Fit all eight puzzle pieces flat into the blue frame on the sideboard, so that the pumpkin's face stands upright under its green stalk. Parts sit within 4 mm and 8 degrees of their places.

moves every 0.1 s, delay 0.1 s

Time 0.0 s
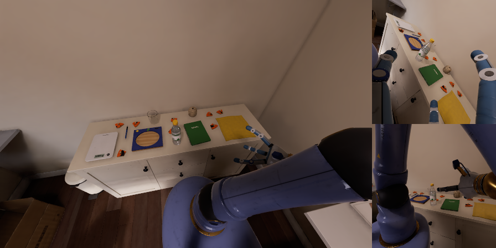C547 R566615325422523559557487581142t500418647i571541647m429541647e565540268

hold
B502496500
B506486500
B512472500
B518460500
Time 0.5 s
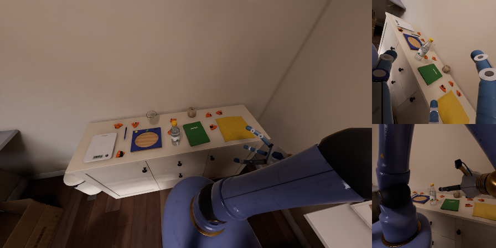C547 R566615325422523559557487581142t500418647i571541647m429541647e564540267

B521452500
B524446500
B523447500
B522451500
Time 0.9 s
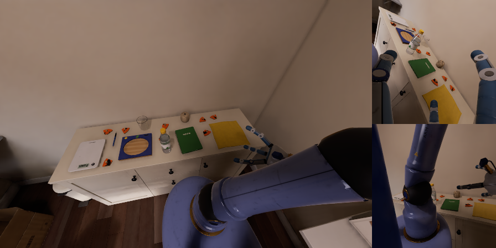C547 R566615325422523559557487581142t500418647i571541647m429541647e562540266

B518460500
B513471500
B506485500
hold
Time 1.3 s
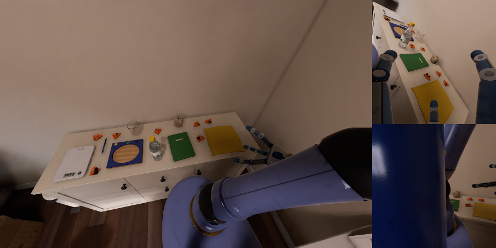C547 R566615325422523559557487581142t500418647i571541647m429541647e564540267

hold
hold
hold
hold
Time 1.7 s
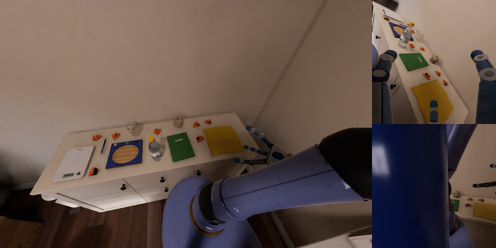C547 R566615325422523559557487581142t500418647i571541647m429541647e565540268

R495507507499500499500t500502500i499499500m501499500
R490516515498500497500t500507500i494497500m506497500
R483525525494500492500t500512500i490494500m510494500
R478532532489500486500t500511500i490495500m510495500
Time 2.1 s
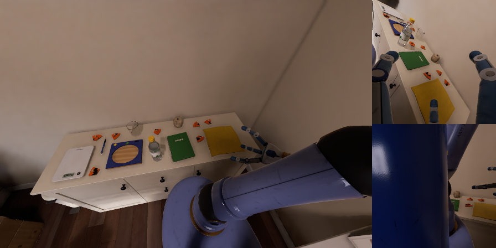C547 R563620329423526558557487581138t500423647i567538647m433538647e565540269

R474537538484500479500t500509500i491495500m509495500
R473539540480501474500t500506500i491495500m509495500
R472540541478501471500t500505500i491494500m509494500
R471540541477500470500t500505500i491495500m509495500
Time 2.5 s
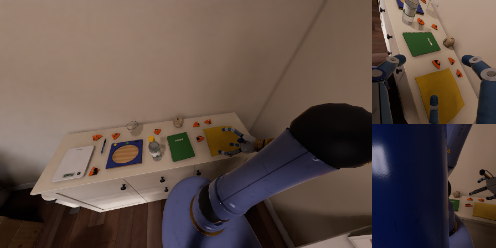C547 R553637344436561547553491584112t500435647i555532647m445532647e557537278

R471537541478500470500t500506500i491495500m509495500
R471533543479501470500t500507500i491495500m509495500
R470528545480501472500t500508500i491494500m509494500
R470523546482501473500t500508500i490494500m510494500e484515555
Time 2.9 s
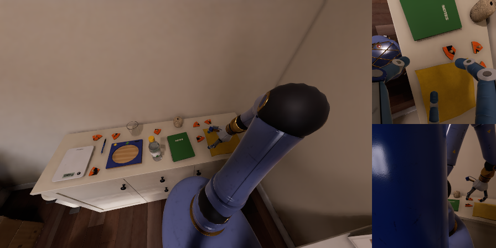C547 R541653361467592522549497587090t500443647i544525647m456526647e548536290

R470518546485501476500t500508500i490494500m510494500e480520557
R472514545489501480500t500508500i489494500m511494500e475523554
R476510538492501486500t500510500i489494500m511494500
R481506530496501492500t500512499i495497499m505497499
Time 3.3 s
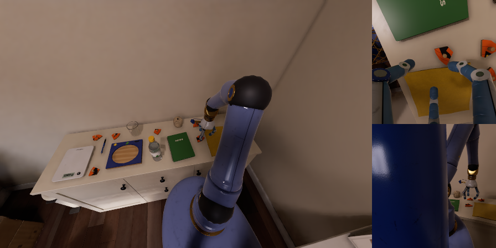C547 R529661378495600502549500587065t500453647i532518647m468518647e541543313

R489502518t500512499i496498499m504498499
R495500507t500509500
Rt500508498i486492496m514492496
R500499500t500501500i499499500m501499500
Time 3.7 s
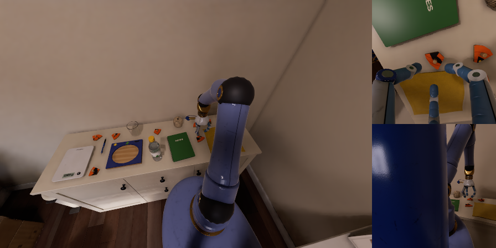C547 R525662385500600500550500587047t500466646i527515646m473515646e536548322

Rt500503500i497498500m502498500
R501510501t500512497i490494496m510494496
R503526501t500503501i498499501m502499501
R503537502t500502501
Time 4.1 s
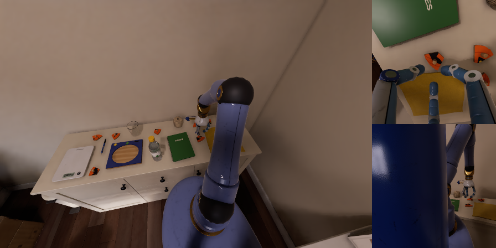C547 R526665385500600500550500587027t500475645i517510644m483510644e536549322

R503538502t500500502
R502531501t500504499i496498499m504498499
R501523500t500515494i481489490m519489490
R500514500t500502500i501501500m499500500
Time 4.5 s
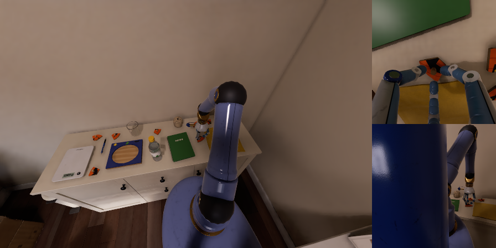C547 R527680385500600500550500587026t500477646i517510645m483510645e537556330

R500506500
R500502500t500493503i512507505m488507505
Rt500497501i505503502m495503502
hold
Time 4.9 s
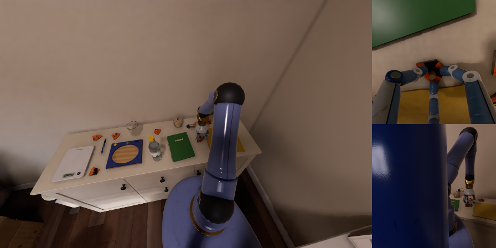C547 R527682386500600500550500587029t500477646i519511646m480511646e537558332

hold
Rt500503500i498499500m502499500
R500501500t500508500i493496500m507496500
Rt500502500i499499500m501500500
Rt500504499i494497498m506497498
Rt500507497i490494495m510494495
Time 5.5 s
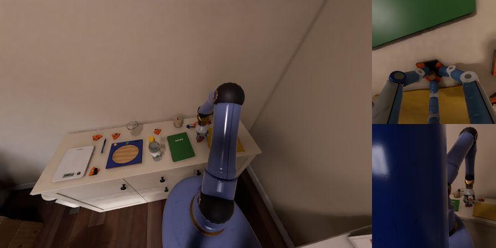C547 R527682386500600500550500587022t500482646i516510646m483509646e537558332

Rt500508497i489493495m511494495
Ri492495497
R500498500t500504498m505497498
R500489499t500504499i496498499m504498499
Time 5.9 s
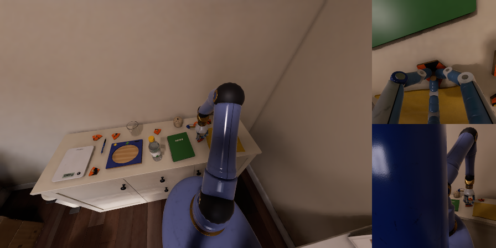C547 R527683386500600500550500587008t500486644i510505644m490506643e537558332

R498478500t500503499
R488466505i497498498m503498499
R474460511
R456470516e482497499
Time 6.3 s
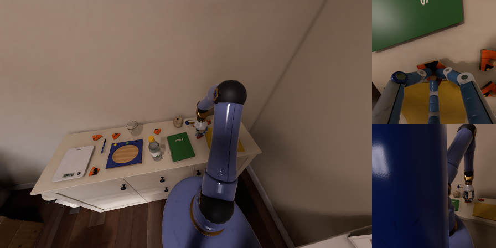C547 R523672387500600500550500587009t500486645i510506644m490506644e535554328

R441484519499499500500i497499498e476507510
R434496514e470512513
R432499506t500502499i497499499e467510509
R431500496501500500500e466508505
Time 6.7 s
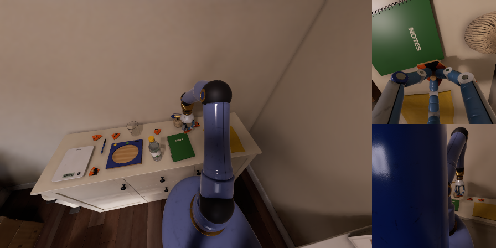C547 R499666392500600499549501587009t500486645i510506644m490506644e526555330

R432500490
R433500485t500504499i496498498
R433499481m504497498
R434500480
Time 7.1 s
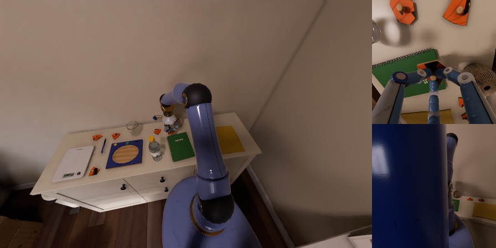C547 R470666388500600500549500587009t500486645i510506644m490506644e511558331

R435500479500499500500i496497498
R435500477
R436500474
R439499470e470510491
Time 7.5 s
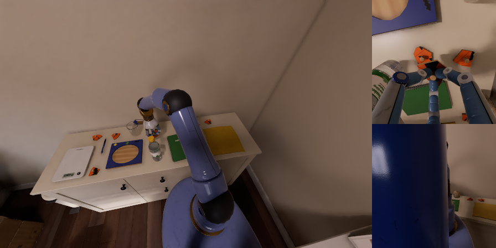C547 R442666378501600500548500588008t500487645i510506644m490506644e495562329

R442499464501499501500e472508488
R448500457
R455501452
R464504453
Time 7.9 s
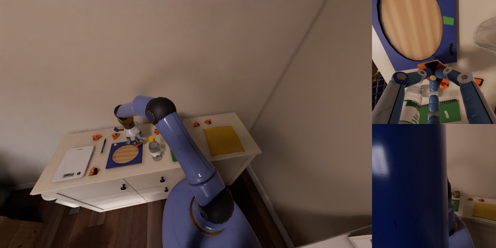C547 R419666361500600500548500588008t500487645i510506644m490506644e482566324

R473508461
R482513474
R491516487
R498512495
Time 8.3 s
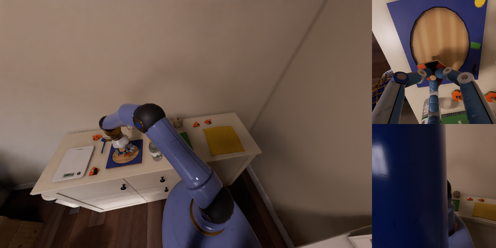C547 R409670347500600500548500588008t500487645i510506644m490506644e474567317

hold
hold
R500499500
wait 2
R503502497499501500500
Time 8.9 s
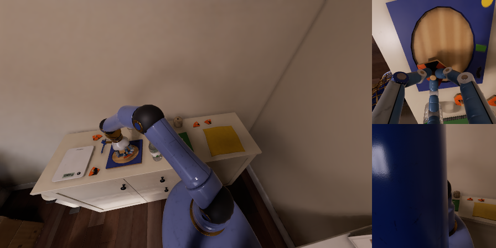C547 R409672346500600500548500588008t500487645i510506644m490506644e473568317

R506505494498503500500
R505507494
R503508497500502500500
R501510499
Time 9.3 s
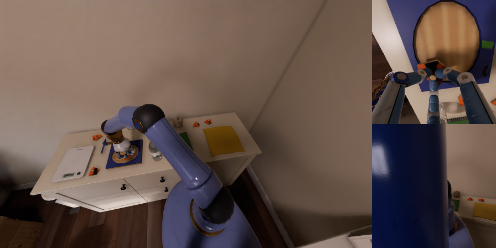C547 R410674344500600498550501587008t500487645i510506644m490506644e474568317

R501510500500500500500
R501508499
R502506498
R501504498
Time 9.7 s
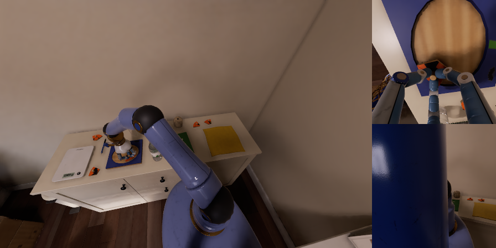C547 R411678344500600499551501586008t500487645i510506644m490506644e473569318

R501503500
hold
R500500500
hold
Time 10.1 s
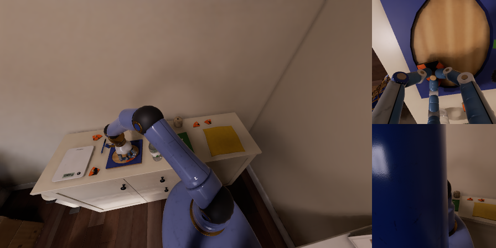C547 R411680344500600499550501586008t500487645i510506644m490506644e473570318

hold
R500501500t500503499i497499499m503498499
Rt500501500i499500500m501499500
R500498500t500499500i501500500m499500500
R500495500t500498500i501500500m499501500
R501486500t500498500i502501500m498501500
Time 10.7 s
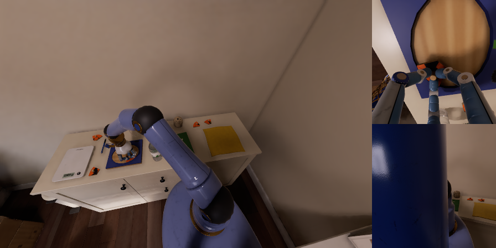C547 R411679344500600499550501586010t500486646i510506645m489506645e472570318

R501475500502500500500t500498500i502501500m498501500
R503461503511500501500t500494500i506503500m495503500
R506453508521500502500t500488500i511507501m489507501
R515453520529500501500t500484501i516509502m484509502e512462459
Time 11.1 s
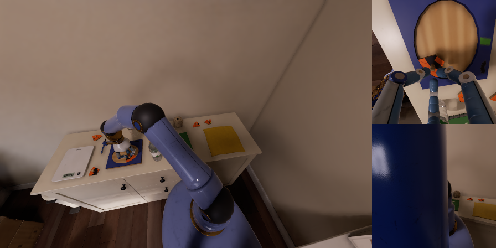C547 R412670344499600505550496586016t500482646i513507645m487507645e475563313

R522461534531501499500t500482501i518511502m482510502
R527476546524501496500
R530489552514501494500t500493500
R532501555506501493500m497502500
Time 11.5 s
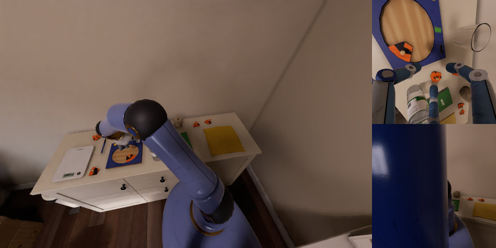C547 R419654358499591541551465579057t500463647i531518647m469518647e479551300

R532508555499502494500
R531514555488501497500
R531519554477501501500
R529520549473500504500
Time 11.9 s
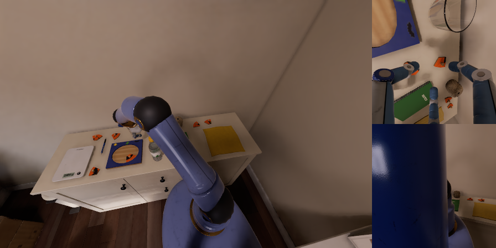C547 R433656381507592539549462579063t500460647i534520647m466519647e482556312

R524520541474500506500
R518518532480500506500
R513515523487500505500
R507509512
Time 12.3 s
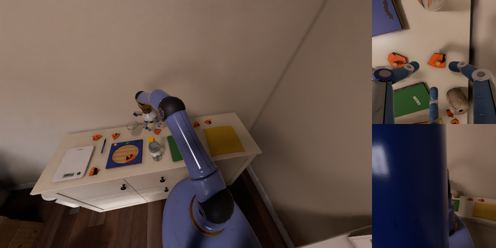C547 R442665398502600505551494586063t500460647i534520647m466520647e490575335

hold
hold
R500500500500500500500
hold
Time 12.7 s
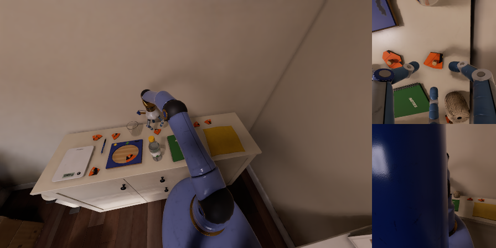C547 R444667401500600500551500586063t500460647i534520647m466520647e492580339

hold
R500511500t500503500i498498500m503499500
R501524501t500509500i493496500m508496500
R501530501t500512500i490494500m511494500
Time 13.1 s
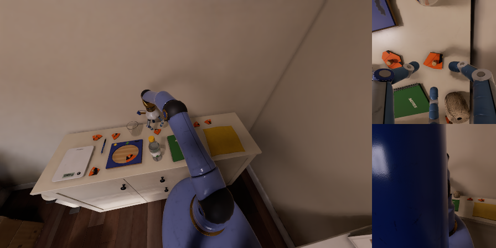C547 R444669401500600500551500586062t500461647i534520647m466519647e491581340

R500527501t500512500i489494500m511493500
R500521500t500512500i489494500m511493500
R500514500t500512500i489494500m511493500
R500508500t500512500i489494500m511494500
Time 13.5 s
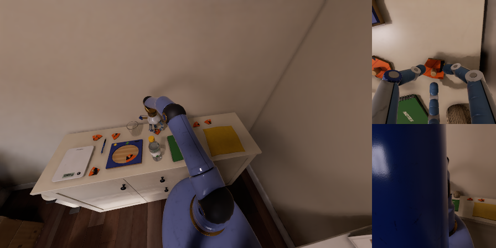C547 R444680402500600500551500586034t500475647i522513647m478512647e490587342

R500504500t500503499i496498498m504498498
R500502500t500506497i492495496m509495496
Rt500502500i497498500m502499500
Rt500503499i497498499m503498499
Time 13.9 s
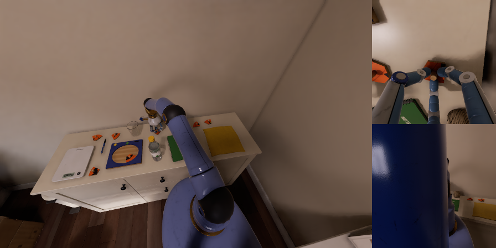C547 R444683402500600500551500586013t500485646i513508645m488507645e490588342

Rt500505498i495497497m506497497
R500498500t500507497i491495495m510495495
R500490500500499500500t500505498i494497497m507496496
R499479498500497500500t500504498m505497497e505489498
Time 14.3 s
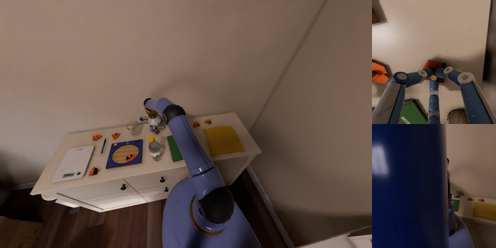C547 R444682402500600500551500586008t500488645i511506645m491506645e490588342

R495468492500488500500
R490463484500478500500
R485471477500469500500m506497497
R482483474499465500500
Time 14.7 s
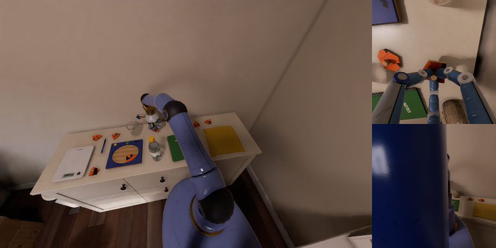C547 R442671398500600500535500594008t500488645i511507645m490506645e492580339

R481492472499463500500
R481496472499463500500
R479498473499463500500
R478500474499463500500
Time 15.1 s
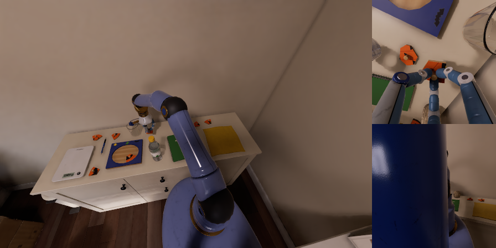C547 R434666387500600500483500599008t500488645i511507645m490506645e491573335

R476501475500463500500
R475500476500463500500e493504499
R473500478499463500500
R472500481499463500500
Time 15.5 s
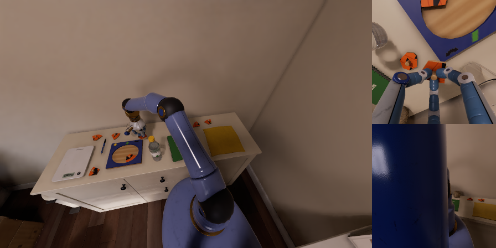C547 R425666376500600500434500575008t500488645i511507645m490506645e488573334

R471499483500464500500
R469499484500463501500
R468500485500463501500
R467502486500464501500
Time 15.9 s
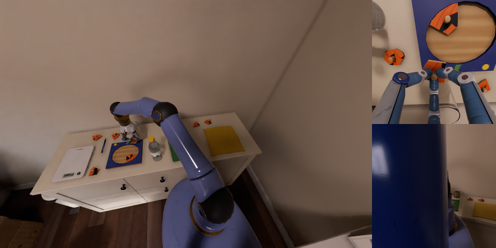C547 R412666368500600500405500531008t500488645i511507645m490506645e482579333

R464504486500468500500
R464507486500473500500
R473513489500484500500
R486516495501493501500
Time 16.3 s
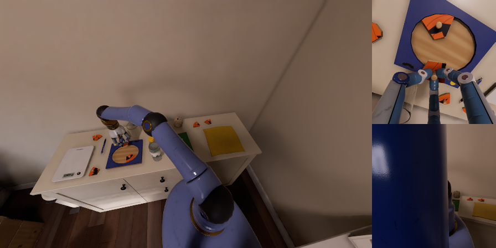C547 R398667362500600499401500484008t500488645i511507645m490506645e471589329

R495511499
hold
hold
hold
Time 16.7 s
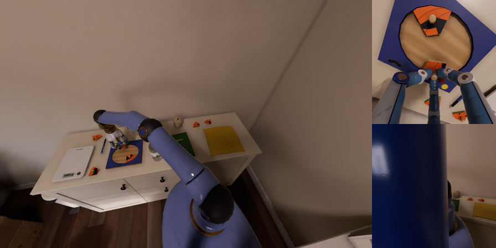C547 R394672361499600500403499477008t500488645i511507645m490506645e468594328

hold
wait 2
R501499500
hold
R500499500
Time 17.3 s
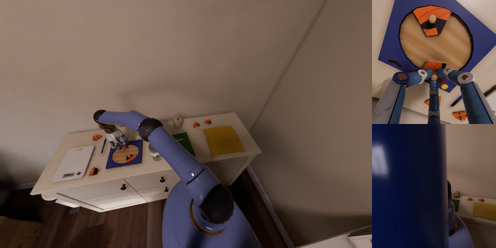C547 R394672361499600500403499478008t500488645i511507645m490506645e468593328

hold
hold
R500506500
R500513501
R500516501
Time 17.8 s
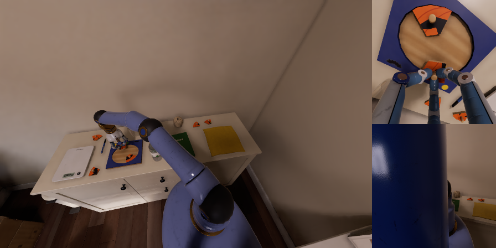C547 R394673361499600500403499478008t500488645i511507645m490506645e468594328

R500514500
R500509501500499500500
R499506502
R499504502
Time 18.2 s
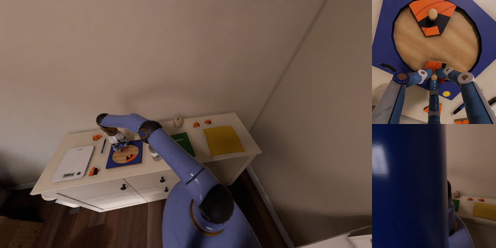C547 R394679361499600500403499477008t500488645i511507645m490506645e467597328

R500503501
hold
R500500500
hold
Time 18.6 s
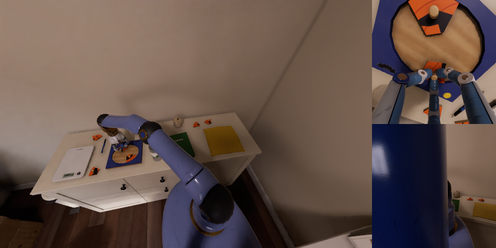C547 R394680361499600500403499477008t500488645i511507645m490506645e466599328

hold
R500500500t500503499i496497498m504498498
R500501500t500501499i498499499m501499499
R500498500t500499500i501500500m499500500
R501494500i501501500m499501500
R501484500t500498500i502501500m499501500
R501472500t500497500i502501500m498501500
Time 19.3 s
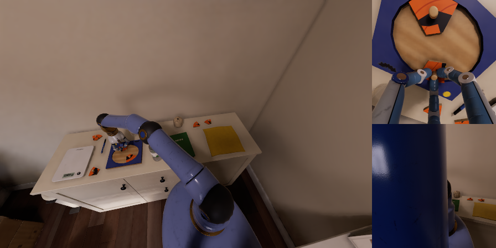C547 R394678361499600500403499477011t500486645i512507645m489507645e467598328

R503457502503500500500t500494500i505503500m494503500
R509445504507500500500t500488501i511506501m488507501e515460498
R522442510510500500500t500484501i515508501m484509501e525450500
R535449518511499499500t500481501i517510501m483510501e534449500
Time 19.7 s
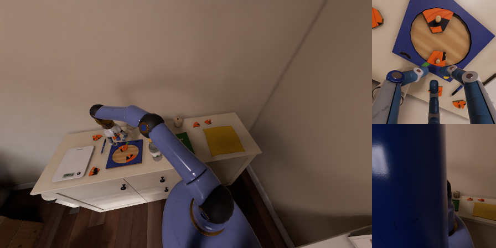C547 R396659363499600507403500477029t500477646i519512646m481511646e470587327

R546463526511499498500m487507500e539453500
R554478530511499497500t500492500e539461500
R558490532511499495500m496502500e537469499
R559496533510499494500
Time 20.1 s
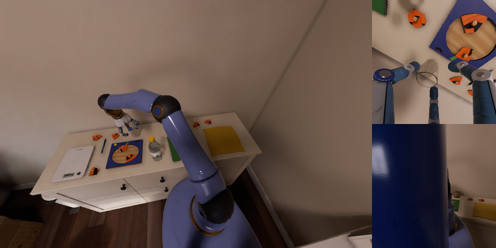C547 R416646375501597523403506476062t500461647i533520646m467519646e486566327

R560499534508499493500i501500500
R561500534506499493500
R561500533503499493500
R561499532500499494500
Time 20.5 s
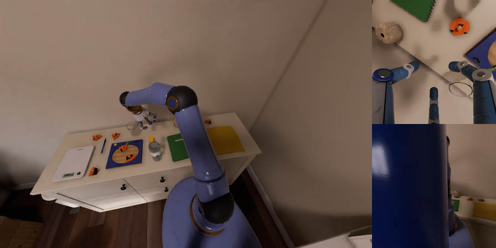C547 R441645390508594534405518475064t500460647i534520646m466520646e499558327

R561500531498500494500
R563500529498500494500e528500508
R564500527497500494500e529500508
R565500524497499495500e529500506
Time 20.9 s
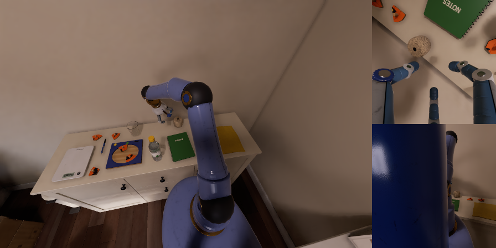C547 R468645403516593532407525474064t500460647i534520646m466520646e511556329

R565500522495499496500
R567500520494499498500
R567500519492499500500
R567502518490499502500
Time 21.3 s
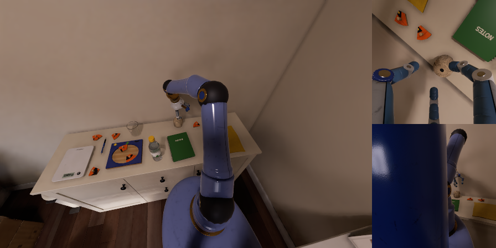C547 R495645412519595525408526470064t500460647i534520646m466520646e524556331

R566507518489499505500
R566514519489499506500
R564522520490499507500
R558528520492499508500e532543521
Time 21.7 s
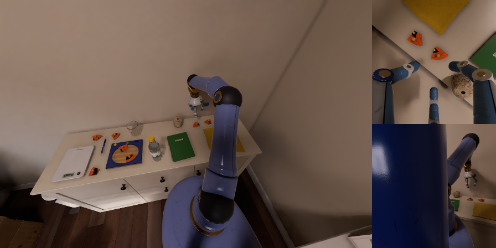C547 R523649420512599510407515465064t500460647i534520646m466520646e538564337

R551532519494499508500e527547520
R544533516495500506500
R532528513497500504500
R522522510499500502500
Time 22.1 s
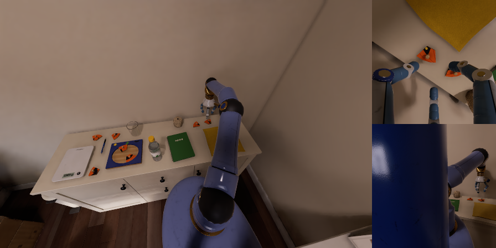C547 R543663427502600500407502464064t500460647i534520646m466520646e549584345

R511512506500500501500
R503504502
R500500500
hold
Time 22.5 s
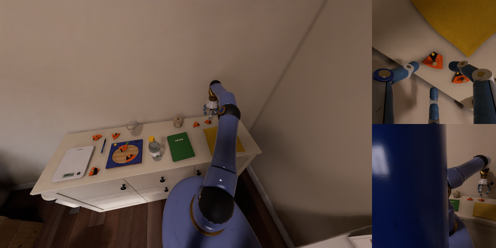C547 R547667429500600500407500464064t500460647i534520646m466520646e549592348

R500501500t500503500i498499500m502499500
R499512500t500508500i493496500m507496500
R498523500t500512500i490494500m510494500
R498529500t500512500i490494500m510494500
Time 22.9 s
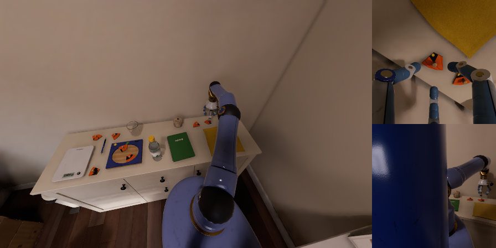C547 R547670429500600500407500464055t500465647i531518647m469518646e550593349

R499527499t500512500i490494500m510494500
R499521500t500512500i490494500m510494500
R499514500t500512500i490494500m511494500
R500509500t500501500i497498500m503498500
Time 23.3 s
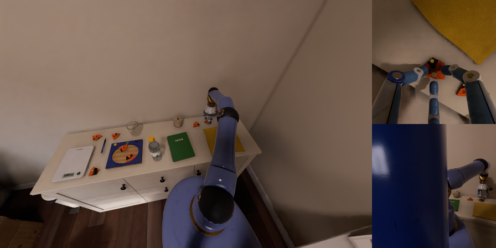C547 R546681429500600500407500464026t500481647i519511647m481511647e550598350

R501504500t500505498i494497497m506497497
Rt500503500i498499500m502499500
R500500500i496498500m504498500
Ri498499501m502499501
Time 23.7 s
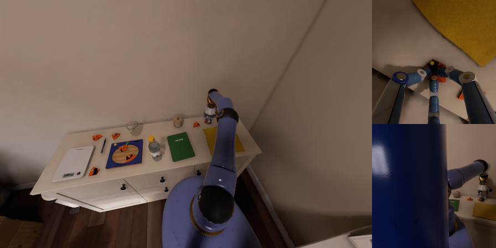C547 R547682429500600500407500464014t500486646i514508646m487508646e550599350

Rt500502499i498499499m502499499
R499498500t500506498i494497497m506497497
R499490500t500507497i492496496m508496496
R499477500
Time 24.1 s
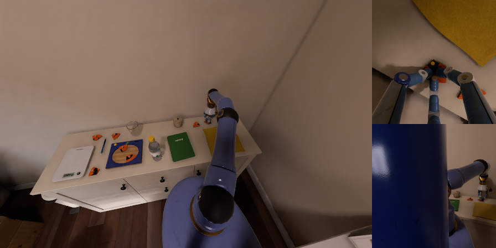C547 R546682429500600500407500464009t500489646i511507646m489506646e550599350

R496461498500501500500
R490449495500502500500i494496497m506496497
R477445491500504500500
R464450486499505500500
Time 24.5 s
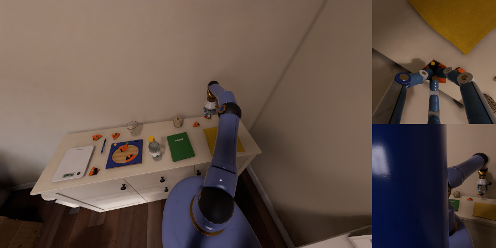C547 R544665428500600501406501466008t500489646i511507646m489506646e549590348

R450463481499507500500e488464487
R441477478499509500500
R437489477500510501500
R435497476500510501500
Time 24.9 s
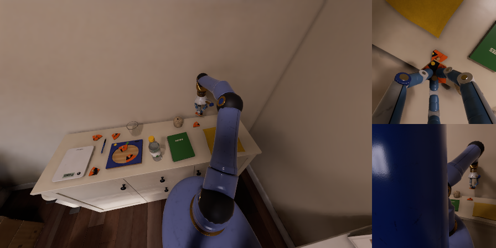C547 R522651420501600500403501476008t500489646i511507646m489506646e544574342

R434500475499510501500
R434500476499510501500
R434500476499510500500
R435500476500510500500
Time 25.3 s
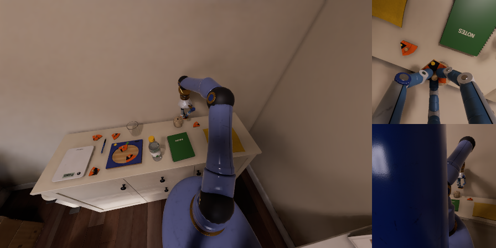C547 R495651409500600500400500491008t500489646i511507646m489506646e533566339

R435500476500510501500e470497498
R436499476500510501500e469500498
R435499476500510500500e466503498
R435499476500510500500
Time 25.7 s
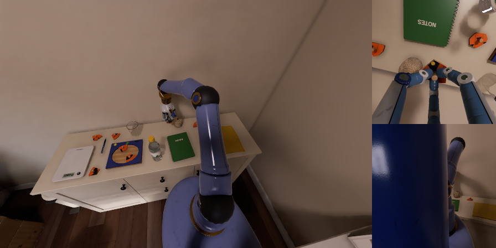C547 R468651399500600500400500506008t500489646i511507646m489506646e519564338

R435500475500510501500
R438500475500509501500
R438500472500509501500
R440500469500510501500
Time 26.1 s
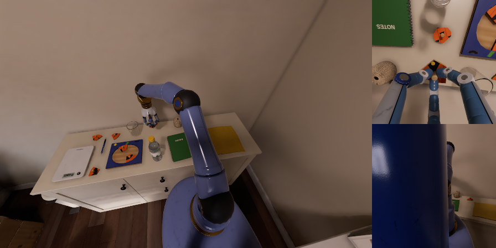C547 R441651388500600500402500520008t500489646i511507646m489506646e503567336

R441500464500510501500
R445502461500509500500m507497497
R451512459501507500500
R458525463501506501500
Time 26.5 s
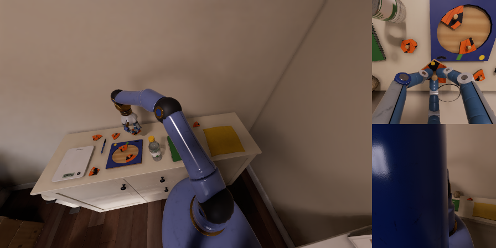C547 R417652372500600500406500533008t500489646i511507646m490506646e487571331

R472535474500504501500
R484541485
R494536494500501501500
R498526499
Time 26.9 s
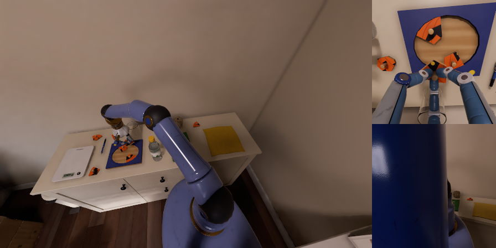C547 R406667362500600500407500538008t500489646i511507646m490506646e477577328

R500514500
Re502503504
hold
hold
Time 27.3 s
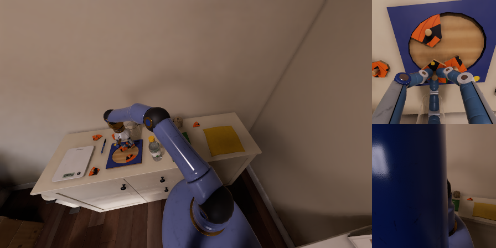C547 R406672362499600500408500538008t500489646i511507646m490506646e476581329

R501506501
R502512502
R502514502
R501512501
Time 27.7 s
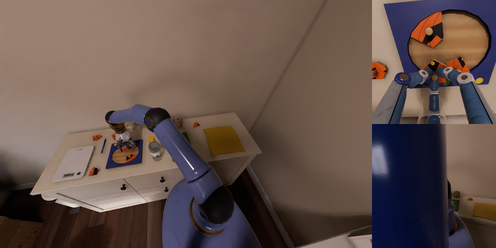C547 R407675362499600500408499538008t500489646i511507646m490506646e476582330

R500510501
R499507502
R499504502
R500503501
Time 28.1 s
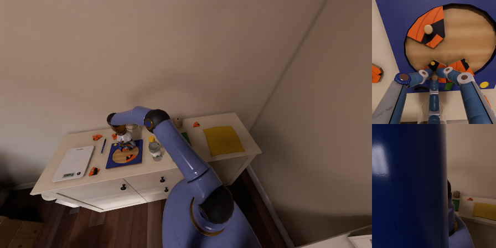C547 R406679363499600500408499538008t500489646i511507646m490506646e475584331

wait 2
R500501500t500504498i495497497m505498497
Rt500501499i498499499m502499499
R500499500t500499500i501500500m499500500
R500495500t500498500i501501500m499501500
R500485500t500498500i502501500m498501500
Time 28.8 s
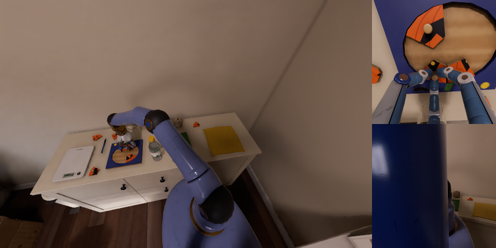C547 R406680363499600500408499538010t500488646i512507646m489507646e475585331

R501474500t500498500i502501500m498501500
R504460502500501504500t500494500i505503500m495503500
R508450505500501508500t500488500i510506500m490506500
R518445511501501511500t500484501i514508501m486508501
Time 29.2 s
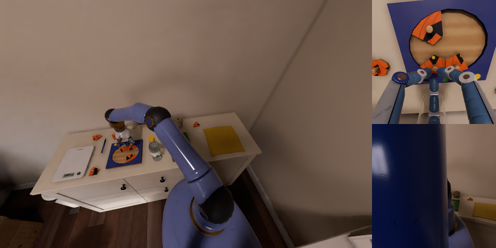C547 R407669363497600500408497539016t500485646i514509646m487508646e478578330

R529448518502501512500t500482501i516509501m484509501
R540460526502501513500t500485500i513507500m486508500
R549474532503502513500m491505500e558473503
R554487535504502512500i504502500e557481503
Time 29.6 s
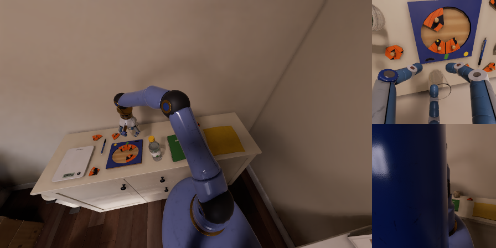C547 R417649371480598503410480540054t500465647i531518647m470518647e497561329

R555495536505502510500e550488503
R555499536505503506500e542494502
R556500536504503502500e535497502
R556500532504503499500e529499501
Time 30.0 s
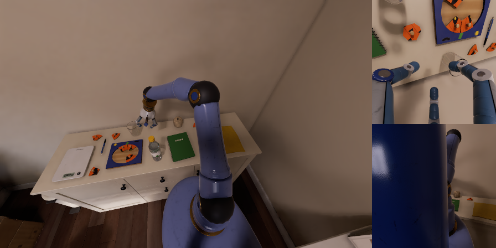C547 R439645387466593511416465541063t500461646i535520647m466520647e518555330

R558500530504503498500
R559500526503503498500
R560500524502503497500
R562501521501503494500
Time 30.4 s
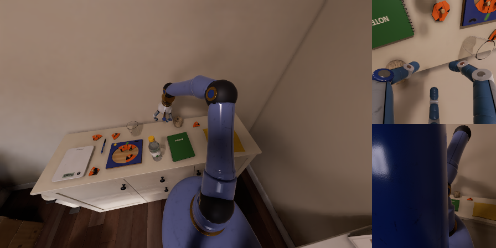C547 R464645400468593518417464543063t500460646i535520647m466520647e531554329

R562503518499503491500
R560508517496503489500
R559514518493503488500
R556523519492502489500
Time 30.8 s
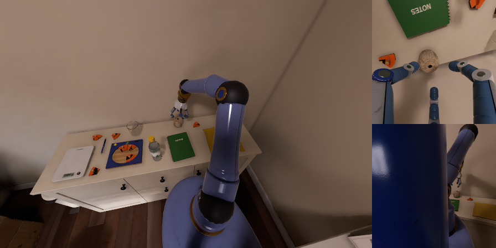C547 R490646408479596518416473546063t500460646i535520647m466520647e538556330

R551529520491502489500
R544532519491501490500
R537532517493501491500
R528528513495501494500
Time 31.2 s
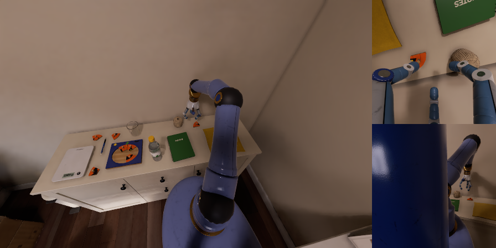C547 R512658416494600505414492550063t500460646i535520647m466520647e540568339

R519521509497500496500
R509512505
R503504502500500499500
hold
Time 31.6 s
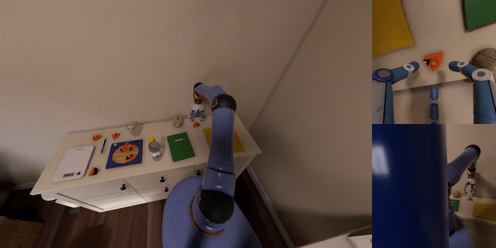C547 R521667420500600500414500551063t500460646i535520647m466520647e539577345

hold
R499512500t500502500i497499500m502498500
R499525501t500508500i492496500m507496500e503513506
R499531501t500511500i489494500m510494500
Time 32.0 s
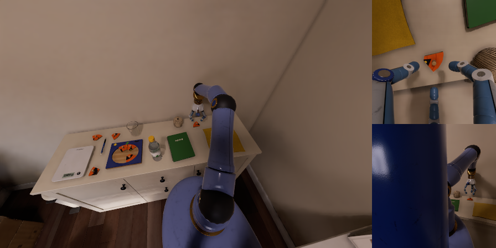C547 R521668420500600500414500551063t500461646i534520647m466520647e539578346

R499528501t500511500i489494500m510494500
R499521500t500511500i489494500m510494500
R500515500t500511500i489493500m511494500
R500508500t500511500i489493500m511494500
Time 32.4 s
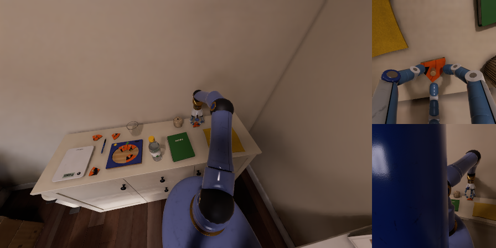C547 R521680421500600500414500551036t500474646i522513647m477513647e540585348

R500504500t500502500i498498499m502499499
Rt500505498i493496497m506496497
Rt500508497i490494495m510494495
Rt500509497i488493495m511493495
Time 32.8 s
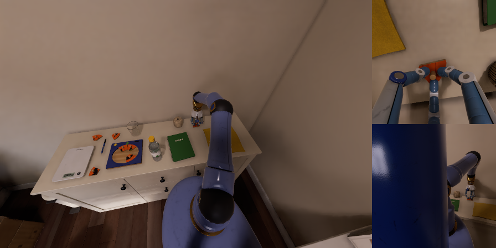C547 R521683421500600500414500551018t500482646i514508646m485509646e540586349

hold
R500498500i494496497m507496497
R500489500i495497497m506497497
R499478498t500504498
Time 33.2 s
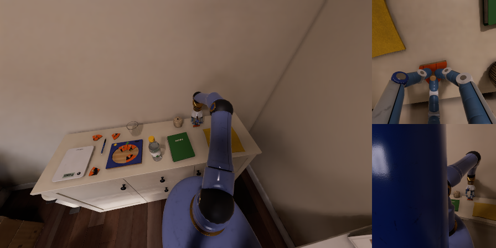C547 R521683421500600500414500551008t500486645i509505645m489506644e540586349

R496466492500499500500i495498497m505498497
R491457485500498500500
R486454475500497500500i496498497m504498498
R482456466499496500500
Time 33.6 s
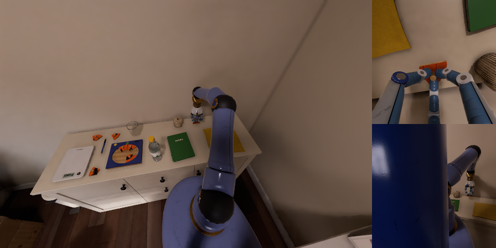C547 R519670418500600501413500550008t500486645i509505645m489506644e540576344

R480462463499496500500i496497498
R481468465499497500500t500503499
R483476470499498500500e499476478
R487483476
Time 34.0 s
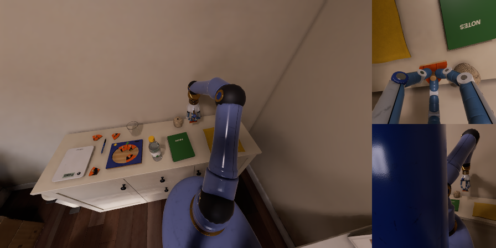C547 R512654404500600501411500545009t500487645i509505645m489506645e539559332

R493491486499499500500
hold
hold
hold
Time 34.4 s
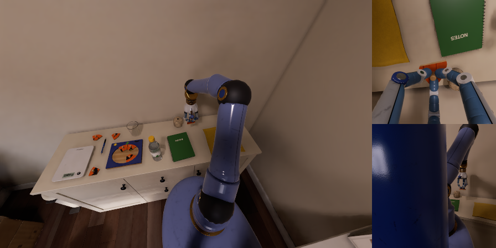C547 R508649397500600501410500544009t500486645i509505645m489506645e538554328

R500500500499500500500
hold
B501504500
R500499500 B503511500
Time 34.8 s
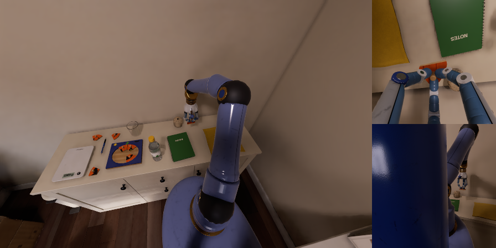C547 R508649397500600500410500544009t500486645i509505645m489506645e538554328

B504520500
B506528500
B507536500
B509544500
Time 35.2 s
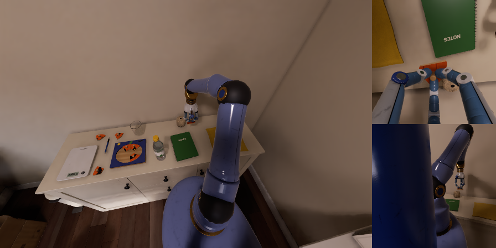C547 R508649397500600500410500544009t500486645i509505645m489506645e538554328

R499500500 B510551500
B511555500
B512559500
B513564500
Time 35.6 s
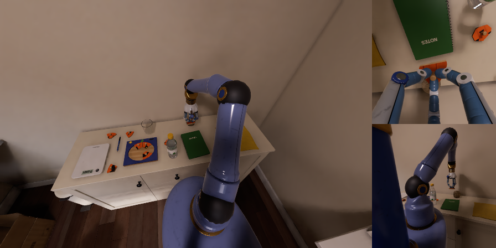C547 R508649397500600500410500544009t500486645i509505645m489506645e538554328

B513566501
B514568500
B514567500
B514567500
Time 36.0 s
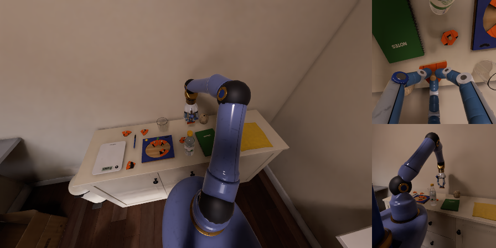C547 R508649397500600500410500544009t500486645i509505645m489506645e538554328

Rt500504498i496498498m503497498 B513564500
B512561500
B511556500
B511552500
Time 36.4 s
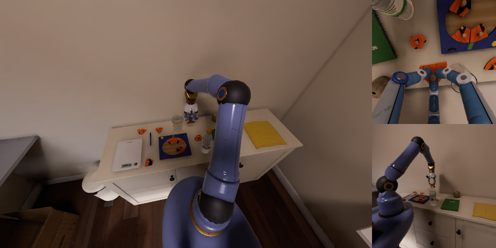C547 R508649397500600500410500544009t500486645i509505645m489506645e539554328

B509546501
B508539500
B506532500
B505524500
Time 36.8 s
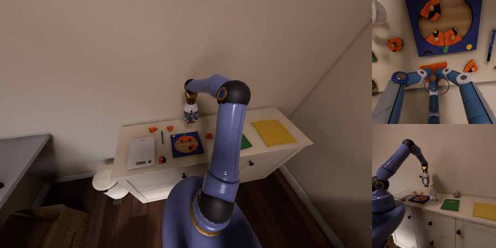C547 R508649397500600500410500544009t500487645i509505645m489506645e538554328

B503514500
B501506500
hold
hold
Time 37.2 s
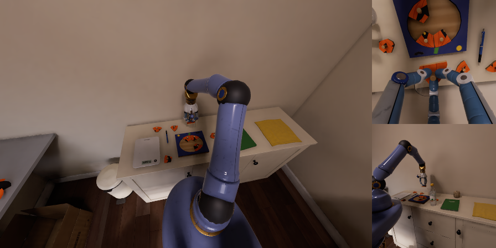C547 R508649397500600500410501544009t500487645i509505645m489506645e538554328

hold
R497504495
R493509487501499500500
R487516478502498498500
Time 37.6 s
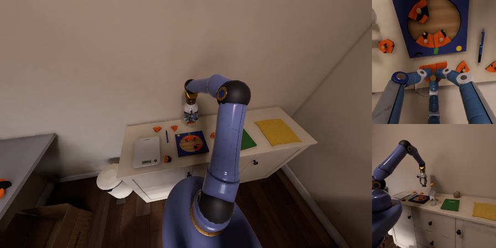C547 R508650396500600500410500544009t500487645i509505645m489506645e538554328

R483522472503497497500
R479527467504495497500
R480529466504495496500
R482528470503496496500
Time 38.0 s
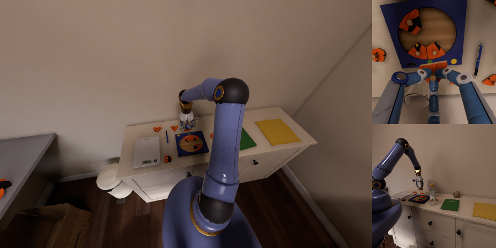C547 R501658385504600504408502540009t500487645i509506645m489506645e534550324

R485525477502497497500
R491521486501498499500
R496517493501499500500
R499510497
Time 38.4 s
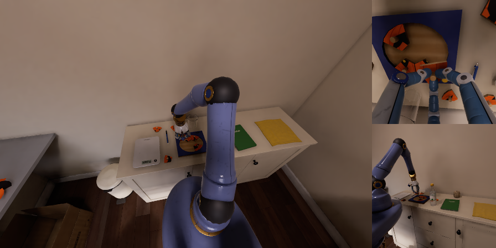C547 R495669375507599508407504536009t500487645i509506645m489506645e527550324

Ri497497498m505498498
R500500500
hold
hold
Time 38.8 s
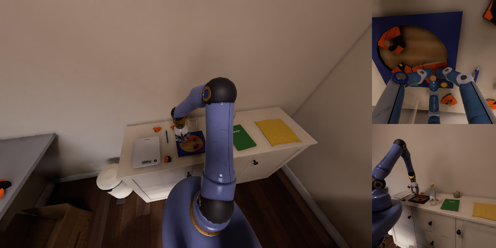C547 R495672375507599508407504536008t500487645i509505645m489506645e526551325

hold
hold
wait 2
R499506500500501500500
R499512500500503500500
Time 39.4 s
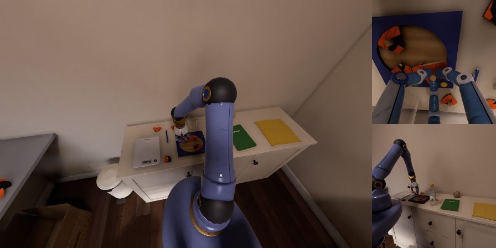C547 R495672375507599508407504536008t500487645i510505645m489506645e526551325

R499513500
R500510500
R499507498
R498505497
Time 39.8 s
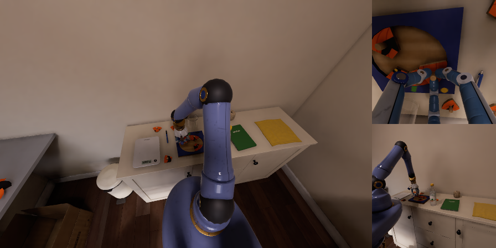C547 R494677375507599508408504538008t500487645i510505645m489506645e525553328

R499504498498501502500
R501504501495501504500
R502504502494500505500
R501503502494499505500
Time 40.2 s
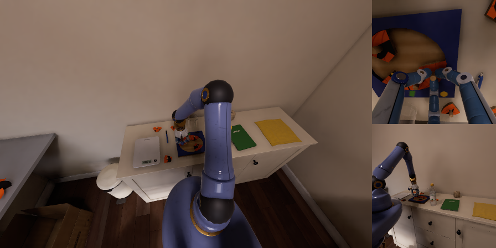C547 R494679374504600504408502539008t500487645i510505645m490506645e526555330

R501501501
R501501501499500502500
Ri496498498m503497498
hold
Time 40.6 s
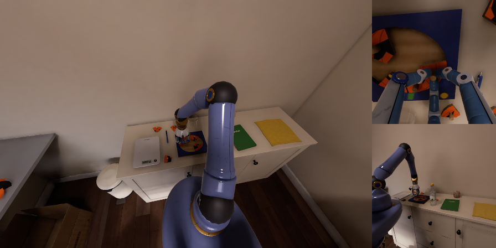C547 R495680375500600500408500538008t500487645i510505645m490506645e531557332

Rt500503499i497499499m502497499
Rt500501500i499499500m501499500
R500501500t500499500i501500500m500501500
R500499500t500498500i501501500m499501500
R500495500t500498500i502501500m498501500
R500486500500501500500t500497500i502501500m498501500
R500477499501502501500t500494500i506504500m495503500
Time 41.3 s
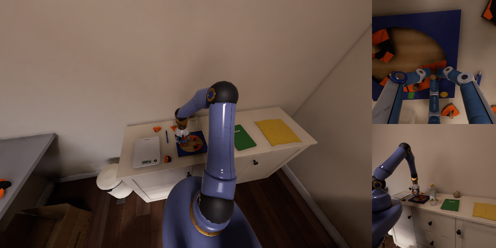C547 R494678374500600500408500538012t500484645i512506645m488507645e531557331

R499473496503509510500t500488501i512507501m489506501
R497472493506517520500t500484501i516510501m484509501
R495477488505522525500t500482501i518511501m482510501e539484471
R492485485502525525500e539492477
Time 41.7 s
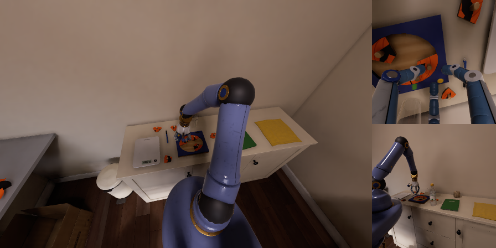C547 R493667373483598507417482553041t500470646i524514646m476514646e537549323

R488491483498527524500e537499483
R487494481494527522500
R485497479488528516500t500499500
R483500478483530510500
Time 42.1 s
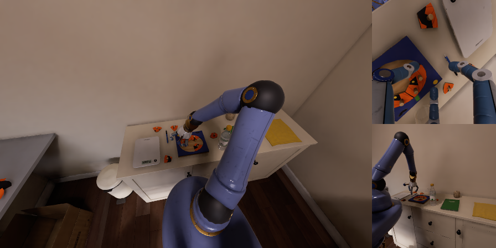C547 R488663365457589515452464580063t500461647i534520646m466520646e551547315

R480502477481530506500
R481502477481529503500
R483503478482528495500
R483503480483527487500
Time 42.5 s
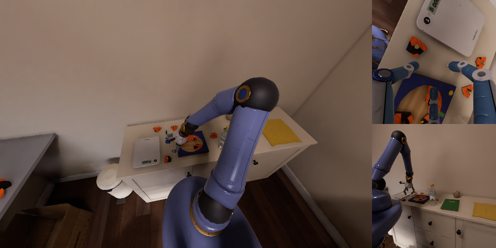C547 R480664356457590509494487599064t500460647i534520646m466520646e545544313

R482503481486525481500e433487486
R483503482489523478500
R484505482493518478500
R484505484496512479500
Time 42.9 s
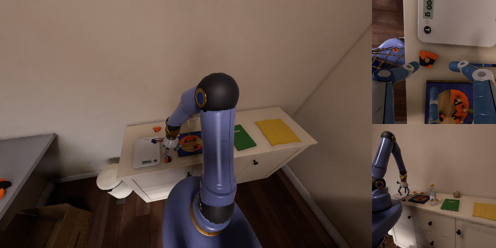C547 R474666347484599501528503596064t500460647i534520646m466520646e519540309

R491503490499505486500
hold
R501500500500500499500
hold
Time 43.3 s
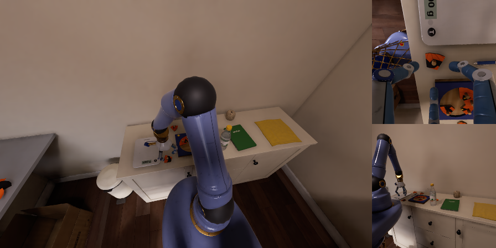C547 R471667343500600500535500594064t500460647i534520646m466520646e507541307

R499502500t500503500i498499500m502499500
R500512500t500508500i493496500m507496500
R500522500t500512500i490494500m510494500
R500528501t500512500i490494500m510494500
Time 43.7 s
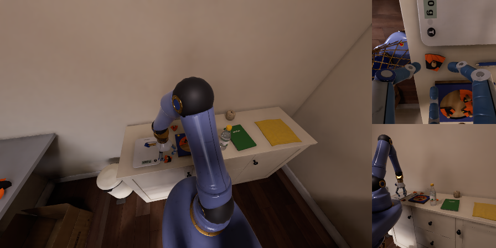C547 R471671343500600500535500594055t500465647i531518646m469518646e506542308

R500527500t500512500i490494500m510494500
R500521500t500512500i490494500m510494500
R500514500t500512500i490494500m510494500
R500508500t500505500i490494500m509495500
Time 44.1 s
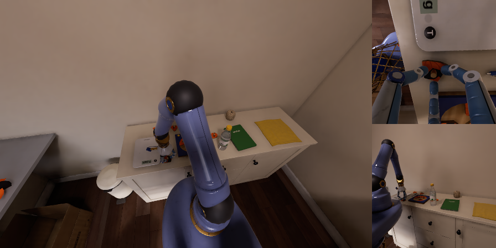C547 R471681343500600500535500594026t500481647i519511647m481511647e501547315

R500504500t500505500i495497500m504498500
R500501500t500501500i499499500
Rt500505498i496498497m504498497
Rt500508496i492495495m509495495
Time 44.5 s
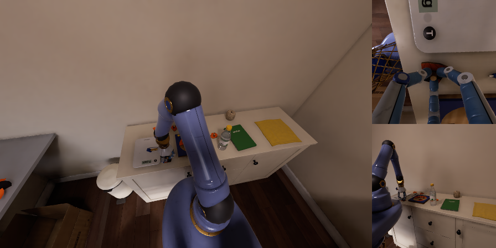C547 R471682343500600500535500594013t500486647i512507646m487508647e500548316

Rt500509496i490494495m511494495
R500498500t500505498i495497498m506496497
R500490500500499500500m505496498
R502480501500496500500t500504498i496498498
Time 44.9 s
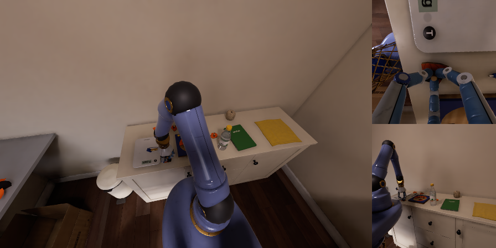C547 R471682343500600500535500594008t500488646i510506645m489507646e500548316

R509471504500486500500m504496498
R515468507500474500500m505496497
R522474510500466500500t500505498i495497497m506496496
R526483512499464500500i494497497m507496496
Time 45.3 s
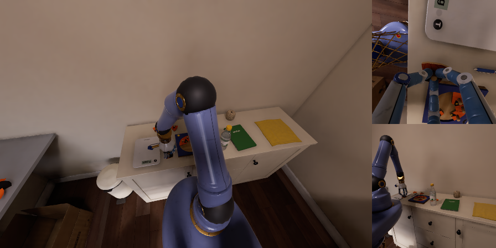C547 R475670346500600501509499600008t500488646i510506645m489507646e508543311

R528490513499463500500
R529494514499462500500m506496497
R530498514500462500500e526501506
R530500514500463500500
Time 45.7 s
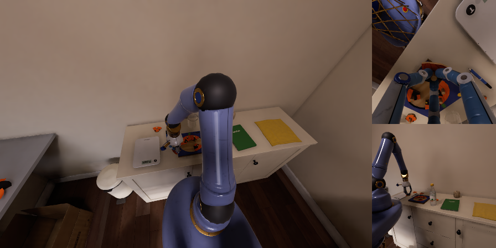C547 R487666351499600500456500590008t500488646i510506645m489507646e519540310

R530501514500463500500
R530501514500463500500
R531504514500465500500
R531507514500469500500
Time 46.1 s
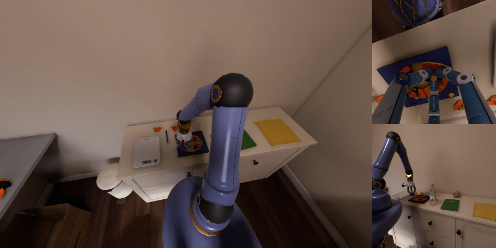C547 R500666357499600500416499554008t500488646i510506645m489507646e529542313

R523512511500479500500
R514515507500490499500
R505510503500497499500
R501503501
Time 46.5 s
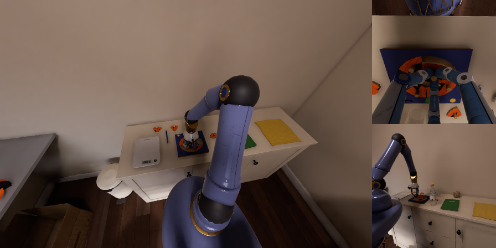C547 R508672362499600499405499531008t500488646i510506645m489507646e537545317

hold
hold
R500506499502500499500
R501512499503499498500
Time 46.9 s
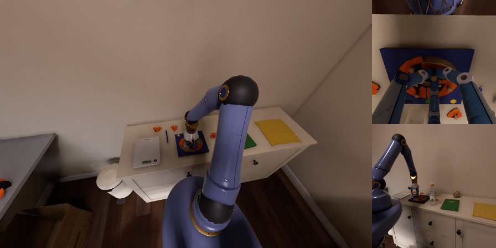C547 R508672362499600500405500531008t500488646i510506645m489507646e536546318

R500514499503499498500
R500512499
R501509498
R503507498
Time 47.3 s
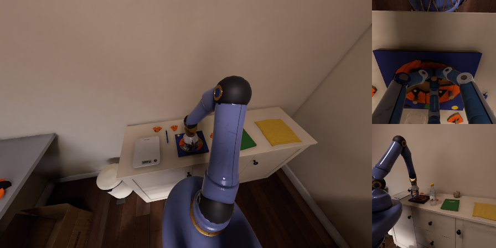C547 R508678361501600503405500530008t500488646i510506645m489507646e534547321

R502504498
R501503499
hold
hold
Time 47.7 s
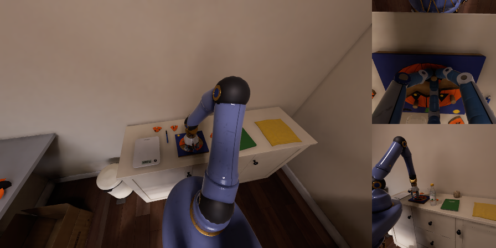C547 R509679361501600503405500530008t500489646i510506645m489507646e533548322

R500502500t500504498i496498498m504496497
Rt500501499i499499499m501499499
R500499500t500499500i501500500m499500500
R500495500t500498500i501501500m499501500
R500486500t500498500i502501500m499501500
R499477501502500499500t500498500i502501500m498501500
R492472505511498495500t500494500i505503500m495503500
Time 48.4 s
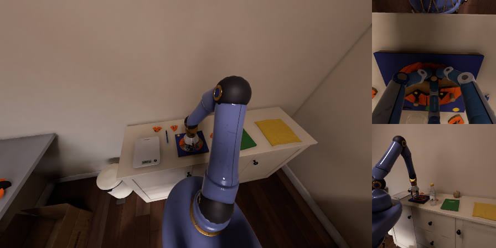C547 R509677361501600503405501530012t500487646i511507645m487508646e534547320

R483470511522497490500t500488501i511506501m490506501
R475476514528495488500t500484501i515508502m486508501e449484468
R472485516529494488500t500482500i517510501m484509500
R470492519530493488500t500485500i514508500m487507500
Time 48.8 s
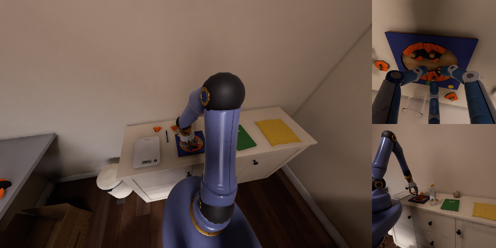C547 R504666365512595529404504526034t500475647i521512646m479513647e520539308

R464494523532491488500
R456496528528489491500
R450498532520487493500
R448501535511487494500
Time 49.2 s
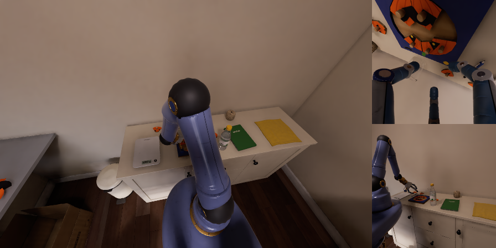C547 R490663375519574565402510517063t500460647i534520646m466520646e502543309

R449502536504487494500
R456503534493489496500
R463503530482490498500
R468502527475491500500e517512526
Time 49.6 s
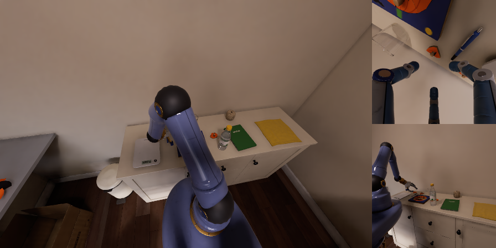C547 R469664389513569571402517501064t500460647i535520646m466520646e493551315

R468501527471492502500e529522541
R471503525469493503500e531536550
R472504523468493504500
R472504522469494505500
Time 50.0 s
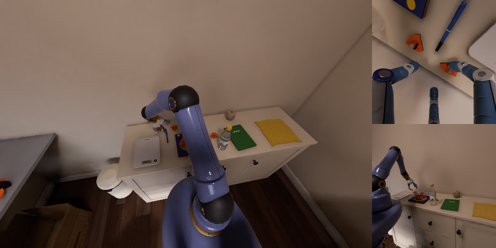C547 R455665399507591541402514484064t500460647i535520646m466520646e502560330

R475504521473496505500
R478506518479498504500
R486505510487499502500
hold
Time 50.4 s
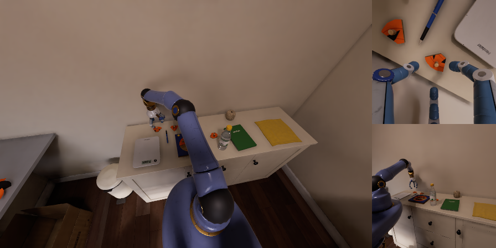C547 R444666407501600504403502476064t500460647i535520646m466520646e498587345

hold
hold
R500513501t500502500i499500500m501499500
R500525501t500508500i494497500m506496500
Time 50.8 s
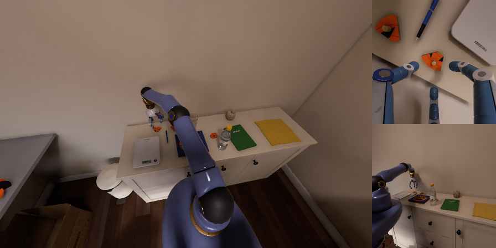C547 R443667407500600500403500475064t500460647i535520646m466520646e495592346

R500530500t500512500i490494500m510494500
R500527500t500512500i490494500m510494500
R500521500t500512500i490494500m510494500
R501516500t500512500i490494500m510494500
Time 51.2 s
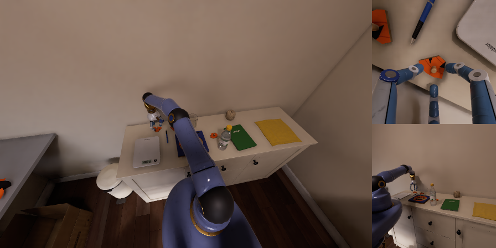C547 R443678408500600500403500475044t500471647i527516646m474515647e494598347

R501509500t500513500i490494500m511494500
R501504500t500506500i490494500m510495500
R500502500t500505500i496498500m505498500
Ri496498500m504498500
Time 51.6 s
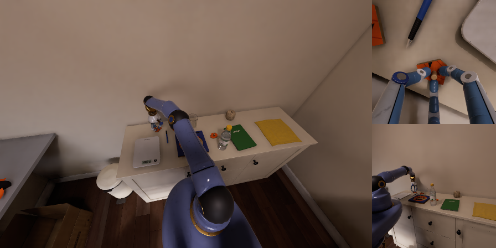C547 R443682408500600500403500475017t500485647i516509647m485508647e494600347

Rt500504498i497498498m503498498
Rt500507497i493496496m507495496
R500500500t500509496i490494495m510494495
R500491499t500507497i492495496m508495496
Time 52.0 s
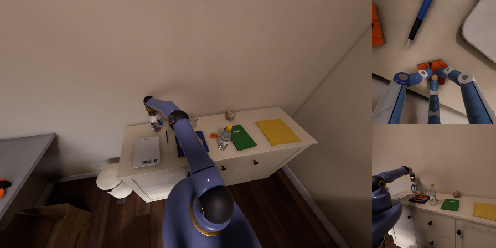C547 R443682408500600500403500475009t500489646i512507645m490506645e494600347

R502480499500501500500m507496496
R513468495500505501500t500505497i493495496
R527463490500511501500
R544469483501520501500m506497497
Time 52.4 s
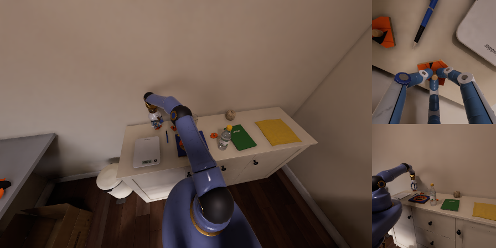C547 R446673406500600500402500480008t500489646i511507646m490506645e497593347

R555480478501528502500e551442486
R561490475501531503500t500505498i494496497e549450482
R562496475500533503500
R562499475499534503500
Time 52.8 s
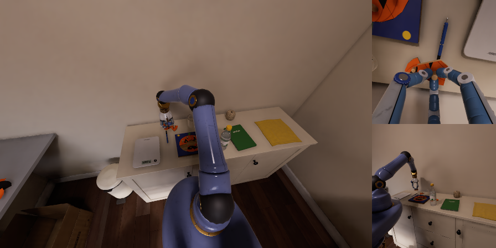C547 R469666398497600504402496519008t500488646i511507646m490506645e517569341

R562499475499533503500
R563499475499534503500
R562500475499533503500
R561501476499532504500
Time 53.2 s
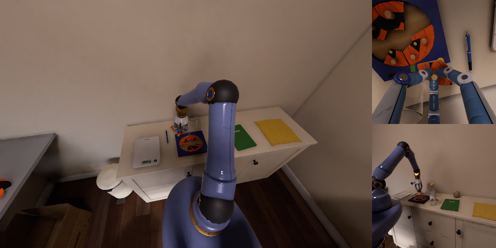C547 R495666388494600506423492563008t500488646i511507646m490506645e530554330

R560503476499530504500
R552505479499522502500
R542508483499513501500
R528512489499506500500
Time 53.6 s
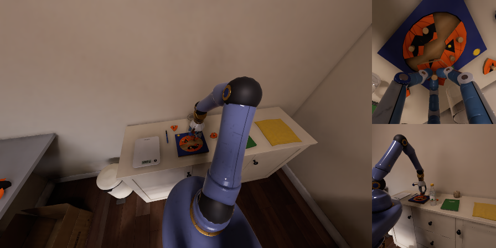C547 R518667379492599508452489587008t500488646i511507646m490506645e539547319

R516514494
R505510498
R501504499500500500500
hold
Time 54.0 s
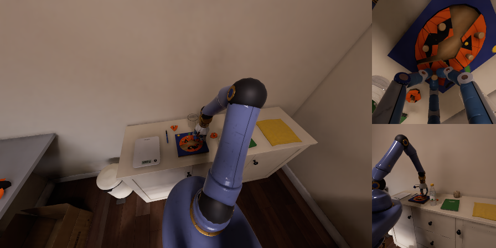C547 R524672377492599508455489589008t500488646i511507646m490506645e543548319

hold
R501505501499499499500
R502510501499498499500
R502512501
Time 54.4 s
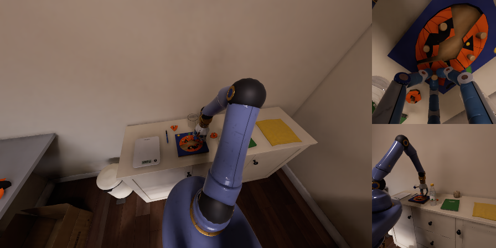C547 R525673377493599507454490588008t500488646i511507646m490506645e543548320

R501510500
R501507499
R502505498
R502504498498500498500
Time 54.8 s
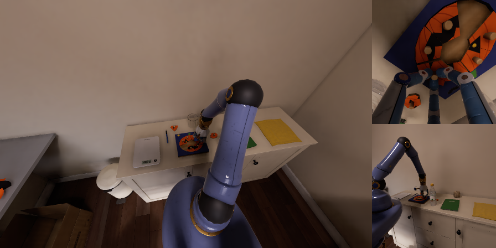C547 R525677377493599507453490588008t500488646i511507646m490506645e543551323

R500503500496500496500
R498503502494500495500
R498503503495500495500
R499502502497500496500
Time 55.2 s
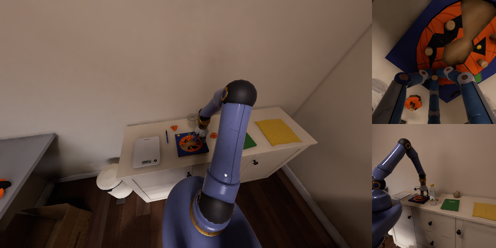C547 R525679377498600501453498588008t500489646i512507646m491506645e541552325

hold
R500499500
hold
Rt500503498i495496497m504498497
R500501500t500501499i498499499m502499499
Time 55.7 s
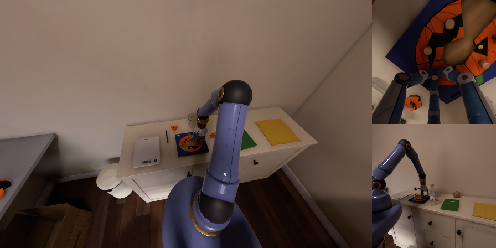C547 R525679377500600499453501588008t500489646i512507646m491506645e539553327

R500501500500500501500t500499500i501500500m499500500
R500499500t500499500i501501500m499501500
R500494500t500498500i502501500m498501500
R500485500t500498500i502501500m498502500
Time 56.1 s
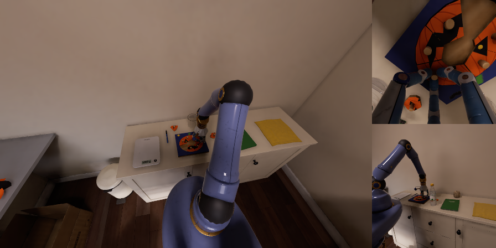C547 R525679377500600499453501588011t500487646i513507646m489506646e539553327

R499477500501500502500t500494500i505503500m495503500
R493470501508499511500t500488501i510506501m490506501
R485469502515497520500t500484501i514508501m486508501e535483465
R477477505519496526500t500482500i516509500m483509501e551495470
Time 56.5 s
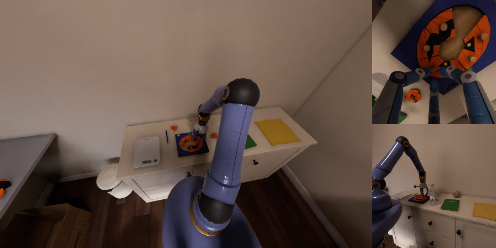C547 R524670377493600504453494588023t500481646i518510646m484509646e542548320

R469487509520495528500t500485500i513508500m486508501
R459494515517493527500i508505500
R453496521512492522500m495503500
R454498533507491513500
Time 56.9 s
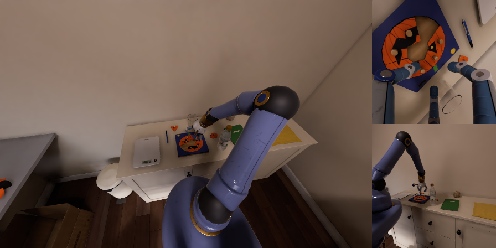C547 R510663381458587526456456578061t500461647i533520647m468519647e562551313

R458501542502491503500
R464504543495492489500
R467505540490493477500
R467503535488494469500
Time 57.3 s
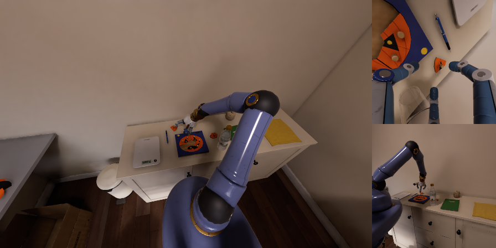C547 R492664396451585521449452571064t500460647i535520647m465520647e556560327

R467503531488496467500
R471504525491498472500
R475505519493500478500
R485503510497500487500
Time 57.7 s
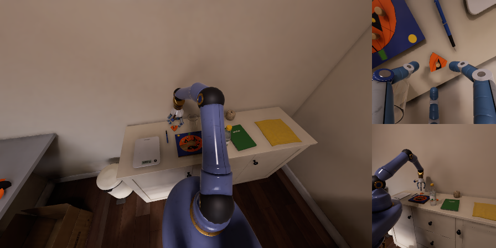C547 R480666408488599503431490572064t500460647i535520647m465520647e522568341

hold
R500500500
hold
R500502501t500503500i498499500m502499500
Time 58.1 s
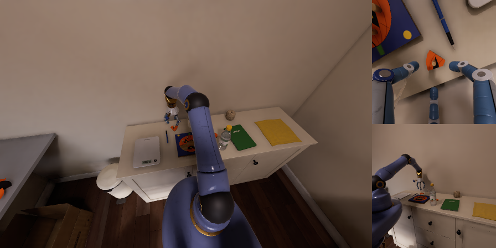C547 R477667411500600500430500572064t500460647i535520647m465520647e513574344

R500511501t500508500i493496500m507496500
R500523501t500513500i490494500m511494500
R500529501t500513500i490494500m511494500
R500528502t500513500i490494500m511494500
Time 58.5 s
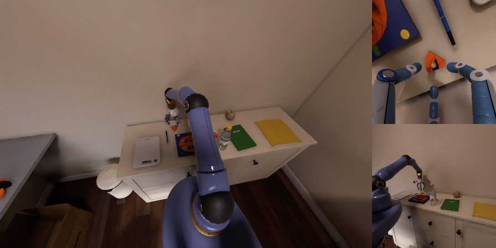C547 R477672411500600500430500572051t500468647i529517647m471517647e512577345

R500522501t500513500i489494500m511493500
R500516500t500512500i489494500m511493500
R500509500500500500500t500506500i490494500m505497500
R500504500t500503499i495497499m505497499
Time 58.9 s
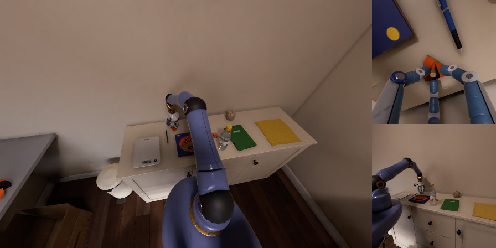C547 R477682411500600500430500572020t500484647i517510647m484509647e511582347

R500502500t500503499
Rt500506498i496497497m507496497
Rt500509496i492495495m510494495
Rt500508496i491494495m509495495
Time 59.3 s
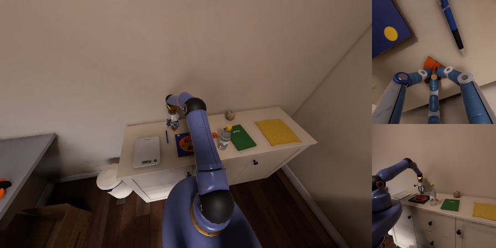C547 R477683412500600500430500572010t500488646i512507646m489506646e511583347

R499500500i492495495
R500491499500501500500t500506497i493495496m506496496
R500481498500503500500t500505497m506497496
R504471491501513501500m505497497
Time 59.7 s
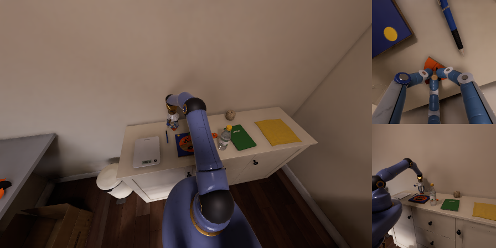C547 R477682411500600500431500572008t500489646i511507645m491506645e511582347

R508466482501525501500i494496496
R511472475502533501500t500505498
R513481471501537502500i495496497m505498497
R513489469501538502500e506467476
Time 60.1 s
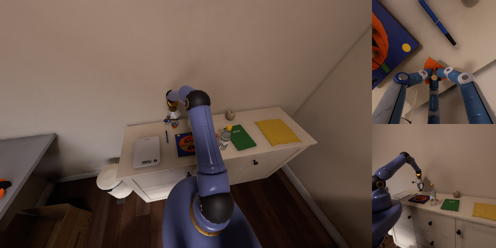C547 R479670405499600502456497590008t500489646i511507645m490506645e513568340

R514493469501538502500
R514496468500538503500
R513498468500539503500
R513499468500538503500
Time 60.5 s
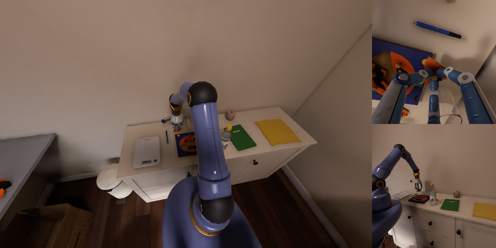C547 R485666392497600506511495599008t500489646i511507645m490506645e515555329

R514500468500538504500
R514501468500538504500
R514502469500537504500
R514504466499535504500
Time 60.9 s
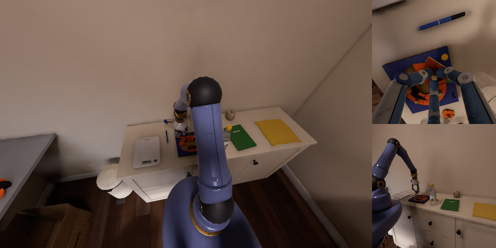C547 R491666379495599509562496578008t500489646i511507645m490506645e514547319

R515506465499531504500
R511511473500521503500
R507515483500510501500
R503511493
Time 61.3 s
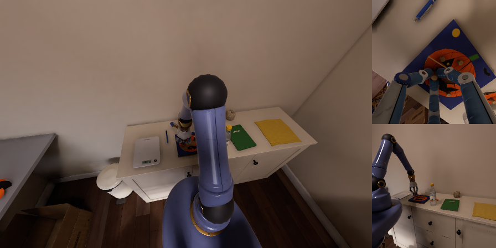C547 R497669366493599511589501545008t500489646i511507645m490506645e514542312

R501504498
R500500500499500500500
R500500500
hold
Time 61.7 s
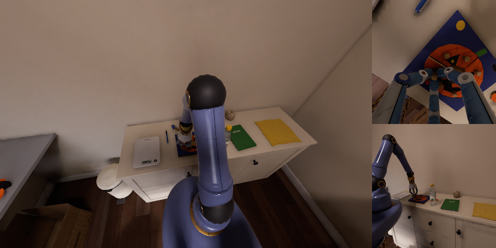C547 R498672364494599511591501542008t500489646i511507645m490506645e514543313

hold
R501505500500500501500
R502511501500500502500
R502513501
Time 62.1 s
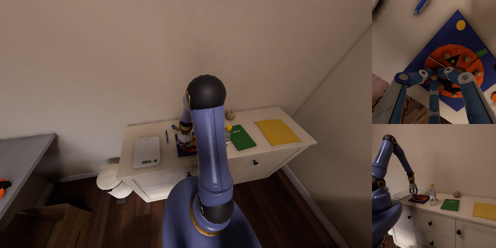C547 R498673364493599510591502542008t500489646i511507645m490506645e514543314

R502511500500500501500
R501507498
R502504498
R501503499498500499500
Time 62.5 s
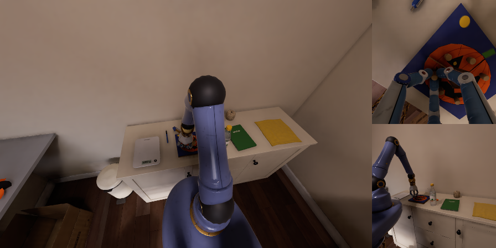C547 R499678364492599510591503542008t500489646i511507645m490506645e515545317

R500504501495500497500
R498504502493500496500
R498503503493500495500
hold
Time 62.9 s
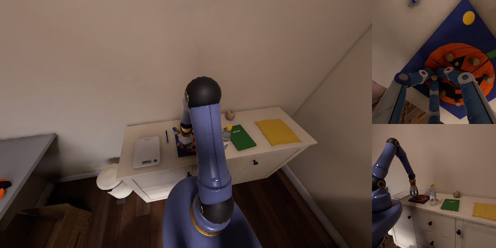C547 R499679364495600504591503542008t500489646i511507645m490506645e513547319

R500501500498500499500
hold
R500500500
Ri496496498m504499499
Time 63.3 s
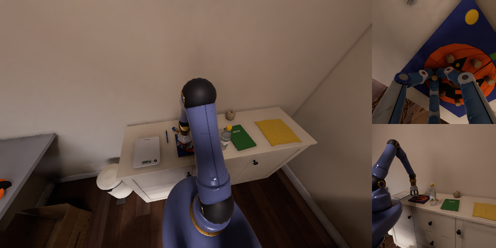C547 R499680364497600500591502542008t500489646i511507645m490506645e511549321

R500501500t500502499i498498499m501499499
Rt500499500i501500500m499500500
R500499500t500498500i501501500m499500500
R500496500t500498500i502501500m498501500
R500487500t500498500i502501500m498501500
R501476501t500494500i505502500m495503500
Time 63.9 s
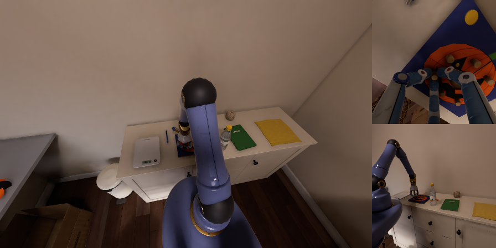C547 R499679364497600500591502542012t500487646i513508646m489507645e511548320

R503463506500498499500t500488501i510505501m490506501
R506455515499494499500t500483500i514508501m485508501
R513458530498490499500t500482500i517510501m483510501
R520468545497487499500t500485500i514508500m486508501
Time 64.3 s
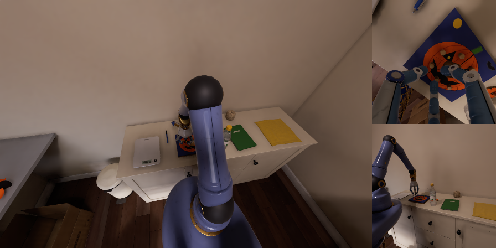C547 R500665367498600500589502545033t500475647i522513646m480512646e513543313

R524481555497486499500i508504500
R526491559497486499500
R532497558497486499500
R537500550497486499500
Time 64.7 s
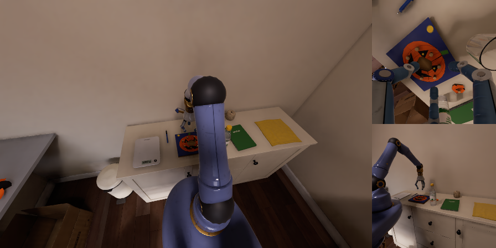C547 R509655388500600495579503561063t500460647i534520647m466520647e517549323

R543501520497488499500
R546502487497491499500
R549506470498495499500
R551514471497498499500e523492491
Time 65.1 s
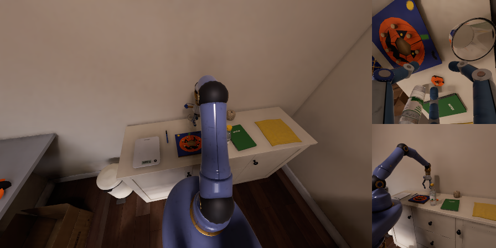C547 R526656397502600490567506574063t500460647i534520647m466520647e524556331

R548520485497500499500e523504503
R544522500
R534519508499500499500
R525515509
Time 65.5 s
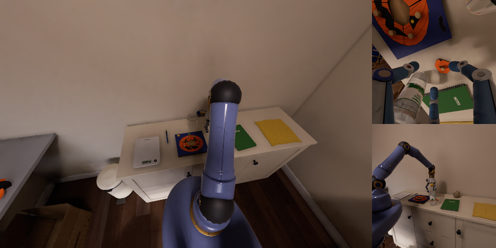C547 R546663391503599487566507575063t500460647i534520647m466520647e533556331

R514508506
hold
hold
R499500500
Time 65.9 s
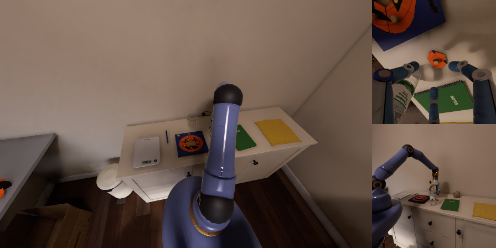C547 R553667393504599487566508575063t500460647i534520647m466520647e537561334

hold
R500500500
R501506500t500505500i496498500m505497500
R502517500t500511500i491495500m509494500
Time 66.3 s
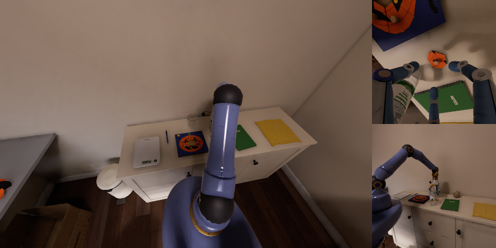C547 R553667393504599487566507575063t500460647i534520647m466520647e536561334

R502527500t500512500i490494500m511494500
R501529500t500512500i490494500m511494500
R501525500t500512500i489494500m511494500
R501519500t500512500i489494500m511493500
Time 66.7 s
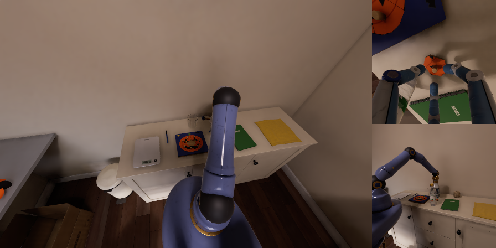C547 R553678393504599486566507575036t500475647i524513647m478513647e537565338

R501512500t500511500i489494500m510494500
R500507500t500505500i495497500m506497500
R500503499t500503500i496498500m503498499
Rt500503498i498499498m504498497
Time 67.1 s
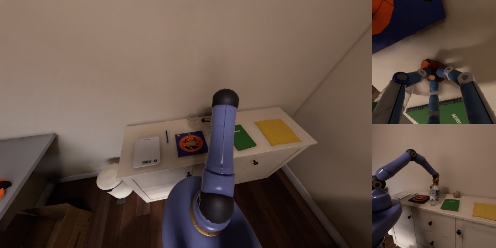C547 R554682394504599487566507575013t500485647i512507646m488507647e538568340

Rt500506496i495497496m508495495
Rt500508495i493495495m510494494
Ri494496497m508494495
R500496500t500506498i495497498m507495496
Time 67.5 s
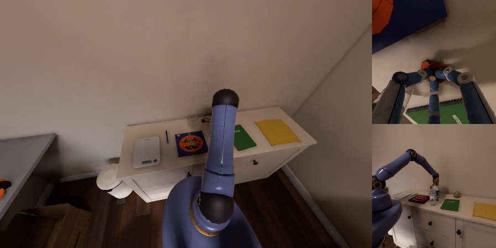C547 R554683393504599487566507575008t500487645i510506644m491506645e538568340

R500488500m506495496
R497476500501502500500t500505498i496498498m506495497
R490465500502505501500m505495497
R477463499503508501500
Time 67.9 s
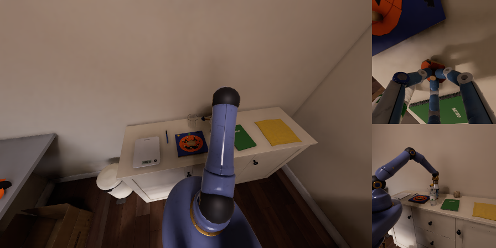C547 R553676393504599488568506573008t500487646i510506644m490506645e537566338

R460472498504512502500
R447485495506515503500
R442494487506517503500
R445498478506517503500i497498498
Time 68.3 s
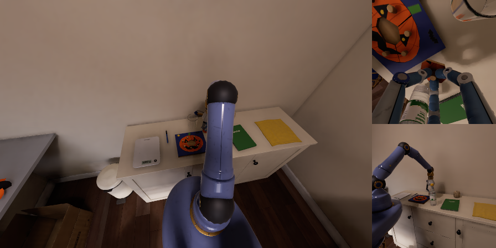C547 R535666392499600495580504560008t500487646i510506644m490506645e530556331

R450500469505516504500
R459502465504513504500
R468506467503510503500
R477510475502506502500
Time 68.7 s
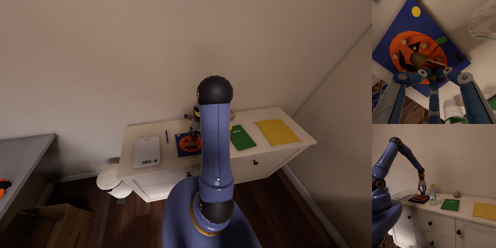C547 R516667379494600503591504542008t500487646i510506644m490506645e521547321

R487515486501503502500
R495514495
hold
hold
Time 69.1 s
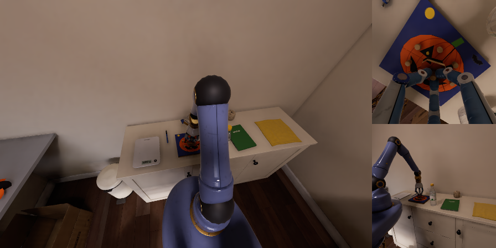C547 R511672373493600505592505538008t500487646i510506644m490506645e519546319

hold
R500506500498500500500
R501511500497501500500
R501512500
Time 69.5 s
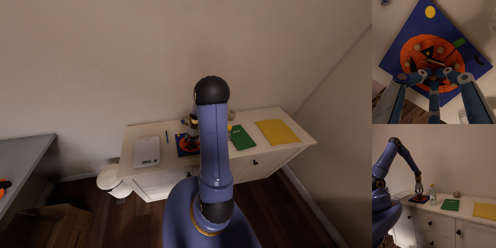C547 R511674374492600503592506538008t500487646i510506644m490506645e519547320

R501510500
R501507498
R501505498499500500500
R501504499496500499500
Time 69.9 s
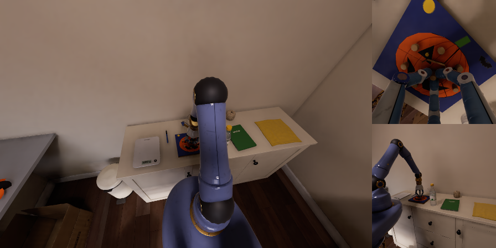C547 R511678373492600502593506537008t500487646i510506644m490506645e519549323

R500504501493500497500
R499503503491500496500
R498503504491500496500
R499502502494500498500
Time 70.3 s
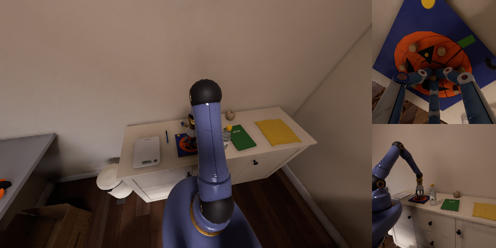C547 R511679373497600492593506536008t500487646i510506644m490506645e516552327

hold
hold
R500500500t500503498i498499499m503496497
Rt500501499i499499499m501499499
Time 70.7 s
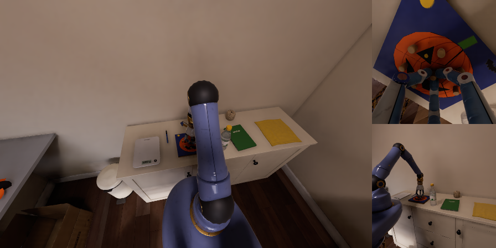C547 R511680374498599488593507536008t500487646i510506644m490506645e515555329

R500498500t500499500i501500500m499500500
R500494500t500499500i501501500m499501500
R500485500t500498500i502501500m498501500
R500475500501499501500t500498500i502502500m498501500
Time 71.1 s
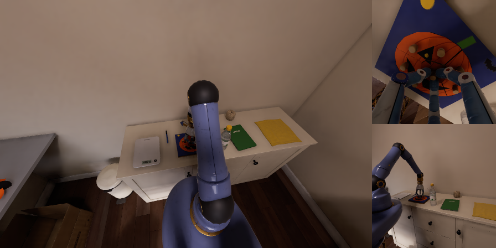C547 R511678374498599488593507536011t500485646i511507644m489507646e515554328

R500464504509496506500t500494500i506503500m494503500
R500457508518492511500t500489501i511506502m489506501
R499457512525489515500t500484501i516509502m485508501
R498460516529488516500t500482500i518510502m483510501
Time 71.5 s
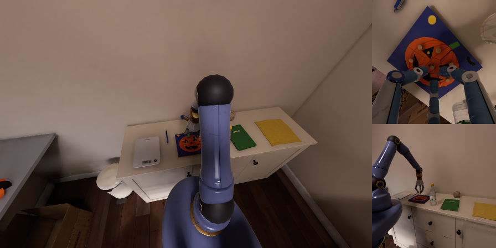C547 R510663377487599505589509545029t500476647i519511645m481511646e520545318

R498463519531488515500t500487500m487508501e540484464
R498464520532489514500m492505500
R499467520530490512500t500497500i503502500m496502500
R499470521528492511500
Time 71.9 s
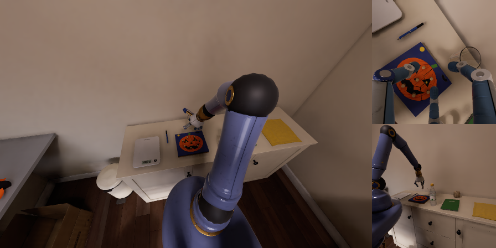C547 R509647385464584542579503562061t500461647i534519647m467520647e535537302

R500472521523494509500
R501473519517497506500
R498480514509498503500
R498490507
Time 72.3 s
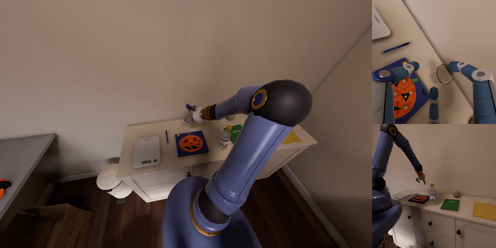C547 R508635393454566559574492567063t500460647i534520647m466520647e548538297

hold
R501499500501500501500
hold
hold
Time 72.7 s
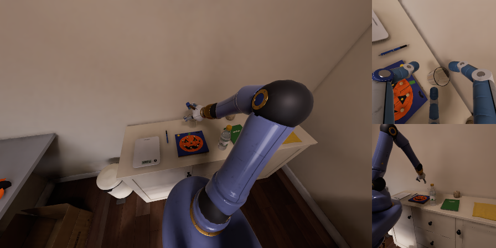C547 R508634394453564560574491567063t500460647i534520647m466520647e549538297

hold
hold
hold
hold
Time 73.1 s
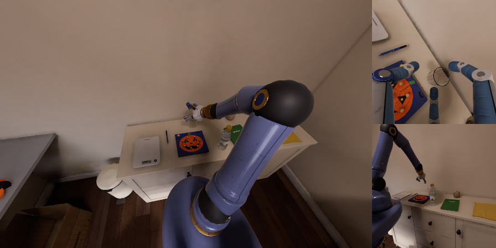C547 R508634394453564560574492567063t500460647i534520647m466520647e549538297

hold
hold
hold
hold
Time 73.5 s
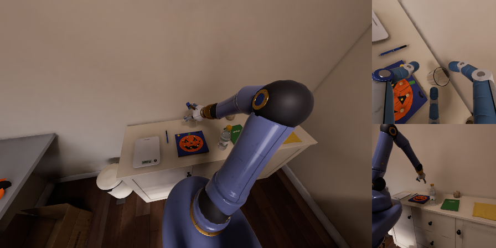C547 R508634394453564560574492567063t500460647i534520647m466520647e549538297

done
